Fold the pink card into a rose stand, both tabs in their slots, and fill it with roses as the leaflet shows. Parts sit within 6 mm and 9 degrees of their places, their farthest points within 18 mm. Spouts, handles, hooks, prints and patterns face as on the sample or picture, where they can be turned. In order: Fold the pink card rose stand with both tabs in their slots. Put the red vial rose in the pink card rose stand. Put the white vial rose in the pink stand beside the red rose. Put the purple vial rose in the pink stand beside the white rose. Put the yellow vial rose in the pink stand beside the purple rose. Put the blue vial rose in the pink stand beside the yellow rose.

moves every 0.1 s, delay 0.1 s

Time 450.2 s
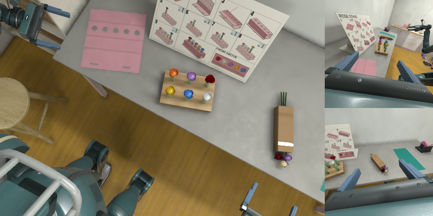C579 R576710225556537574583481447110e513753161 L412713358595523480479499402110e331729305

hold
R500498500 L500498500
R500493500e500493500 L500493500e500493500
R500487500e499486500 L500487500e500486500
R500480500e499480500 L500480500e500480500
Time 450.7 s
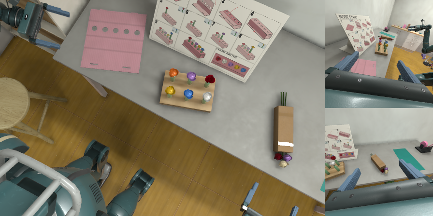C579 R576707225556537574583481447110e514750161 L412710358595523480479499402110e331726305

R500476500e502477500 L500476500e500477501
R500472500e505474500 L500472500e500476502
R500475500e503476500 L500475500e500477501
R500478500e501478500 L500478500e500478500
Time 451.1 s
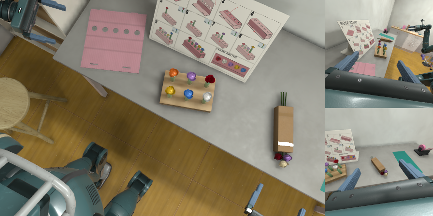C579 R576696225556537574583481447110e515740161 L412700358595523480479499402110e331716306

R500480500e498480500 L500480500e500479499
R500479500e499479500 L500479500e500479500
R500478500e500478500 L500478500e500478500
R500478500e500478500 L500478500e500479500
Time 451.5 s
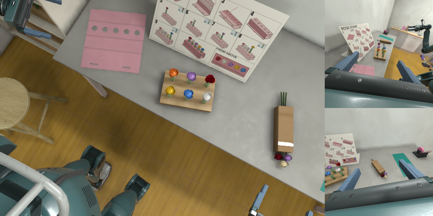C579 R576687225556537574583481447110e515731161 L412691358595523480479499402110e331707306

R500479500e499479500 L500480500e500479500
R500479500e499479500 L500480500e500479500
R500479500e499479500 L500479500e500478500
R500478500e500478500 L500477500e500478500
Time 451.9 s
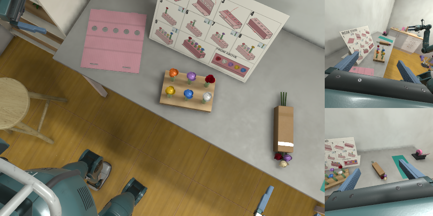C579 R576678225556537574583481447110e515722161 L412682358595523480479499402110e331699306

R500480500e498479500 L500479500e500479500
R500485500e495483501 L500485500e500481498
R500492500e495490501 L500493500e500488498
Re498497500
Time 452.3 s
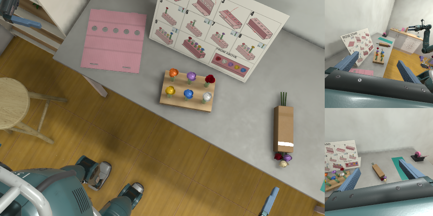C579 R576672225556537574583481447110e514716161 L412676358595523480479499402110e331692305

L500500500
hold
hold
R499500501499499500483 L501500499500500500460
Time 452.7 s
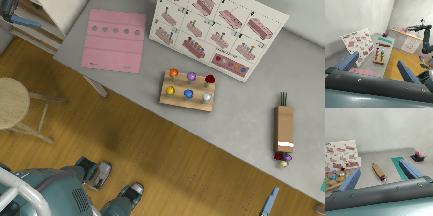C579 R576672225556537574583481447110e513715161 L412676358595523480479499402110e331691305

R495503508497495500500 L507505492501501501460
R490506515494490501500 L514510483501502503460
R487508519492486501500 L522517472502503505460
R485509521490484501500 L528521465503504507460
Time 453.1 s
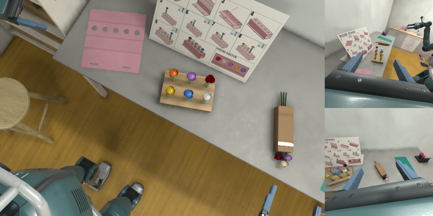C579 R573674230546543578589478460093e516712160 L417680351594527478477500403079e330693303

R484510522490483501500 L532524461503504507460
R484511522490483501500 L532524460503504507460
R484513522491484501500 L532525459503505507460
R483514522490484502500 L532524459503505508466
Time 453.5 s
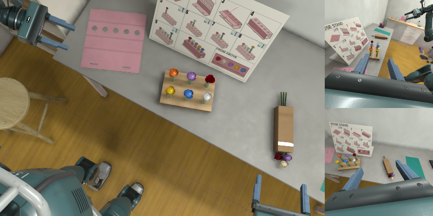C579 R566679240526555580596476485093e522706159 L430690335589537474471502404043e330696301

R483516522490484502500 L532524460503505508500
R484517522490484501500 L532524460503504507500
R483519523491483501500 L532524460503504507500
R482520523491483501500e515485510 L531524460503505507500
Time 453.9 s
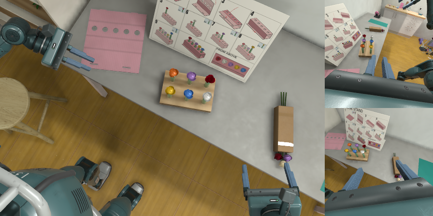C579 R560685248509565575597477508093e527701159 L442699320584546471466503406018e333698302

R482522524490484501500e515487512 L532524460503505507500
R482524525490484501500 L532524460503504508500
R481527526491484502500 L532524460503504508500
R481530526491484502500 L531524460503505507500
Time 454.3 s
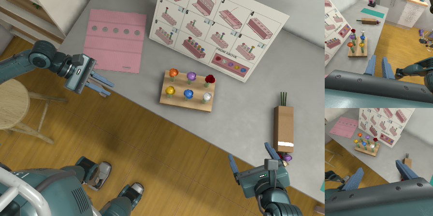C579 R552696259488576564591483537093e534694165 L457710301575558467458503409018e346705305

R480534528491484501500e506505533 L531524460503505507500
R479538530491484501500 L531524460503504508500
R478542531491484501500 L532524460503504508500
R479544530491485501500 L531524460503504507500
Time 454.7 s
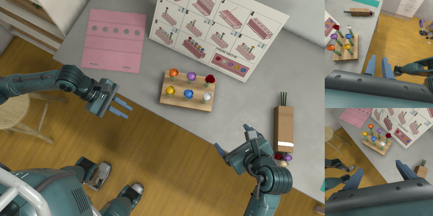C579 R543712272473583548580491559093e536697180 L470720283566567465452502412018e364711305

R481543528492487501500 L530523462502504507500
R482541526493489501500 L528522464502504507500
R486533521495492500500 L522517472502503505500
R490524515497494500500 L516511480502502503500
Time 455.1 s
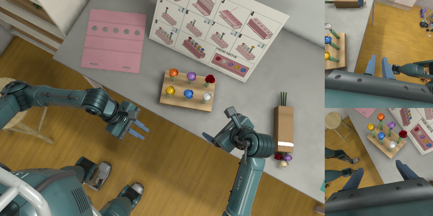C579 R536729282465587534569499572093e534701194 L481729269557574464447500415018e380715301

R495512507 L507506490
hold
L500501500
L500500500
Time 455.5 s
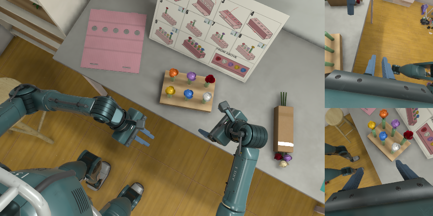C579 R534732284464587533567500574093e533702197 L483731266556575465447500415018e383716300

hold
hold
B502501503
B506505512
B513512526
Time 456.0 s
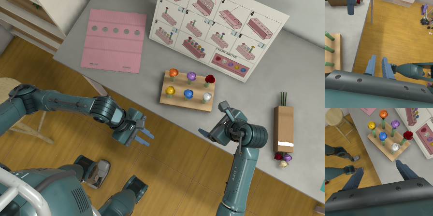C579 R534732286464587533567500575093e533702199 L483731268557575466448500415018e382716300

B519519539
L499500502 B525525551
B530529562
B534533571
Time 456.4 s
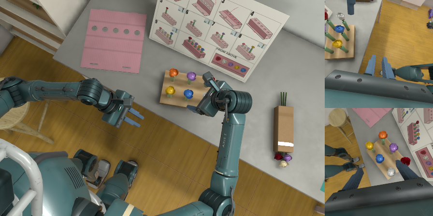C579 R518732315460587527556500583093e530702229 L471731290561575474460500408018e366716308

B536536576
B537538578
B537539579
B536537576
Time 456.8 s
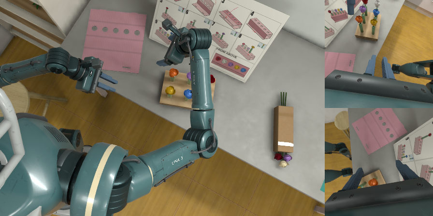C579 R486732357455587517536500593093e517702275 L445731322565575488482500402018e340716316

B534534571
B531530565
B526526555
B520520543
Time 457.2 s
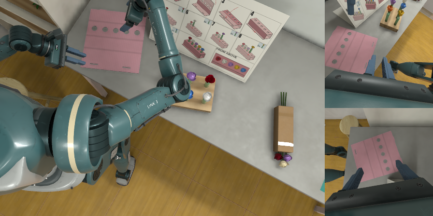C579 R452732386452588508517500598093e498702311 L419731343567575500500500400018e317716317

B515514531
B508507517
hold
hold
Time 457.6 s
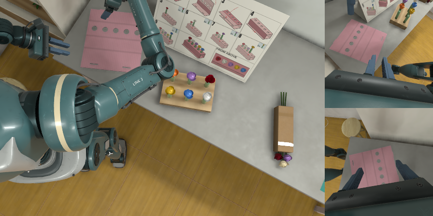C579 R440732393452588505511500599093e491702321 L410731349566575504506500400018e309716317

hold
hold
hold
hold
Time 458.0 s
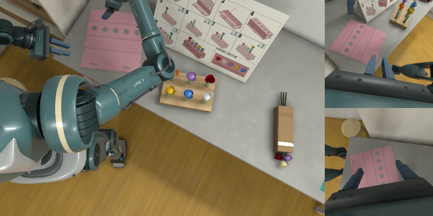C579 R441732393452587506512500599093e491702321 L410731348566575504506500400018e309716317

hold
R501510504 L501510505
R503521508 L502521510
R505534513500501500500 L504534515500501500500
R506542516 L505541519
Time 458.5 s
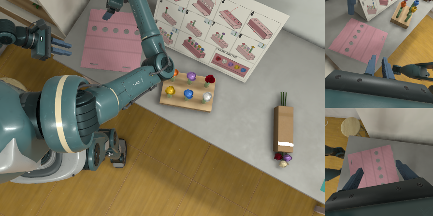C579 R442737395452587506512500599093e489703321 L411736351566575504506500400018e310717315

R505548516 L505547521500501500500
R505548515 L504548519
R504546511500501500500 L504546514500501500500
R504539507 L502539509e509503499
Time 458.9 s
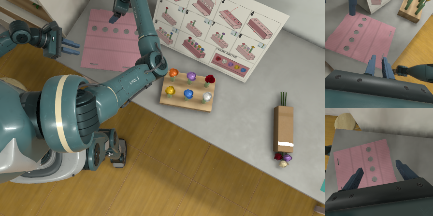C579 R444755400452587506512500599093e484705323 L413753358566575503505500400018e314719314

R502530504 L501530505
R501522502 L500522503
R500512501 L500513500
R500505500 L500506500
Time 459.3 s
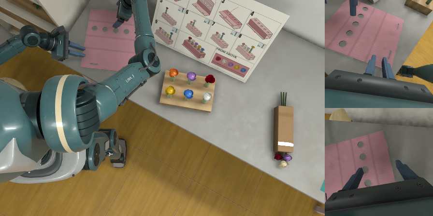C579 R445768402452587506513500599093e479707326 L413767361566575503504500400018e318721313

R500501500
hold
hold
R496504499500499500500 L500505500500499500500
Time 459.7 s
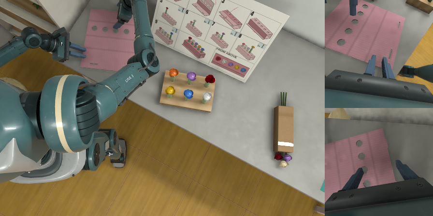C579 R445769402452587506513500599093e479707326 L413768361566575503504500400018e318721313

R492508498 L499510501
R492510498500499500500 L499512501500499500500
R496509499 L500510501
R499508499 L500509500
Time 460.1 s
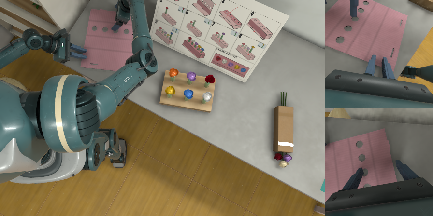C579 R442773402452587506512500599093e477708326 L413772361566575504506500400018e319722312

R499507500500500500482 L500509499
R500505500 L499512499
R500503501 L499515499
L499516499
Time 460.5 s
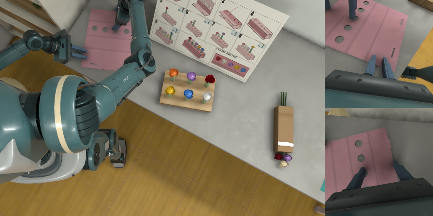C579 R442774402452587506512500599075e476709326 L413772362568573504506501400018e319722311

hold
hold
R501502500499500500497
hold
hold
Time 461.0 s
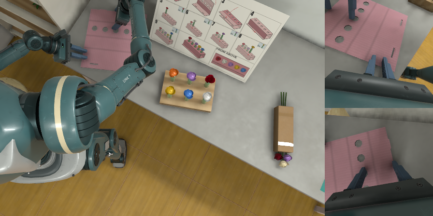C579 R442774401452587506512499599072e476709326 L413772362568573504505501400018e319722311

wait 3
R501500501499500500520 L499518499
R501498501 L499519499
R500498502500500500500 L499520499
R500500502
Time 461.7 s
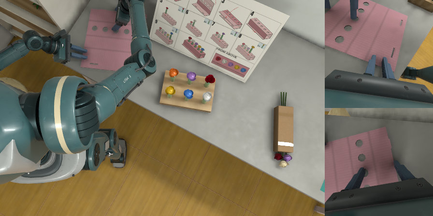C579 R442774401452588506512500599092e477709326 L413772362569573504505501400018e319722311

R500503502
R501505502
R500506502
R500506502
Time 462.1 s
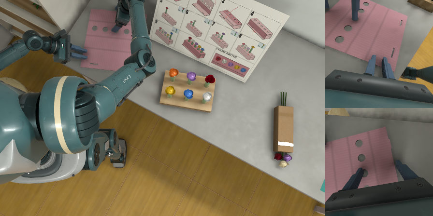C579 R442775401452587506512500599092e476709326 L413772362569573504505501400018e319722311

R500505502
hold
hold
R501504502500500500483
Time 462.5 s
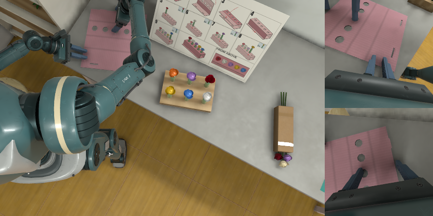C579 R442775401452587505512500599093e476709327 L413772362569573504505501400018e319722311

hold
hold
hold
hold
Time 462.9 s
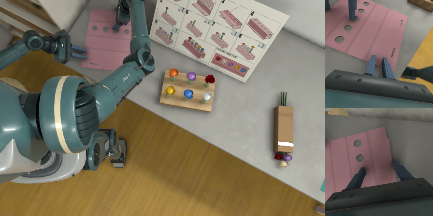C579 R442775402452587506512500599079e476708327 L414772362569573504505501400018e319722311

hold
hold
R499505498499500500506
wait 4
R500500499502500500500e503506492
R501494499506500499500
R501488498511501499505 L499520499
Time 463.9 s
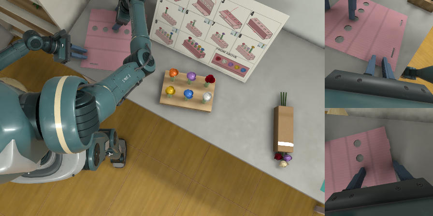C579 R442775402452587507512498599079e476709326 L414772362569573504505501400018e319722311

R501484497514500499500
R500483496516500499500
R500482495517500498500
R500481493517500498500
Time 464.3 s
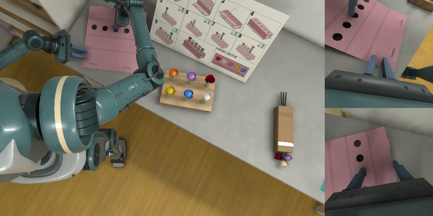C579 R442767401455585528512475596078e486713312 L414772362569573504504501400018e319722312

R499481492517500498500
R499482491517499499500
R499482490517499499500
R498483489517499498500
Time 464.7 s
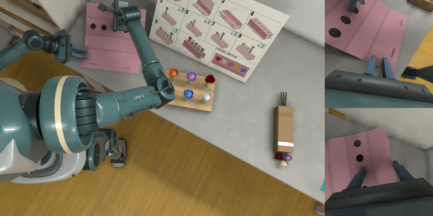C579 R442759398458576549511450586078e494713300 L414772362569573503504501400018e319722312

R498483488517499498500e509502469
R498483487517499498500
R498485486516499498500
R498487487515499499500
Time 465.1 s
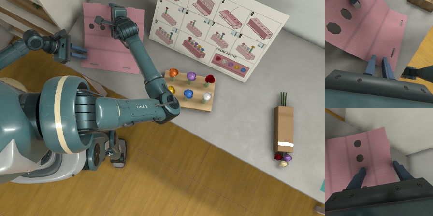C579 R442753394460564565509432573078e496714290 L414772362569573503504501400018e319722312

R498490489511499499500
R499498497502499500500
R500507505492499501500
R501513511485499502500
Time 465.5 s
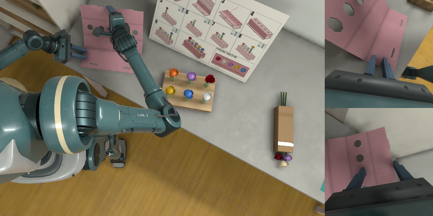C579 R441749390461554574508421561078e496715282 L414772362569573503504501400018e319722312

R501516512483500502500
R501516512483500502500
R501517511483500502500
R501517510483500502500
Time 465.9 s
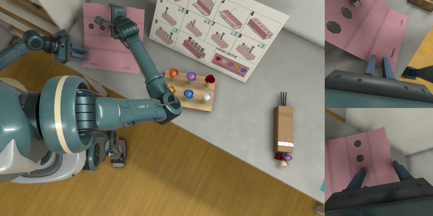C579 R442754395458569559510439578078e495713296 L414772362569573503504501400018e319722312

R501518510482500502500
R501519509482500502500
R501519508483500502500
R500517507485500501500
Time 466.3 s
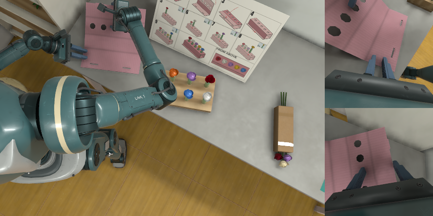C579 R442761399456580541511460591078e491712307 L414772362569573503504501400018e319722312

R500515505488500501512
R500509503493500501500
R500505502
R501501503499500500500
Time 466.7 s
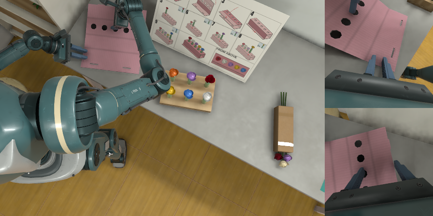C579 R442765400455584530512473595090e487712312 L414772362569573504504501400018e319722311

R500502502
R495502503495500503500
R488502504490499506500
R483501505487499508500
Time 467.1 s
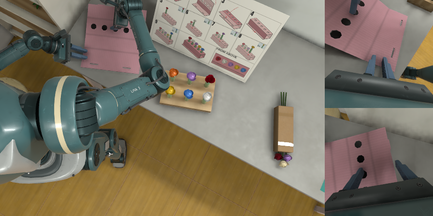C579 R441765400454584527512475596090e486711314 L414772362569573504505501400018e319722312

R482502504485499509500
R488507502483499507500
R494512500483499504500
R498514499484500503500
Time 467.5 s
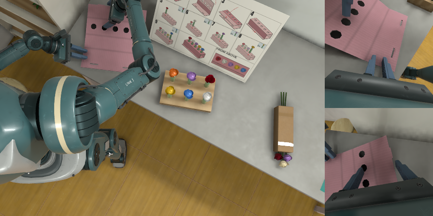C579 R435766401443582507512500599090e476709326 L414772362569573504505501400018e319722311

R499513499487500502500
R500508500492500501500
R501505500
hold
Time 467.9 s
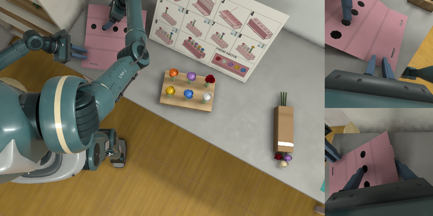C579 R434770400441581494512516598090e471706332 L414772362569573504505501400018e319722311

hold
hold
hold
R502502502
R502503503
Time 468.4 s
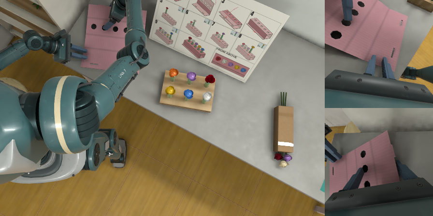C579 R434770400441581494512515598090e471706332 L414772362569573504505501400018e319722311

R502503503
hold
hold
R500501501
R500494498
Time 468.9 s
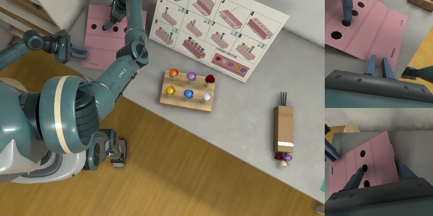C579 R434770401441581494512515598090e471706332 L414772362569573504505501400018e319722311

R501485494500501500493
R501477491
R500474488499500500486
R499472487e515502488
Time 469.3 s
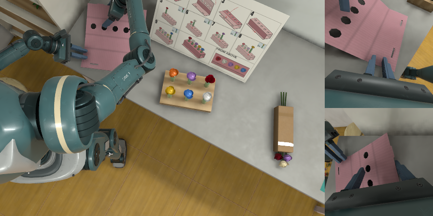C579 R434760399442581497513513598075e478706327 L414772362569573503504501400018e319722312

R498473485497499500483e513502489
R498477486
R498483486497499500481 L498520499499498504500
R498485486497500501500
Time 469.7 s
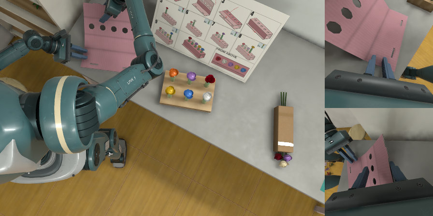C579 R434750394442581496513514598054e482707324 L414772362569573503504501400018e319722312

R498486485497500501480
R498488485
R499490485498499500480
R499491485499499500500
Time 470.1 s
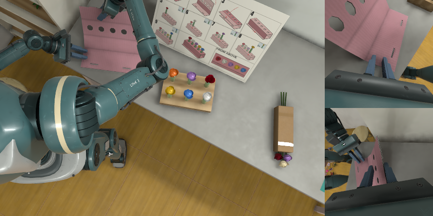C579 R433742388441581495513516598022e487706320 L414772362568573503504501400018e320722312

R498492484500499500487
R498494485503500500500
R498496485507500499500
R499498485512500498500
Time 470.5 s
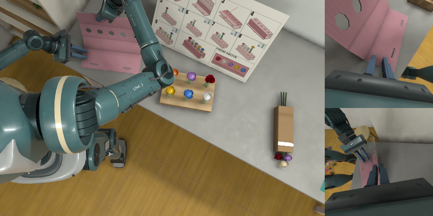C579 R432738382442582499513510599007e492706314 L414772362568573503504501400018e320722312

R499499485517500498500e517504468
R499501485519499498500
R499502485520499498500
R499504487520500497497
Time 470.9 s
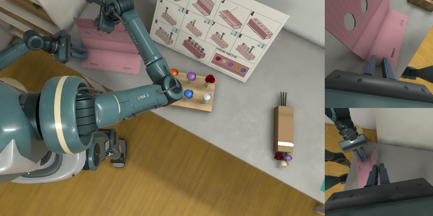C579 R432737376445581521513483598008e499707301 L414772362569573504504501400018e320722312

R499506489519500497500
R499508492519500497500
R500507495519500498505
R500506497512499499500
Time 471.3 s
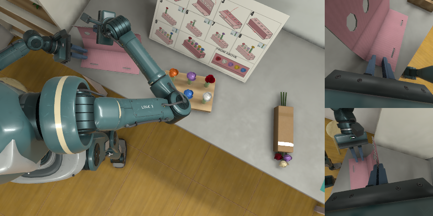C579 R431737371448574543512456589004e504706288 L414772362568573504505501400018e320722312

hold
hold
R501502502500500500500 L501501502500500500500
hold
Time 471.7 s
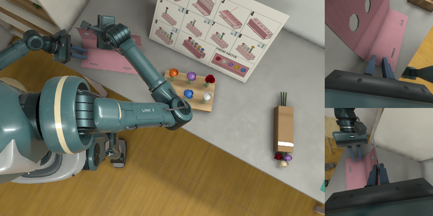C579 R431737371448572546511452587007e504706286 L414772362569573503504500400018e319722312

hold
L500502500
R500502500
hold
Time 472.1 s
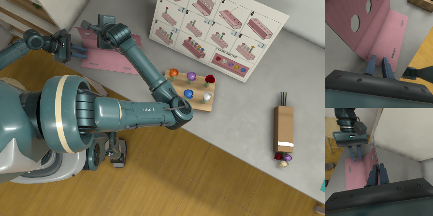C579 R431737372448572546511452587007e504706286 L414772362569573503504501400018e320722312

R500509508504500499500 L500509499
R501518517510500498500 L500516499
R501527526513500498500 L500518499
R502534531512500498500
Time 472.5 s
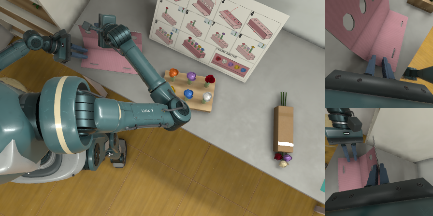C579 R432741377449566555511442581007e502709286 L414772362570571504504501400018e320722311

R503538531511500498500
R503539526510500498500
R502536519509500498500
R501531514506500498500
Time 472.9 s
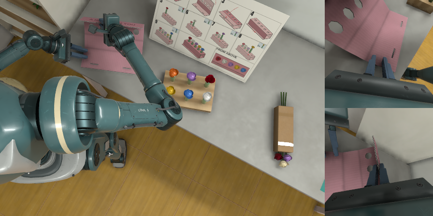C579 R433754388450558565510429570007e496715287 L414772362570571504504501400018e320722311

R500520508499501498500
R499508503491502498508
R499500500484503497500
R499497500482503497513
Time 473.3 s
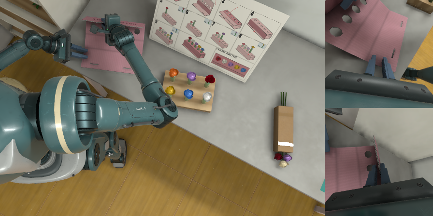C579 R433757390454564561509435575015e493716291 L414772362570571504504501400018e320722311

R499497501481504497500 L500518499
R499498501482504497511
R499499501482503496500
R500501502482502496514
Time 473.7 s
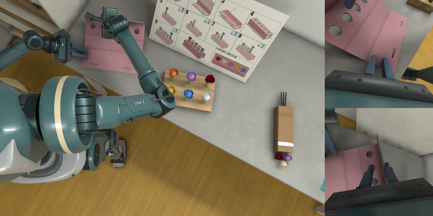C579 R433756390460580545511455589035e491715300 L414772362570571504504501400018e320722311

R500502502481503495500
R500503502481503495512
R499505500482502494500
R500507499483501494508
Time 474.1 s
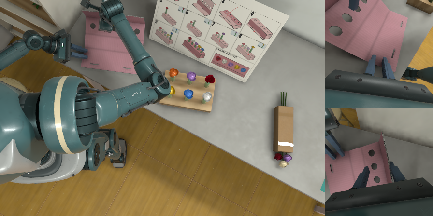C579 R433756390467591524512479597056e486713311 L414772362570571504504501400018e320722311

R500510497483501493500
R500511497483501492520
R499511496484501493500
R500508497487501494500
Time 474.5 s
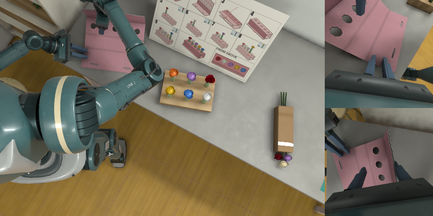C579 R432759388477597502513501599082e480711321 L414772362570571504504501400018e320722311

R501505499492500497500
hold
R501502501
R501502501500500500500
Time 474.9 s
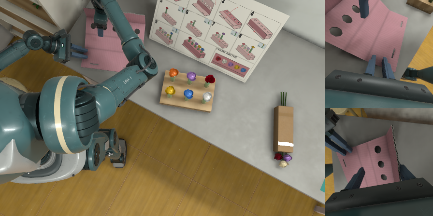C579 R432760387480598495513507599084e478710324 L414772362570571504504501400018e320722311

hold
R501508499495500500500e493503502
R501514496489501501505
R499505488489501502500
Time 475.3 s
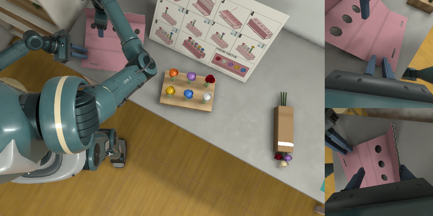C579 R432763386479597489513514598089e475711325 L414772362570571504504501400018e320723311

R499487481493501502503
R497475473496501503500
R497474467496501505500
R496478464493501509500e523498482
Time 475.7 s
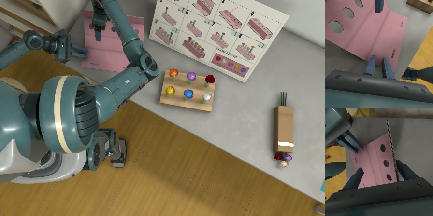C579 R431753378475596485514519597092e480711321 L414772362570571504504501400018e320723311

R497482464489502513497e525495483
R497484469487504514500e520496485
R498486473486504514500e516497487
R498489475486504513500e515496488
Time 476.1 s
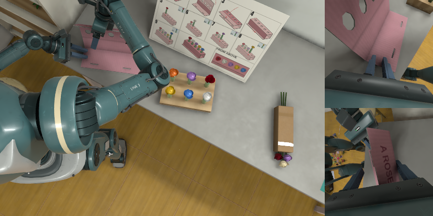C579 R430746366459588475514533593090e487709316 L414772362570571504504501400018e320722311

R498493476485505512500e512498487
R498498476486506512500
R498504476487507513492
R498508480488508514500
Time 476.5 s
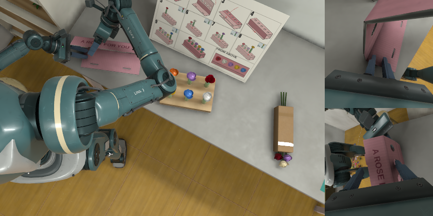C579 R428743356442573464512552585089e492709310 L414772362570571504504501400018e320722311

R499509486489509514490
R501510497492508512500
R502515506495506509500
R503520511499505507500
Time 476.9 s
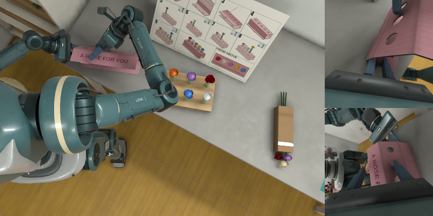C579 R428746351426556464511564576078e494712301 L414772362571571504504501400018e320722311

R504523512503504504505
R505526511508503500500
R502524509514502499505
R502524509517501498500
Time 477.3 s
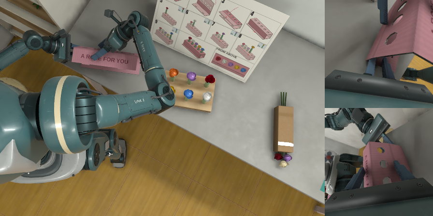C579 R429755355421555473511556582086e492715299 L414772362571571504504501400018e320722311

R502524509519500497503
R502523511519500497500
R503522513520500497500
R503521516519501497500
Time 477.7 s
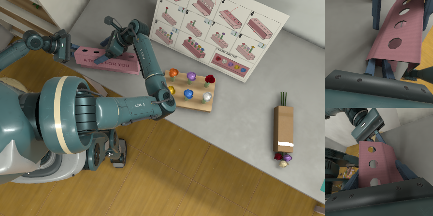C579 R429762358423562488512534593090e492716294 L414772362571570504504501400019e320722311

R503520516516501497488
R501512507508500497500
R500510496499500496483
R500508495 L499519499
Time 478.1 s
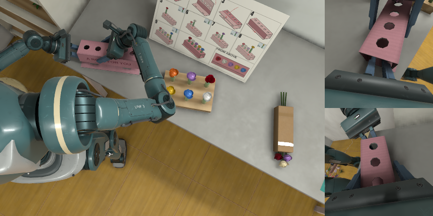C579 R430766359427568493511521597075e492716293 L414772362571571504504501400019e320722311

R499506498499504500492
hold
hold
R499505498498502501504
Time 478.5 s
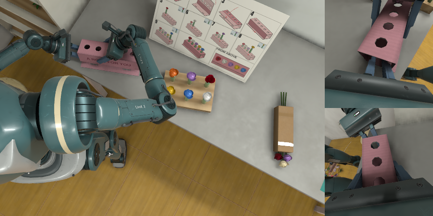C579 R430767359427568495512520597074e493716292 L414772362571571503503501400019e320722311

hold
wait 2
R499506497500504500500
R498507495503505500500e500504484
R498507495506505500500
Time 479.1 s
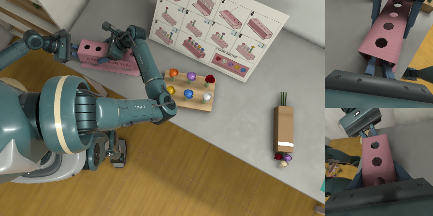C579 R430767359428569498514517598074e493716290 L414772362571571503503501400019e320722311

R498508495507503500500
R498508496508503500500
R498509496508503500500
R498509496505502500500
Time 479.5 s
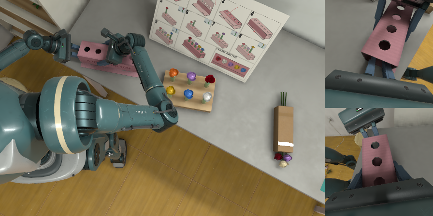C579 R430768358429570509515503599073e494716283 L414772362571571503503501400019e320722311

R498509497503502501500
R498511497
R498513497
hold
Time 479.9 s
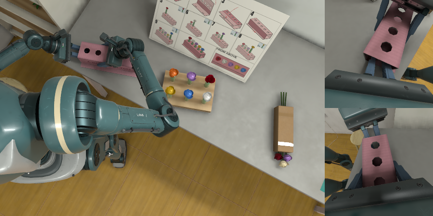C579 R430769357430570513515496599073e495716282 L414772362571571503503501400019e320722311

hold
R499510498499501501513 L497511499
R500505499499500500500 L496502499
R501494499 L493494499
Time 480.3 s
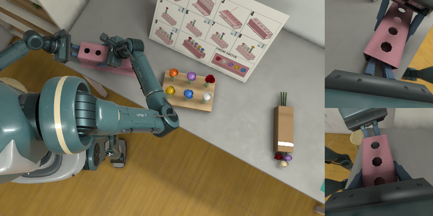C579 R430769357430571513515496599076e495716282 L414772362571571503504501400019e320722311

R504478499 L488487499
R510462499 L482482499
R517455497e520480493 L475483496500500499517e473494496
R522452496e522476492 L476482488500499496500
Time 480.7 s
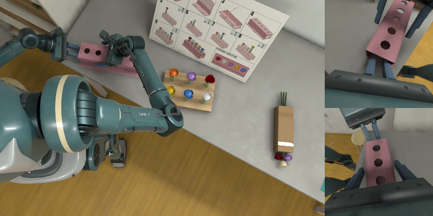C579 R433758357431571513515497599086e501710281 L408767361569573504505501400018e312721310

R524453495500501501466e522474491 L484479478500498492500
R530459492500506500500e523470482 L494478469501497489500
R534469489499512500500e519471470 L501478465501497487500
R537479487499516500500e512477461 L504478463501497486500
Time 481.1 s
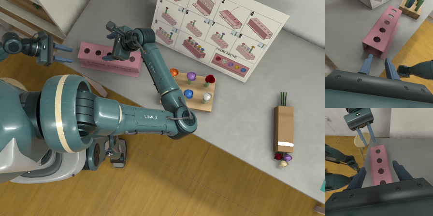C579 R444740354432571517521497598067e510699273 L403758352577564507508501400035e301723299

R537487487498518500500e502487457 L505478465501497487500
R537492486498519499500 L504483472501498489500
R539492486498520499500 L503488480500499492500
R543492485499520499500 L501495489500499496500
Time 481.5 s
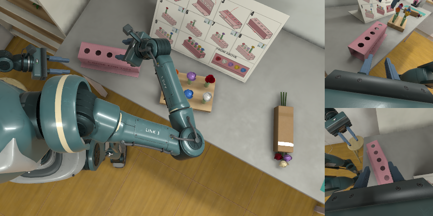C579 R460734348438572532546499589052e509695255 L404750339586550510512500401035e295724288

R548491483499520499500 L501498495
R552491482499519499500 L500500499500500499500
R554490482499518500500e475511470
R556490481499518500500e475512476 L500501500
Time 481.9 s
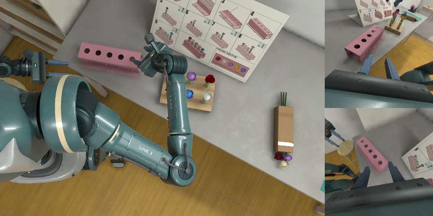C579 R480730341450573547568499573052e500696239 L404749337587547511512500401035e295724287

R556490481499517500500e478514484
R557492480499516500500e482513491
R557494481500515500500
R556499481501514501500
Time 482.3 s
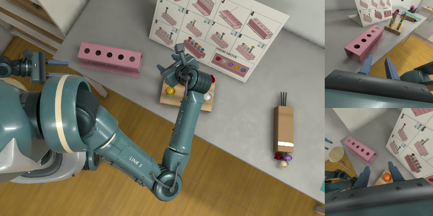C579 R503725333463573557584500555052e493700235 L404749336588547511512500401035e295724287

R555506481502513501500
R553516481503510501500
R550524483503507501500
R544532485504505502500
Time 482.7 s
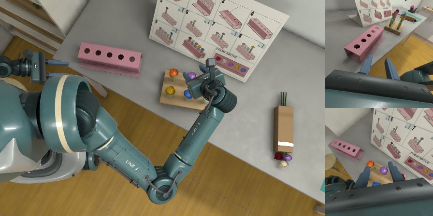C579 R525729324471571565591500541052e492701234 L404749336588547511512500401035e295724287

R537535488504503502500
R527531491503501501500
R517521495502500500500
R508512497
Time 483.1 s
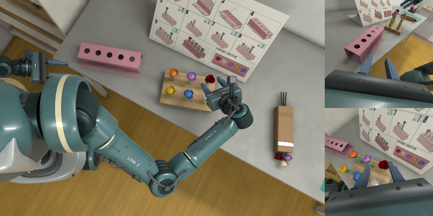C579 R539741319472567569593501538052e493704239 L404749337587547511512500401035e295724287

R504506499
R501502500500501500500
hold
hold
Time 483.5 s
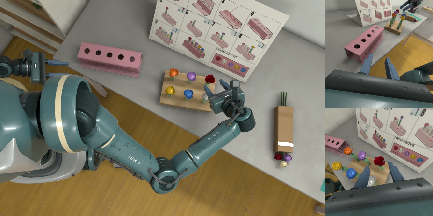C579 R540743319472566570593500537052e493704240 L404749337587547511512500401035e295724287

hold
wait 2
R500499499
R499499499
R499499499
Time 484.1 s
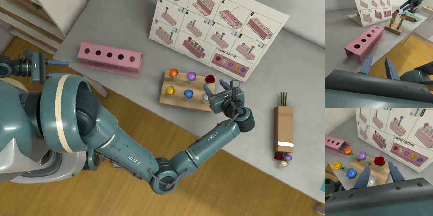C579 R540743319472566570593500537052e493704239 L404749337587547511512500401035e295724287

hold
hold
R497506507
R494511515
R493514518
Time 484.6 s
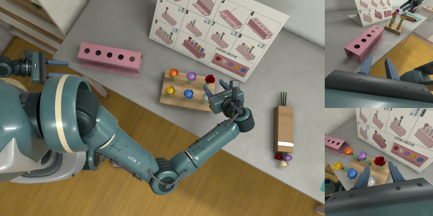C579 R539745320472566570593500537052e493705241 L404749336588547511512500401035e295724287

R494513516500500500496
R496510511
R498506507500500500482
R499503503
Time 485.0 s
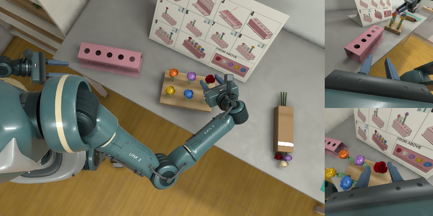C579 R537749326472566570593500537048e493707243 L404749337587547511512500401035e295724287

R499501502
R499501501500500500497
hold
R500501500
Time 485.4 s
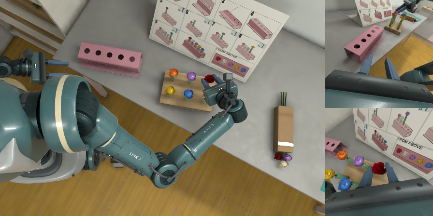C579 R537750327472566570593500537035e493707244 L404749336588547511512500401035e295724287

R500501500500500500496
R500499500500499500509
R499489500500498500500
R499477500500496500500
R499463500500495500500
R498454500500495500500e510487498
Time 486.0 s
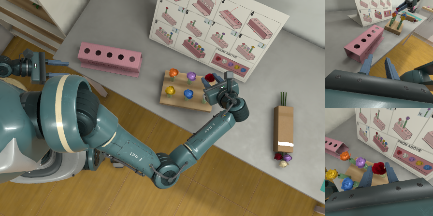C579 R537744327470566569591500541035e495704243 L404749337587547511512500401035e295724287

R493450502500494500500
R487451503500494500500
R479455506500494500500
R471460508501494501500
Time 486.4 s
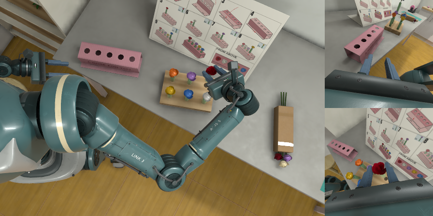C579 R533723328465567566588500547035e499699241 L404749337587547511512500401035e295724287

R461469511501493501500
R452478512500492500500
R447490514500492500500
R446498514500492501500
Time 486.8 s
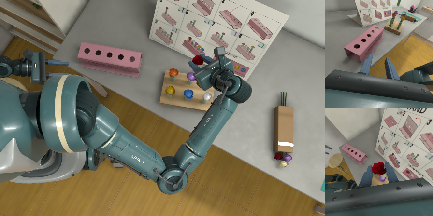C579 R516712333458567562583500556035e498698240 L404749337587547511512500401035e295724287

R446505515500493501500
R446508515500494500500
R446509515501495500500
R446509514501495501500
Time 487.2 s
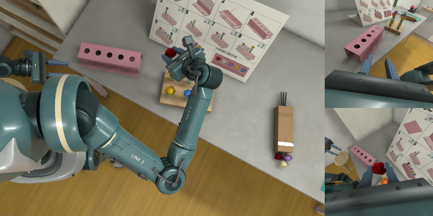C579 R493714339452566557577500564035e497701240 L404749337587547511512500401035e295724287

R446509514500495501500
R446509514500496500500
R446510515500496500500
R446510515500497500500
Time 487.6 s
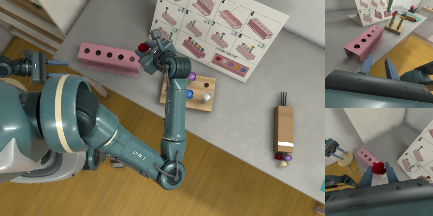C579 R471718345448566555573500569035e498703245 L404749337587547511512500401035e295724287

R447509515500498500500
R447509514500498500500
R447510515
R447510515500499500500
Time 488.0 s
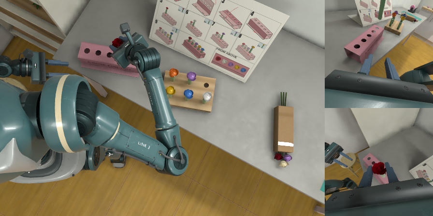C579 R448722351446566552570501571035e501706256 L404749337587547511512500401035e295724287

R447510515
R448511515
R450514515e469533535
R455517513
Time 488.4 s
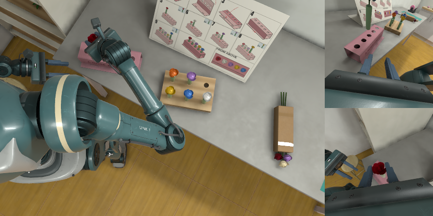C579 R429725357446566552570500572035e497713269 L404749337587547511512500401035e295724287

R469519509500502500500
R485518505500503500500
R495513502
R498506501500501500500
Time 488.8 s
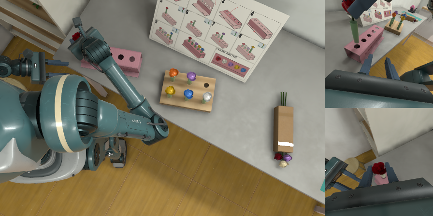C579 R415733361447566554572500570035e485723275 L404749336588547511512500401035e295724287

R500502500
hold
hold
hold
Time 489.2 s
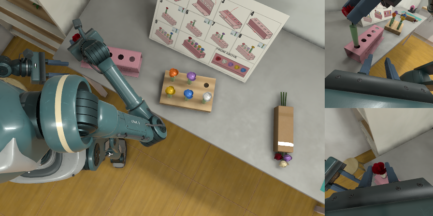C579 R415734361448566554572500569035e485723274 L404749337587547511512500401035e295724287

R501505500
R501511499
R501515499
R501517500
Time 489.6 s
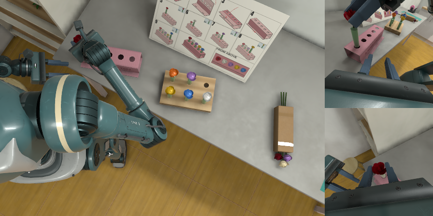C579 R415738361448566554572500569035e485723272 L404749337587547511512500401035e295724287

R500521500
R500525500
R500524500
R500519500
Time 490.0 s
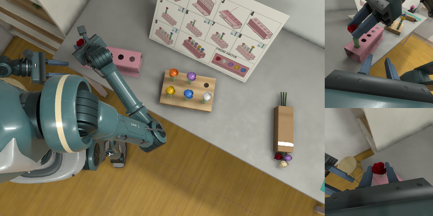C579 R415747361448566554572500569035e484723269 L404749337587547511512500401035e295724287

R500512500
R500507500500500500512
hold
R500501500
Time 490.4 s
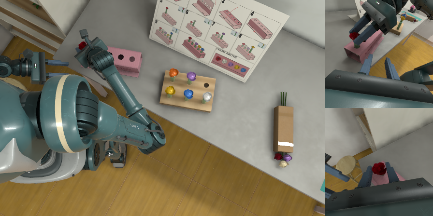C579 R415750361448566554572500569042e484723268 L404749337587547511512500401035e295724287

hold
hold
hold
hold
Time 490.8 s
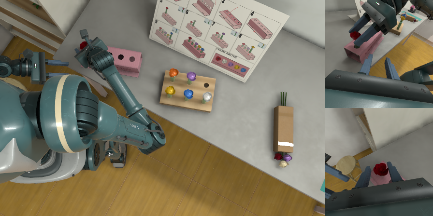C579 R415751361447566554572500569047e484723268 L404749337587547511512500401035e295724287

hold
hold
hold
hold
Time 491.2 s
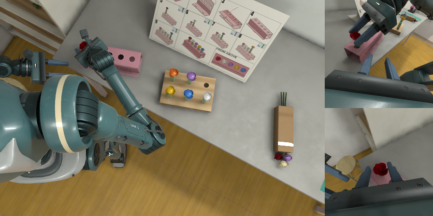C579 R415751361448566554572500569047e484723268 L404749337587547511512500401035e295724287

hold
hold
hold
hold
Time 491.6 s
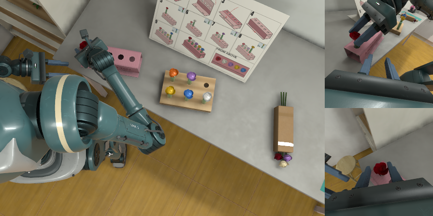C579 R415751361448566554572500569047e484723268 L404749337587547511512500401035e295724287

hold
hold
hold
hold
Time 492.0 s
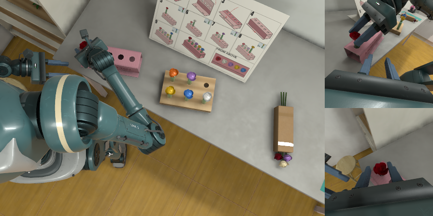C579 R415751361448566554572500569047e484723268 L404749337587547511512500401035e295724287

hold
hold
Re493504496
Re480509490
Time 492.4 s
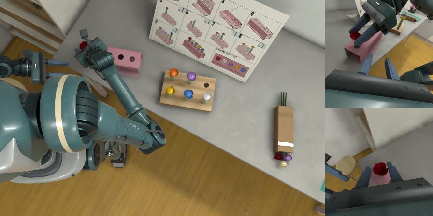C579 R415751361448566554572500569047e483724268 L404749337587547511512500401035e295724287

Re470513486
Re466513486
Re464512487
Re462510488
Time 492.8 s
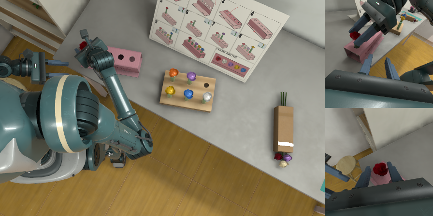C579 R415751361447566554572500570047e469729262 L404749337587547511512500401035e295724287

Re461508490
Re470505493
hold
L500500500
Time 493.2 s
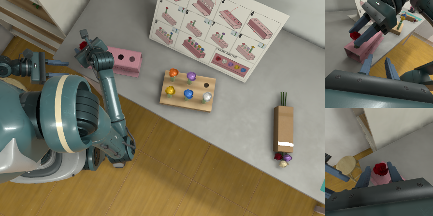C579 R415751361447566554572500570047e458731260 L404749337588547511512500401035e295724287

hold
R500500500
hold
R504495496500498500500
R509487490500494500505
R519480484499493499500
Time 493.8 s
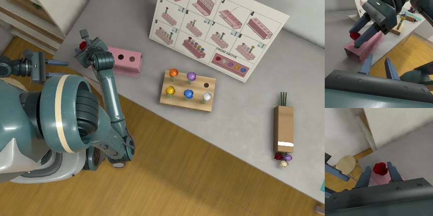C579 R416750360447566554571500570047e459731259 L404749337588547511512500401035e295724287

R529477480499495499500
R539478479498499499500e526487483
R546482478498503498500e522485477
R550485478498506497500
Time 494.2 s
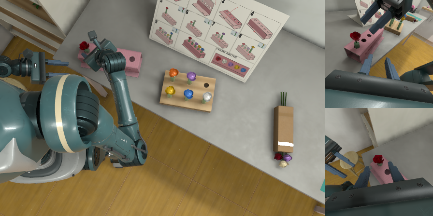C579 R429740352445567549567501574052e472725253 L404749337588547511512500401035e295724287

R552486477497508497500
R552487477498508498500
R552489477499509499500
R552491477499510499500e497481468
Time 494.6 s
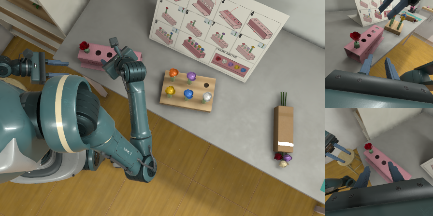C579 R448735343452571552574500568052e477719243 L404749337588547511512500401035e295724287

R552493477500510499500e492483471
R552495476501510499500e489484473
R553496476501511500500e487486476
R553497476501513501500
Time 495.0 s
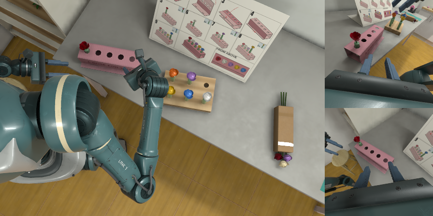C579 R472731332461571559583499555052e473710228 L404749337588547511512500401035e295724287

R552499475502513501500
R553500475502514501500
R553500475502515501500
R552502475503516501500
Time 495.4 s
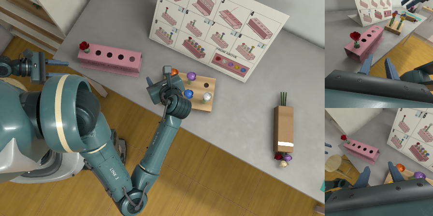C579 R491731323471569566591499541052e469707223 L404749337588547511512500401035e295724287

R552506475504516501500
R551510475504515501500
R550514477505514501500
R547518478505514501500
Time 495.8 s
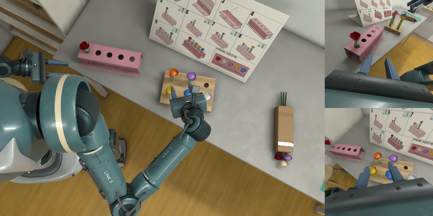C579 R515733311487565575598500518052e465707222 L404749337588547511512500401035e295724287

R544522479505513501500
R535521483505512500500
R525517488504511500500
R514510493502508500500
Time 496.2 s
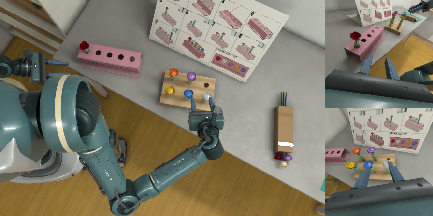C579 R531742303500558581600500500052e464711225 L404749337587547511512500401035e295724287

R507505497
R503501500500502499500e498504503
hold
R499500500
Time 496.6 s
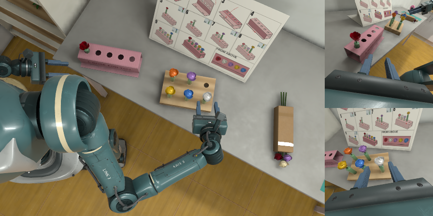C579 R534744301505557582600500494052e463712226 L404749337587547511512500401035e295724287

hold
hold
R501503506
R502508514500499501500
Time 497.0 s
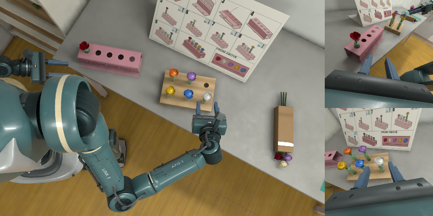C579 R534744301505557582600499494052e463712226 L404749337588547511512500401035e295724287

R502512520
R502513520500499500496
R501510516500500500500
R501507510500500500484
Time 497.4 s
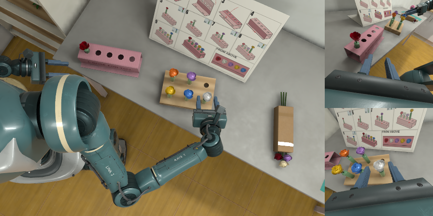C579 R535748309504557582600500495048e466715231 L404749337587547511512500401035e295724287

R500504505
R500502502
R500501501500500500497
hold
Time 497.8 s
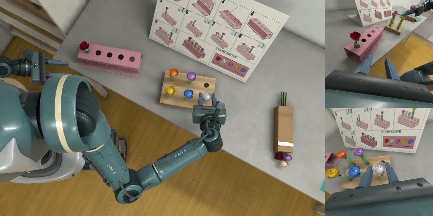C579 R535750311504557582600500495036e467715231 L404749337588547511512500401035e295724287

hold
R500489501
R500476501
R500459500
R499449499e509486489
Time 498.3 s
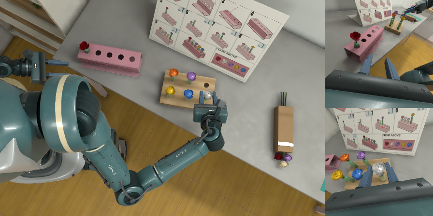C579 R535741311504557582600500495035e468712229 L404749337587547511512500401035e295724287

R496444501500499500500e511485489
R492445503500497500500e513484490
R478455510500491500500
R463469516500486500500
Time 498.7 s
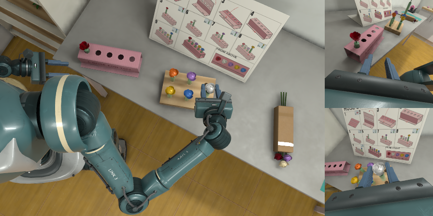C579 R531719313500558582600500500035e473706225 L404749337588547511512500401035e295724287

R454483520501482500500
R452494520501481500500
R451499520500481500500
R451500520500481500500
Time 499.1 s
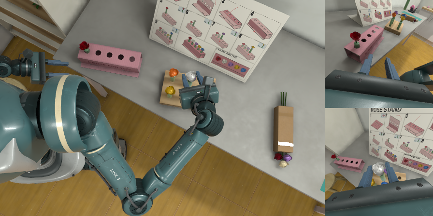C579 R514715320482557580597500523035e475705225 L404749337587547511512500401035e295724287

R449500521500481500500
R447501522500481501500
R446504522500483500500
R446506522500485500500
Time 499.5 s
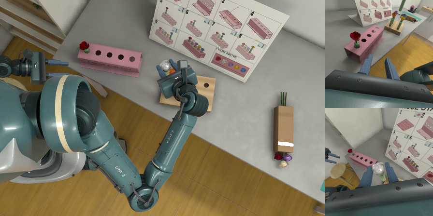C579 R490715331459558571587500550035e479706229 L404749337587547511512500401035e295724287

R445508523500488500500
R447509523500490500500
R448510523501490500500
R447510523501490500500
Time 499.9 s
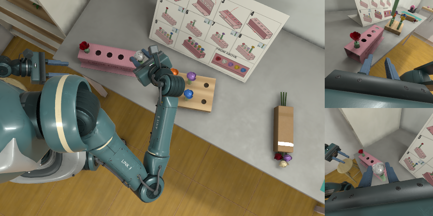C579 R468719340448558563577500564035e483710235 L404749337587547511512500401035e295724287

R447510523500491501500
R447510523500491500500e508516534
R448511523500491500500e505518539
R448511523500491500500e502518542
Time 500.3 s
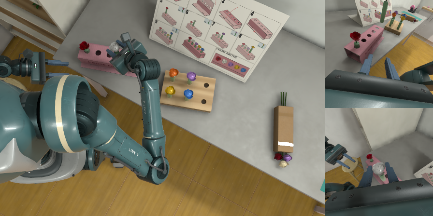C579 R446723350440557556568500574035e486716249 L404749336587547511512500401035e295724287

R451514522500492500500e497517540
R456518520500492500500e492516536
R470520514
R484518508500497500500
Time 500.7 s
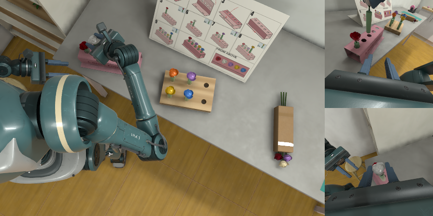C579 R428730358434557549560500580035e484722263 L404749337587547511512500401035e295724287

R494513503
R498506502
R500502501
hold
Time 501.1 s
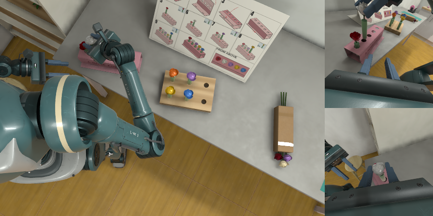C579 R426733359434557548559500581035e483723263 L404749337587547511512500401035e295724287

hold
R500506502
R499511503
R499515503
R499517501
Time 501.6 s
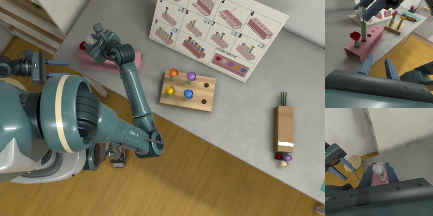C579 R426737360434557548559500581035e482724263 L404749337587547511512500401035e295724287

R500522500
R500526500
R500525500
R500520500
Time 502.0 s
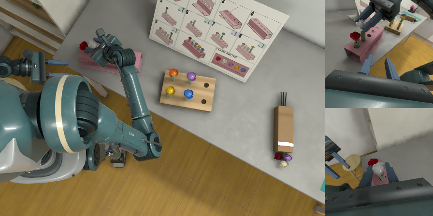C579 R426747360434557548559500581035e480724261 L404749337587547511512500401035e295724287

R500513500
R500507499500500500511
hold
R500501500
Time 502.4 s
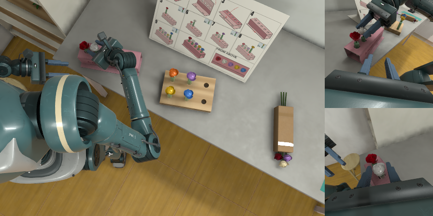C579 R426751359433557548559500581046e480724260 L404749337587547511512500401035e295724287

hold
hold
hold
hold
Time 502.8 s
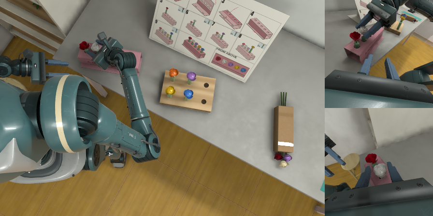C579 R426751359434557548559500581046e480724260 L404749337587547511512500401035e295724287

R508492495
R517483489499501500505e509491488
R527474485498503498500
R534469485497505497500
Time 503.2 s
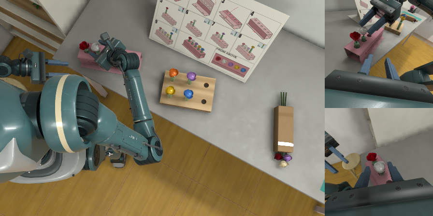C579 R432745356435558549560500580051e483721256 L404749337588547511512500401035e295724287

R541467486496508495500
R545466486495511494500
R547467486494512494500
R549470485494512495500e511483485
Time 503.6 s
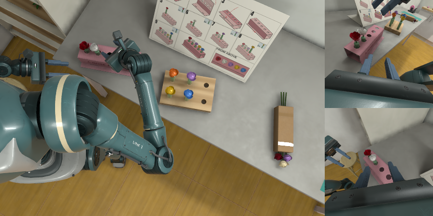C579 R450731350447567553571501571051e491712249 L404749337588547511512500401035e295724287

R551475485495512496500
R553480483496512497500
R556486482497512497500
R558491481498511498500
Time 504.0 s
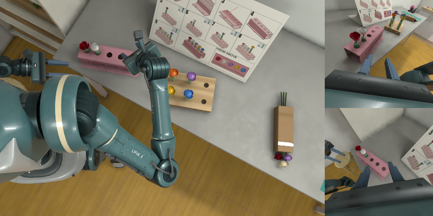C579 R472722342460572556582501558051e492706241 L404749337588547511512500401035e295724287

R557497481499511499500
R557503480500511500500
R557510480501510500500
R555516481501509501500
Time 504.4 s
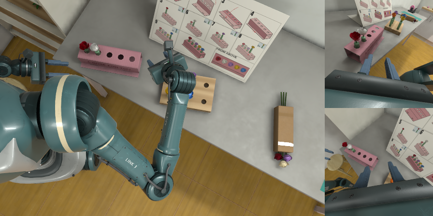C579 R495722334469573561589500545051e487705234 L404749337588547511512500401035e295724287

R551523483502507501500
R548530483503505501500
R542534485504503501500
R537536487505502502500
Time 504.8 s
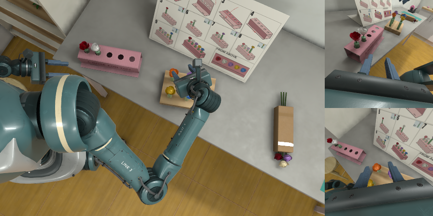C579 R515734327472569567592500538051e484707233 L404749337587547511512500401035e295724287

R526530491504501501500
R517522494502500501500
R509511497501500500500
R504505499
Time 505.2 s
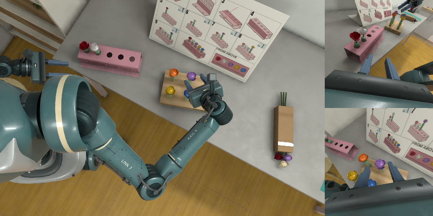C579 R523743324471566570592501538051e484709235 L404749337587547511512500401035e295724287

hold
hold
hold
hold
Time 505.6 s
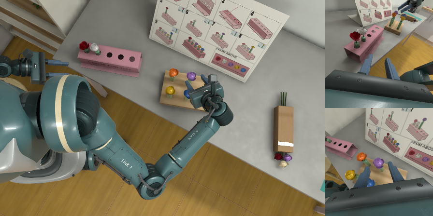C579 R523744324471566570593500538051e484709235 L404749337587547511512500401035e295724287

hold
hold
hold
R497505506
R495511512
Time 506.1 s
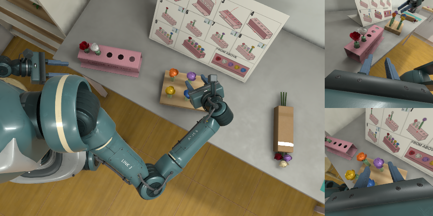C579 R523744324472566570593500538051e484710236 L404749337587547511512500401035e295724287

R493514515
R494513513500501500496
R495509510
R498505506500500500485
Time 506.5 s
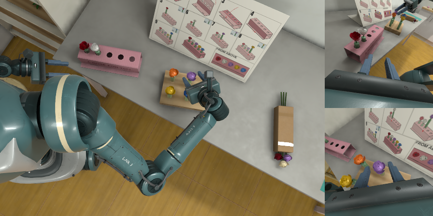C579 R521749329472566570593500537048e483712239 L404749337587547511512500401035e295724287

R499502503
R500501501
hold
R500501500
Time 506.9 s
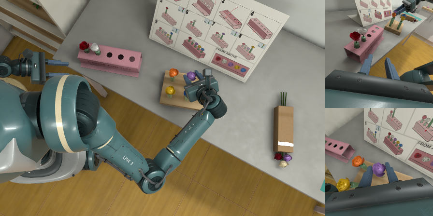C579 R520750331472566570593500537036e483712239 L404749337588547511512500401035e295724287

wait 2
R500489500
R500475500e503496497
R500458500
R499449500
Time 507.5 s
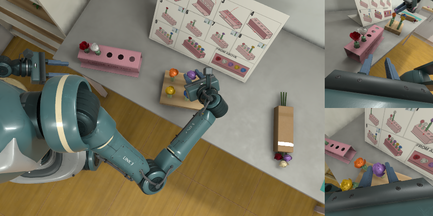C579 R520743331472566570593500537036e485710238 L404749337587547511512500401035e295724287

R496443501
R490445503500498500500
R475456508501495500500
R460470513501492500500
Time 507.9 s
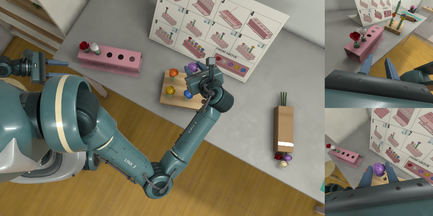C579 R518720332471566569592500539036e490704236 L404749337588547511512500401035e295724287

R449485516500491500500
R444496517500490501500
R443504518500490501500
R443508518500490500500
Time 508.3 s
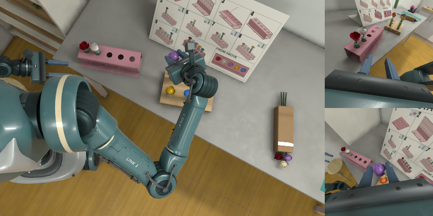C579 R497715338462566565586500550036e491705238 L404749337587547511512500401035e295724287

R443510518500491500500
R445512517501491500500
R445512517501491500500
R444512518500491500500
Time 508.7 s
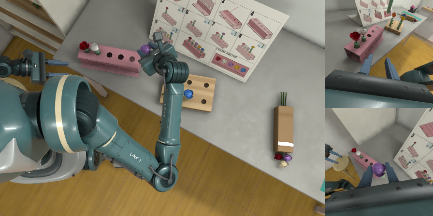C579 R473720346454566560579500561036e493707243 L404749337587547511512500401035e295724287

R445512518500492500500e506510528
R446513517500492500500e503513531
R449516516500492500500
R454520515500492500500
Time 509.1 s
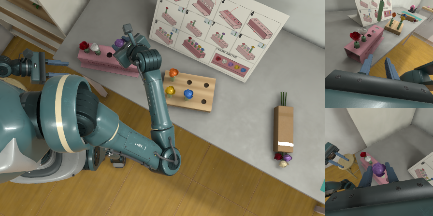C579 R450725353447566553571500570036e495712256 L404749337587547511512500401035e295724287

R468521511
R483519506500497500500
R494513502
R498507501
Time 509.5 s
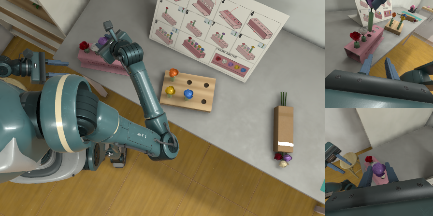C579 R438733357444566550566500575036e493715261 L404749337587547511512500401035e295724287

hold
hold
hold
R500506501
R499512501
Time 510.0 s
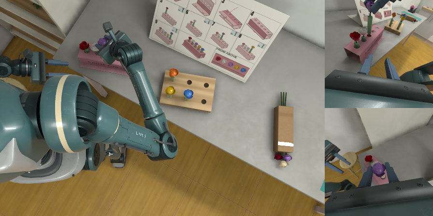C579 R438734357443566550566500575036e493716261 L404749337588547511512500401035e295724287

R499516500
R500517500
R500522500
R500525500
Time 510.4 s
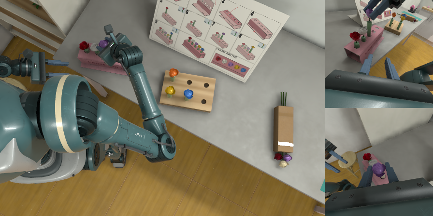C579 R438739358443566550566500575036e491716260 L404749337587547511512500401035e295724287

R501524500
R500520500
R500513500
R500507500500500500511
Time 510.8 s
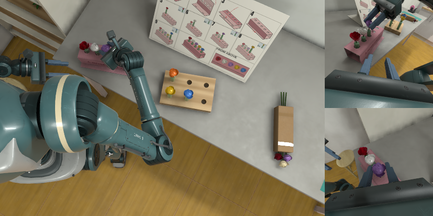C579 R438750357443566550566500575036e489718258 L404749337587547511512500401035e295724287

hold
R500501500
hold
hold
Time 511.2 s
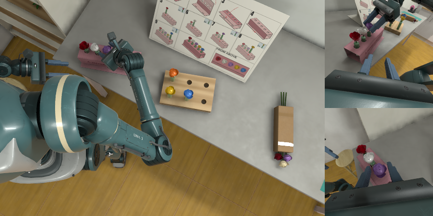C579 R438751357443566550566500575047e489718258 L404749337587547511512500401035e295724287

hold
hold
R500488499500496500500
R502476498500492500505e513493508
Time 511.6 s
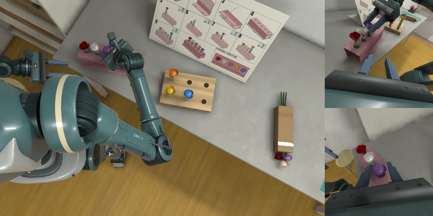C579 R438751357443566549566500575047e490717259 L404749337587547511512500401035e295724287

R508466494500493500500
R514464488499496499500
R524468480498502498500
R533475474497507497500
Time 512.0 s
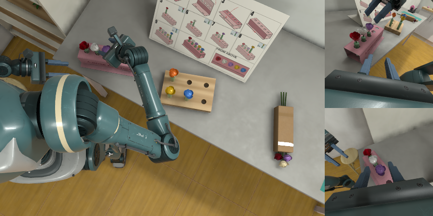C579 R442737354440567544559500581052e497711257 L404749337588547511512500401035e295724287

R539480470497511497500
R540482469498513498500
R541486469499515499500
R542489469500517499500e466492451
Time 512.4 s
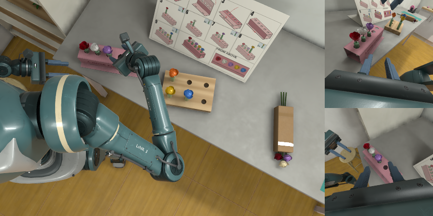C579 R458728342450570551571500570052e493703238 L404749337588547511512500401035e295724287

R544493469501518500500e449505456
R545498468502520501500e434516465
R544506467503520503500e433514473
R544513467505519503500e435513483
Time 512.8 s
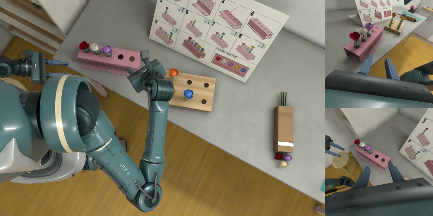C579 R475726329465569564587499549052e470706223 L404749337588547511512500401035e295724287

R542521468505518503500e444509490
R539527470506516503500e456506495
R536531473506514502500e468504498
R532531476505512501500e475505502
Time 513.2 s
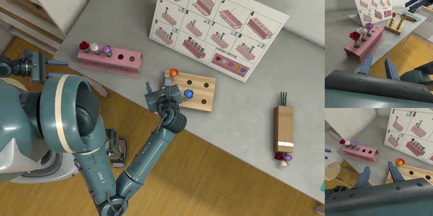C579 R490733317477563574595500530052e454709221 L404749337588547511512500401035e295724287

R523525482504511501500e481505504
R515518488503509501500
R508511494501506500500
R503505498500503500500
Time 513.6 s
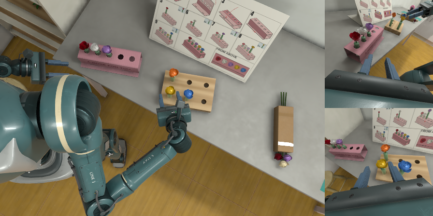C579 R501744309489557581599501513052e445711222 L404749337587547511512500401035e295724287

hold
R500500500
hold
hold
R500504508500500499500
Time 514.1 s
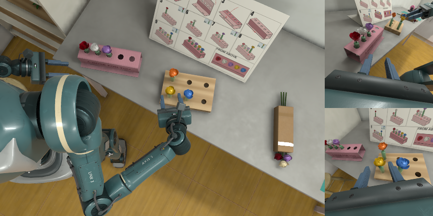C579 R501744308490557582599501512052e444711222 L404749337588547511512500401035e295724287

R500509516
R499511519
R499511517499500500496
R499508512
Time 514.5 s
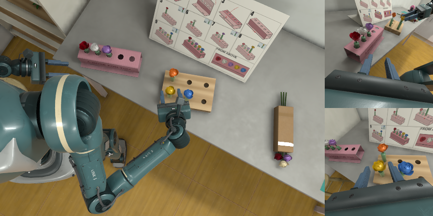C579 R501748315490557581599500512048e446714225 L404749337587547511512500401035e295724287

R499504507500500500486
R499502503
hold
R500501501500500500497
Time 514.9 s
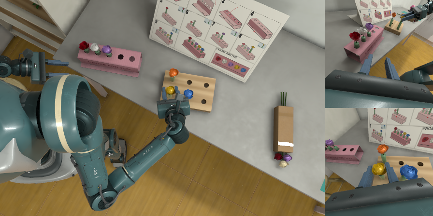C579 R501749317491557581599500512036e447715227 L404749337588547511512500401035e295724287

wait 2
R500501500
R500499500
R500489500
R499476500
R496462502500499500500
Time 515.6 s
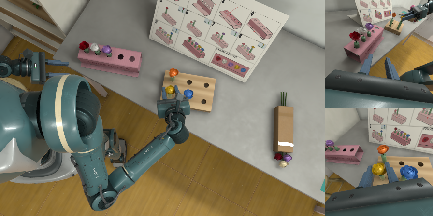C579 R501747317490557581599500512035e448714225 L404749337587547511512500401035e295724287

R490456507500496500500e512493494
R477463517500491500500e517498499
R463475527500485500500e521503506
R455487533500482500500
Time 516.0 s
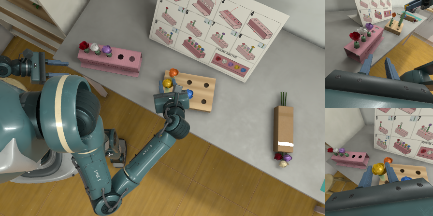C579 R494731322484558580598500520035e454713225 L404749336588547511512500401035e295724287

R454494535500481500500
R454498534500480500500
R454498534500480500500
R454498533500481500500
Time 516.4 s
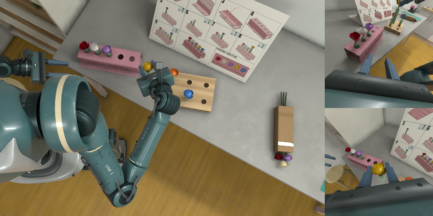C579 R475729337462558572589500547035e466717234 L404749337587547511512500401035e295724287

R454498532500481500500
R455502532500481500500e522514542
R459506530500483500500
R471511521500488500500
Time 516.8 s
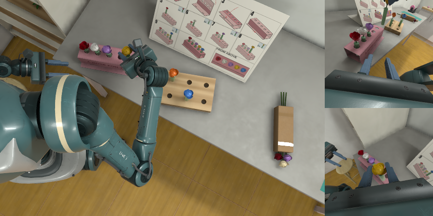C579 R456729350444558559573500569035e476722250 L404749337587547511512500401035e295724287

R484514511500493500500
R494511504
R498506502501499501500
hold
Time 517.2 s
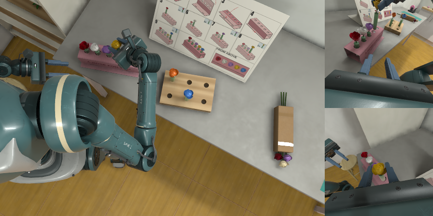C579 R450734355439558554566500575035e476724254 L404749337587547511512500401035e295724287

R500501500500500500500
R500500500
hold
R500500500
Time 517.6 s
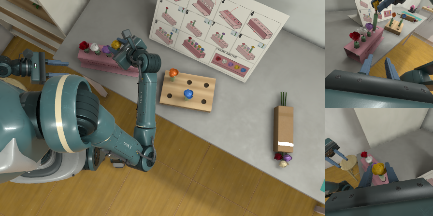C579 R450734355439558554566500575035e476724254 L404749337587547511512500401035e295724287

R500505500
R500511501
R500515501
R500517500
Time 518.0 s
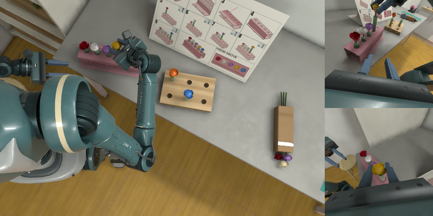C579 R450738355439558554566500575035e475724253 L404749337587547511512500401035e295724287

R500522500
R500525500
R500524500
R500519500
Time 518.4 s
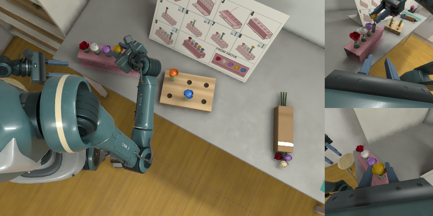C579 R450747355439558554566500575035e473725252 L404749337587547511512500401035e295724287

R500512500e494503500
R500506500500500500511
R500503500
hold
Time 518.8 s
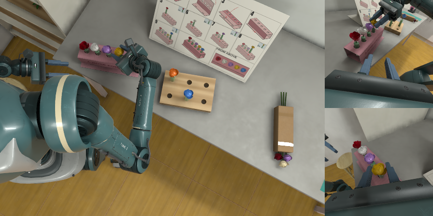C579 R450751355439558554566500575046e471725252 L404749337588547511512500401035e295724287

hold
hold
hold
hold
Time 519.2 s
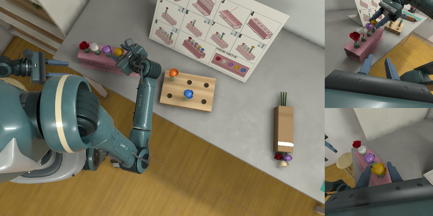C579 R449751355439558554566500575046e471725252 L404749337588547511512500401035e295724287

hold
R505490496
R511479491500501500505
R521475484500506500500
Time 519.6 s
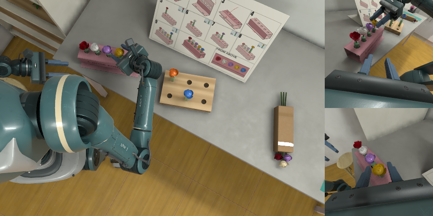C579 R452747353439558554566500575047e473724250 L404749337588547511512500401035e295724287

R530477477500511500500
R537482472500515500500
R540487471500518500500e480487464
R541490471500519500500
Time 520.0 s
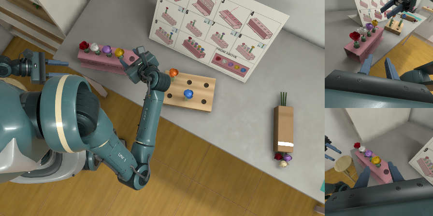C579 R466739343451558565580500560051e469718237 L404749337588547511512500401035e295724287

R540491472501519501500
R541491472501519500500
R541491471500519500500
R541491471500519500500
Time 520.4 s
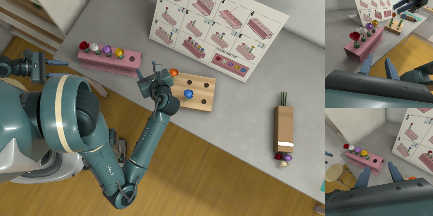C579 R483735331471558576593500536051e459713226 L404749337588547511512500401035e295724287

R541491470500519500500
R540493470500520500500
R538496472500519500500
R537502474500519500500
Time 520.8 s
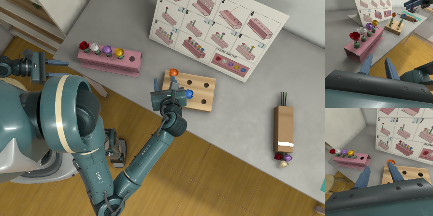C579 R499732318493558581600499509051e451709220 L404749337588547511512500401035e295724287

R535509475500519500500
R531517477500520500500
R527523481500519500500
R520523486500515500500e485505505
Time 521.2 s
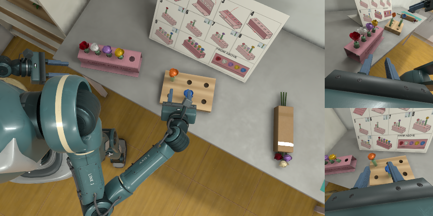C579 R512738308515558580598500482051e443709220 L404749337588547511512500401035e295724287

R513520491500511500500e492499500
R507513495500507500500e497497498
R503506498
hold
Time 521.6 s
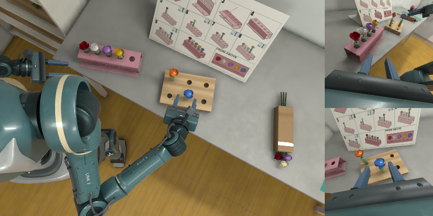C579 R516744306524557578596500471051e441709220 L404749337587547511512500401035e295724287

hold
R500500500
hold
R501501501
R503505507
R504510514
R505512517
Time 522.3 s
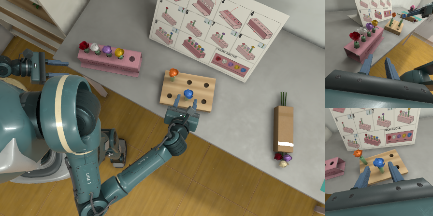C579 R517745307524557578596500471051e442710221 L404749336588547511512500401035e295724287

R505511516500501500496
R504508512
R502505507500500500482
R501502503
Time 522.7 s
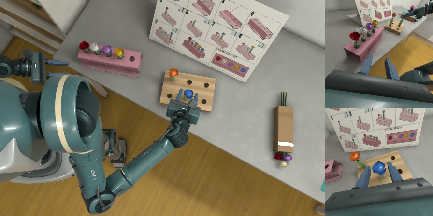C579 R519749313524557578596500471043e446714225 L404749337587547511512500401035e295724287

R500501501
hold
R500501500
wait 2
R500490500
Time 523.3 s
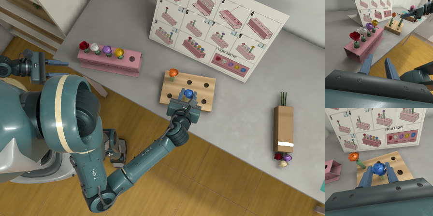C579 R519749314524557578596500471035e446714225 L404749337588547511512500401035e295724287

R499477500
R495463500500497500500
R489459499500494500500
R479465500500489500500
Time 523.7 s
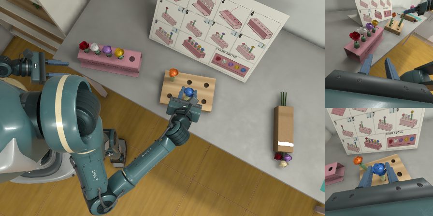C579 R517739314522557579596500473035e449710221 L404749337588547511512500401035e295724287

R471476502500484500500e501493494
R467485508500481500500e500504503
R467490515500481500500e506506505
R467494521500481500500
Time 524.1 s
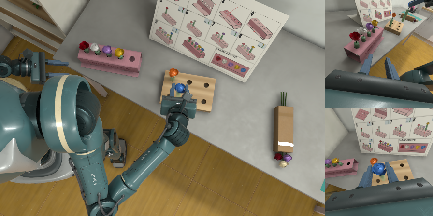C579 R506730316504558582600500495035e450709221 L404749337588547511512500401035e295724287

R467497524500482500500
R468499526500482500500
R468499527500481500500
R468499527500481500500
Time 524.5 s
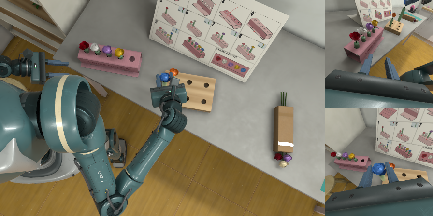C579 R492728326482558580598500522035e460711224 L404749337588547511512500401035e295724287

R468499527500482500500
R468499527500482500500
R469499526500482500500
R469500526500481500500e535502526
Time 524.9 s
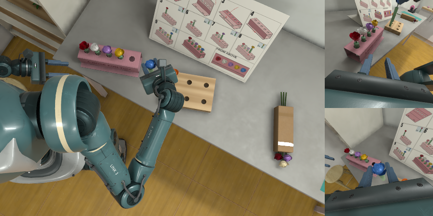C579 R479728337462558572588500547035e472714232 L404749337587547511512500401035e295724287

R469501526500481500500e536502530
R469503526500482500500
R471507524500483500500
R479511518500488500500
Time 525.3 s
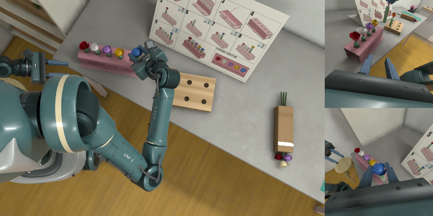C579 R466729348444558560573500568035e485715246 L404749336587547511512500401035e295724287

R488514510500493500500
R495511504
R498505502500499500500
hold
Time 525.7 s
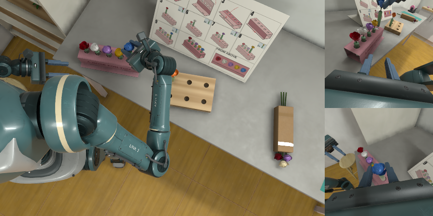C579 R461734352439558554566500575035e486717250 L404749337587547511512500401035e295724287

hold
hold
R499506500
R499511501
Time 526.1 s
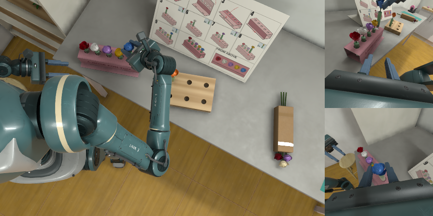C579 R461735353439558554566500575035e486717250 L404749337587547511512500401035e295724287

R499515501
R500517501
R500522501
R500525500
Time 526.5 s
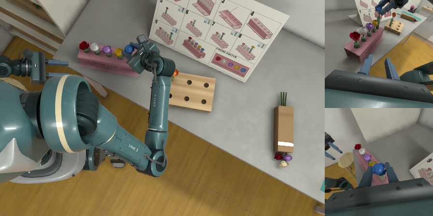C579 R461742353439558554566500575035e484718250 L404749337587547511512500401035e295724287

R500523500
R500519500
R501512500
R501507500500500500512
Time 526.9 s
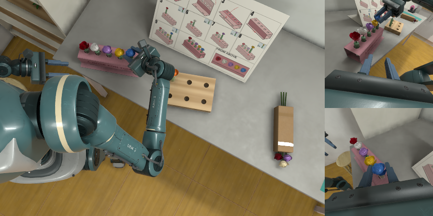C579 R461750353439558554566500575035e482719250 L404749337587547511512500401035e295724287

R500503500
hold
R500500500
hold
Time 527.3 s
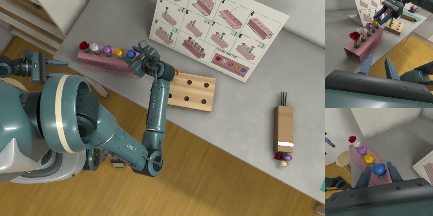C579 R461751353439558554566500575047e482719250 L404749337587547511512500401035e295724287

hold
hold
R504492496
R510483492
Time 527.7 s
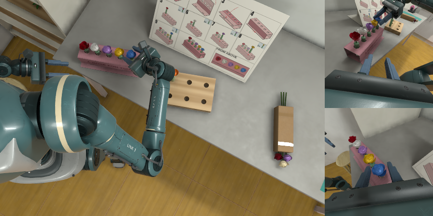C579 R462750352439558554566500575047e482719249 L404749337587547511512500401035e295724287

R519477490e507491493
R527477490e509491495
R535484494
R538491497
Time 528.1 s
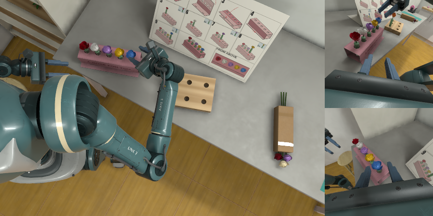C579 R472741349439558554566500575047e486715247 L404749337588547511512500401035e295724287

R533495500
R523496501
R513498501
R506499500
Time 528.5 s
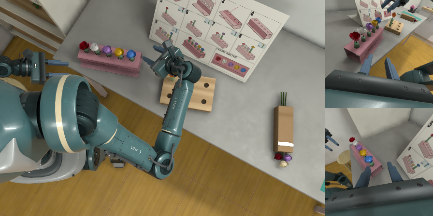C579 R483739349439558554566500575047e490713249 L404749337587547511512500401035e295724287

hold
hold
hold
hold
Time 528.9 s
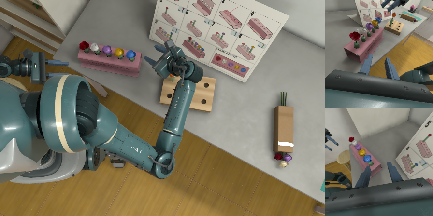C579 R483739349439558554566500575047e490713249 L404749337587547511512500401035e295724287

hold
hold
hold
hold
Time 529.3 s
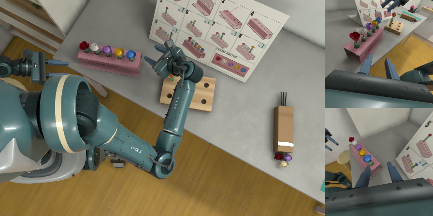C579 R483739349439558554566500575047e490713249 L404749337587547511512500401035e295724287

hold
hold
hold
hold
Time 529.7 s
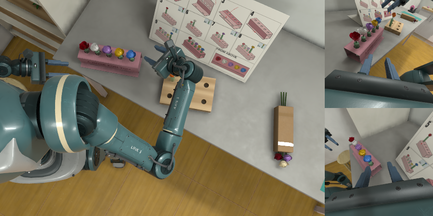C579 R483739349439558554566500575047e490713249 L404749337587547511512500401035e295724287

done
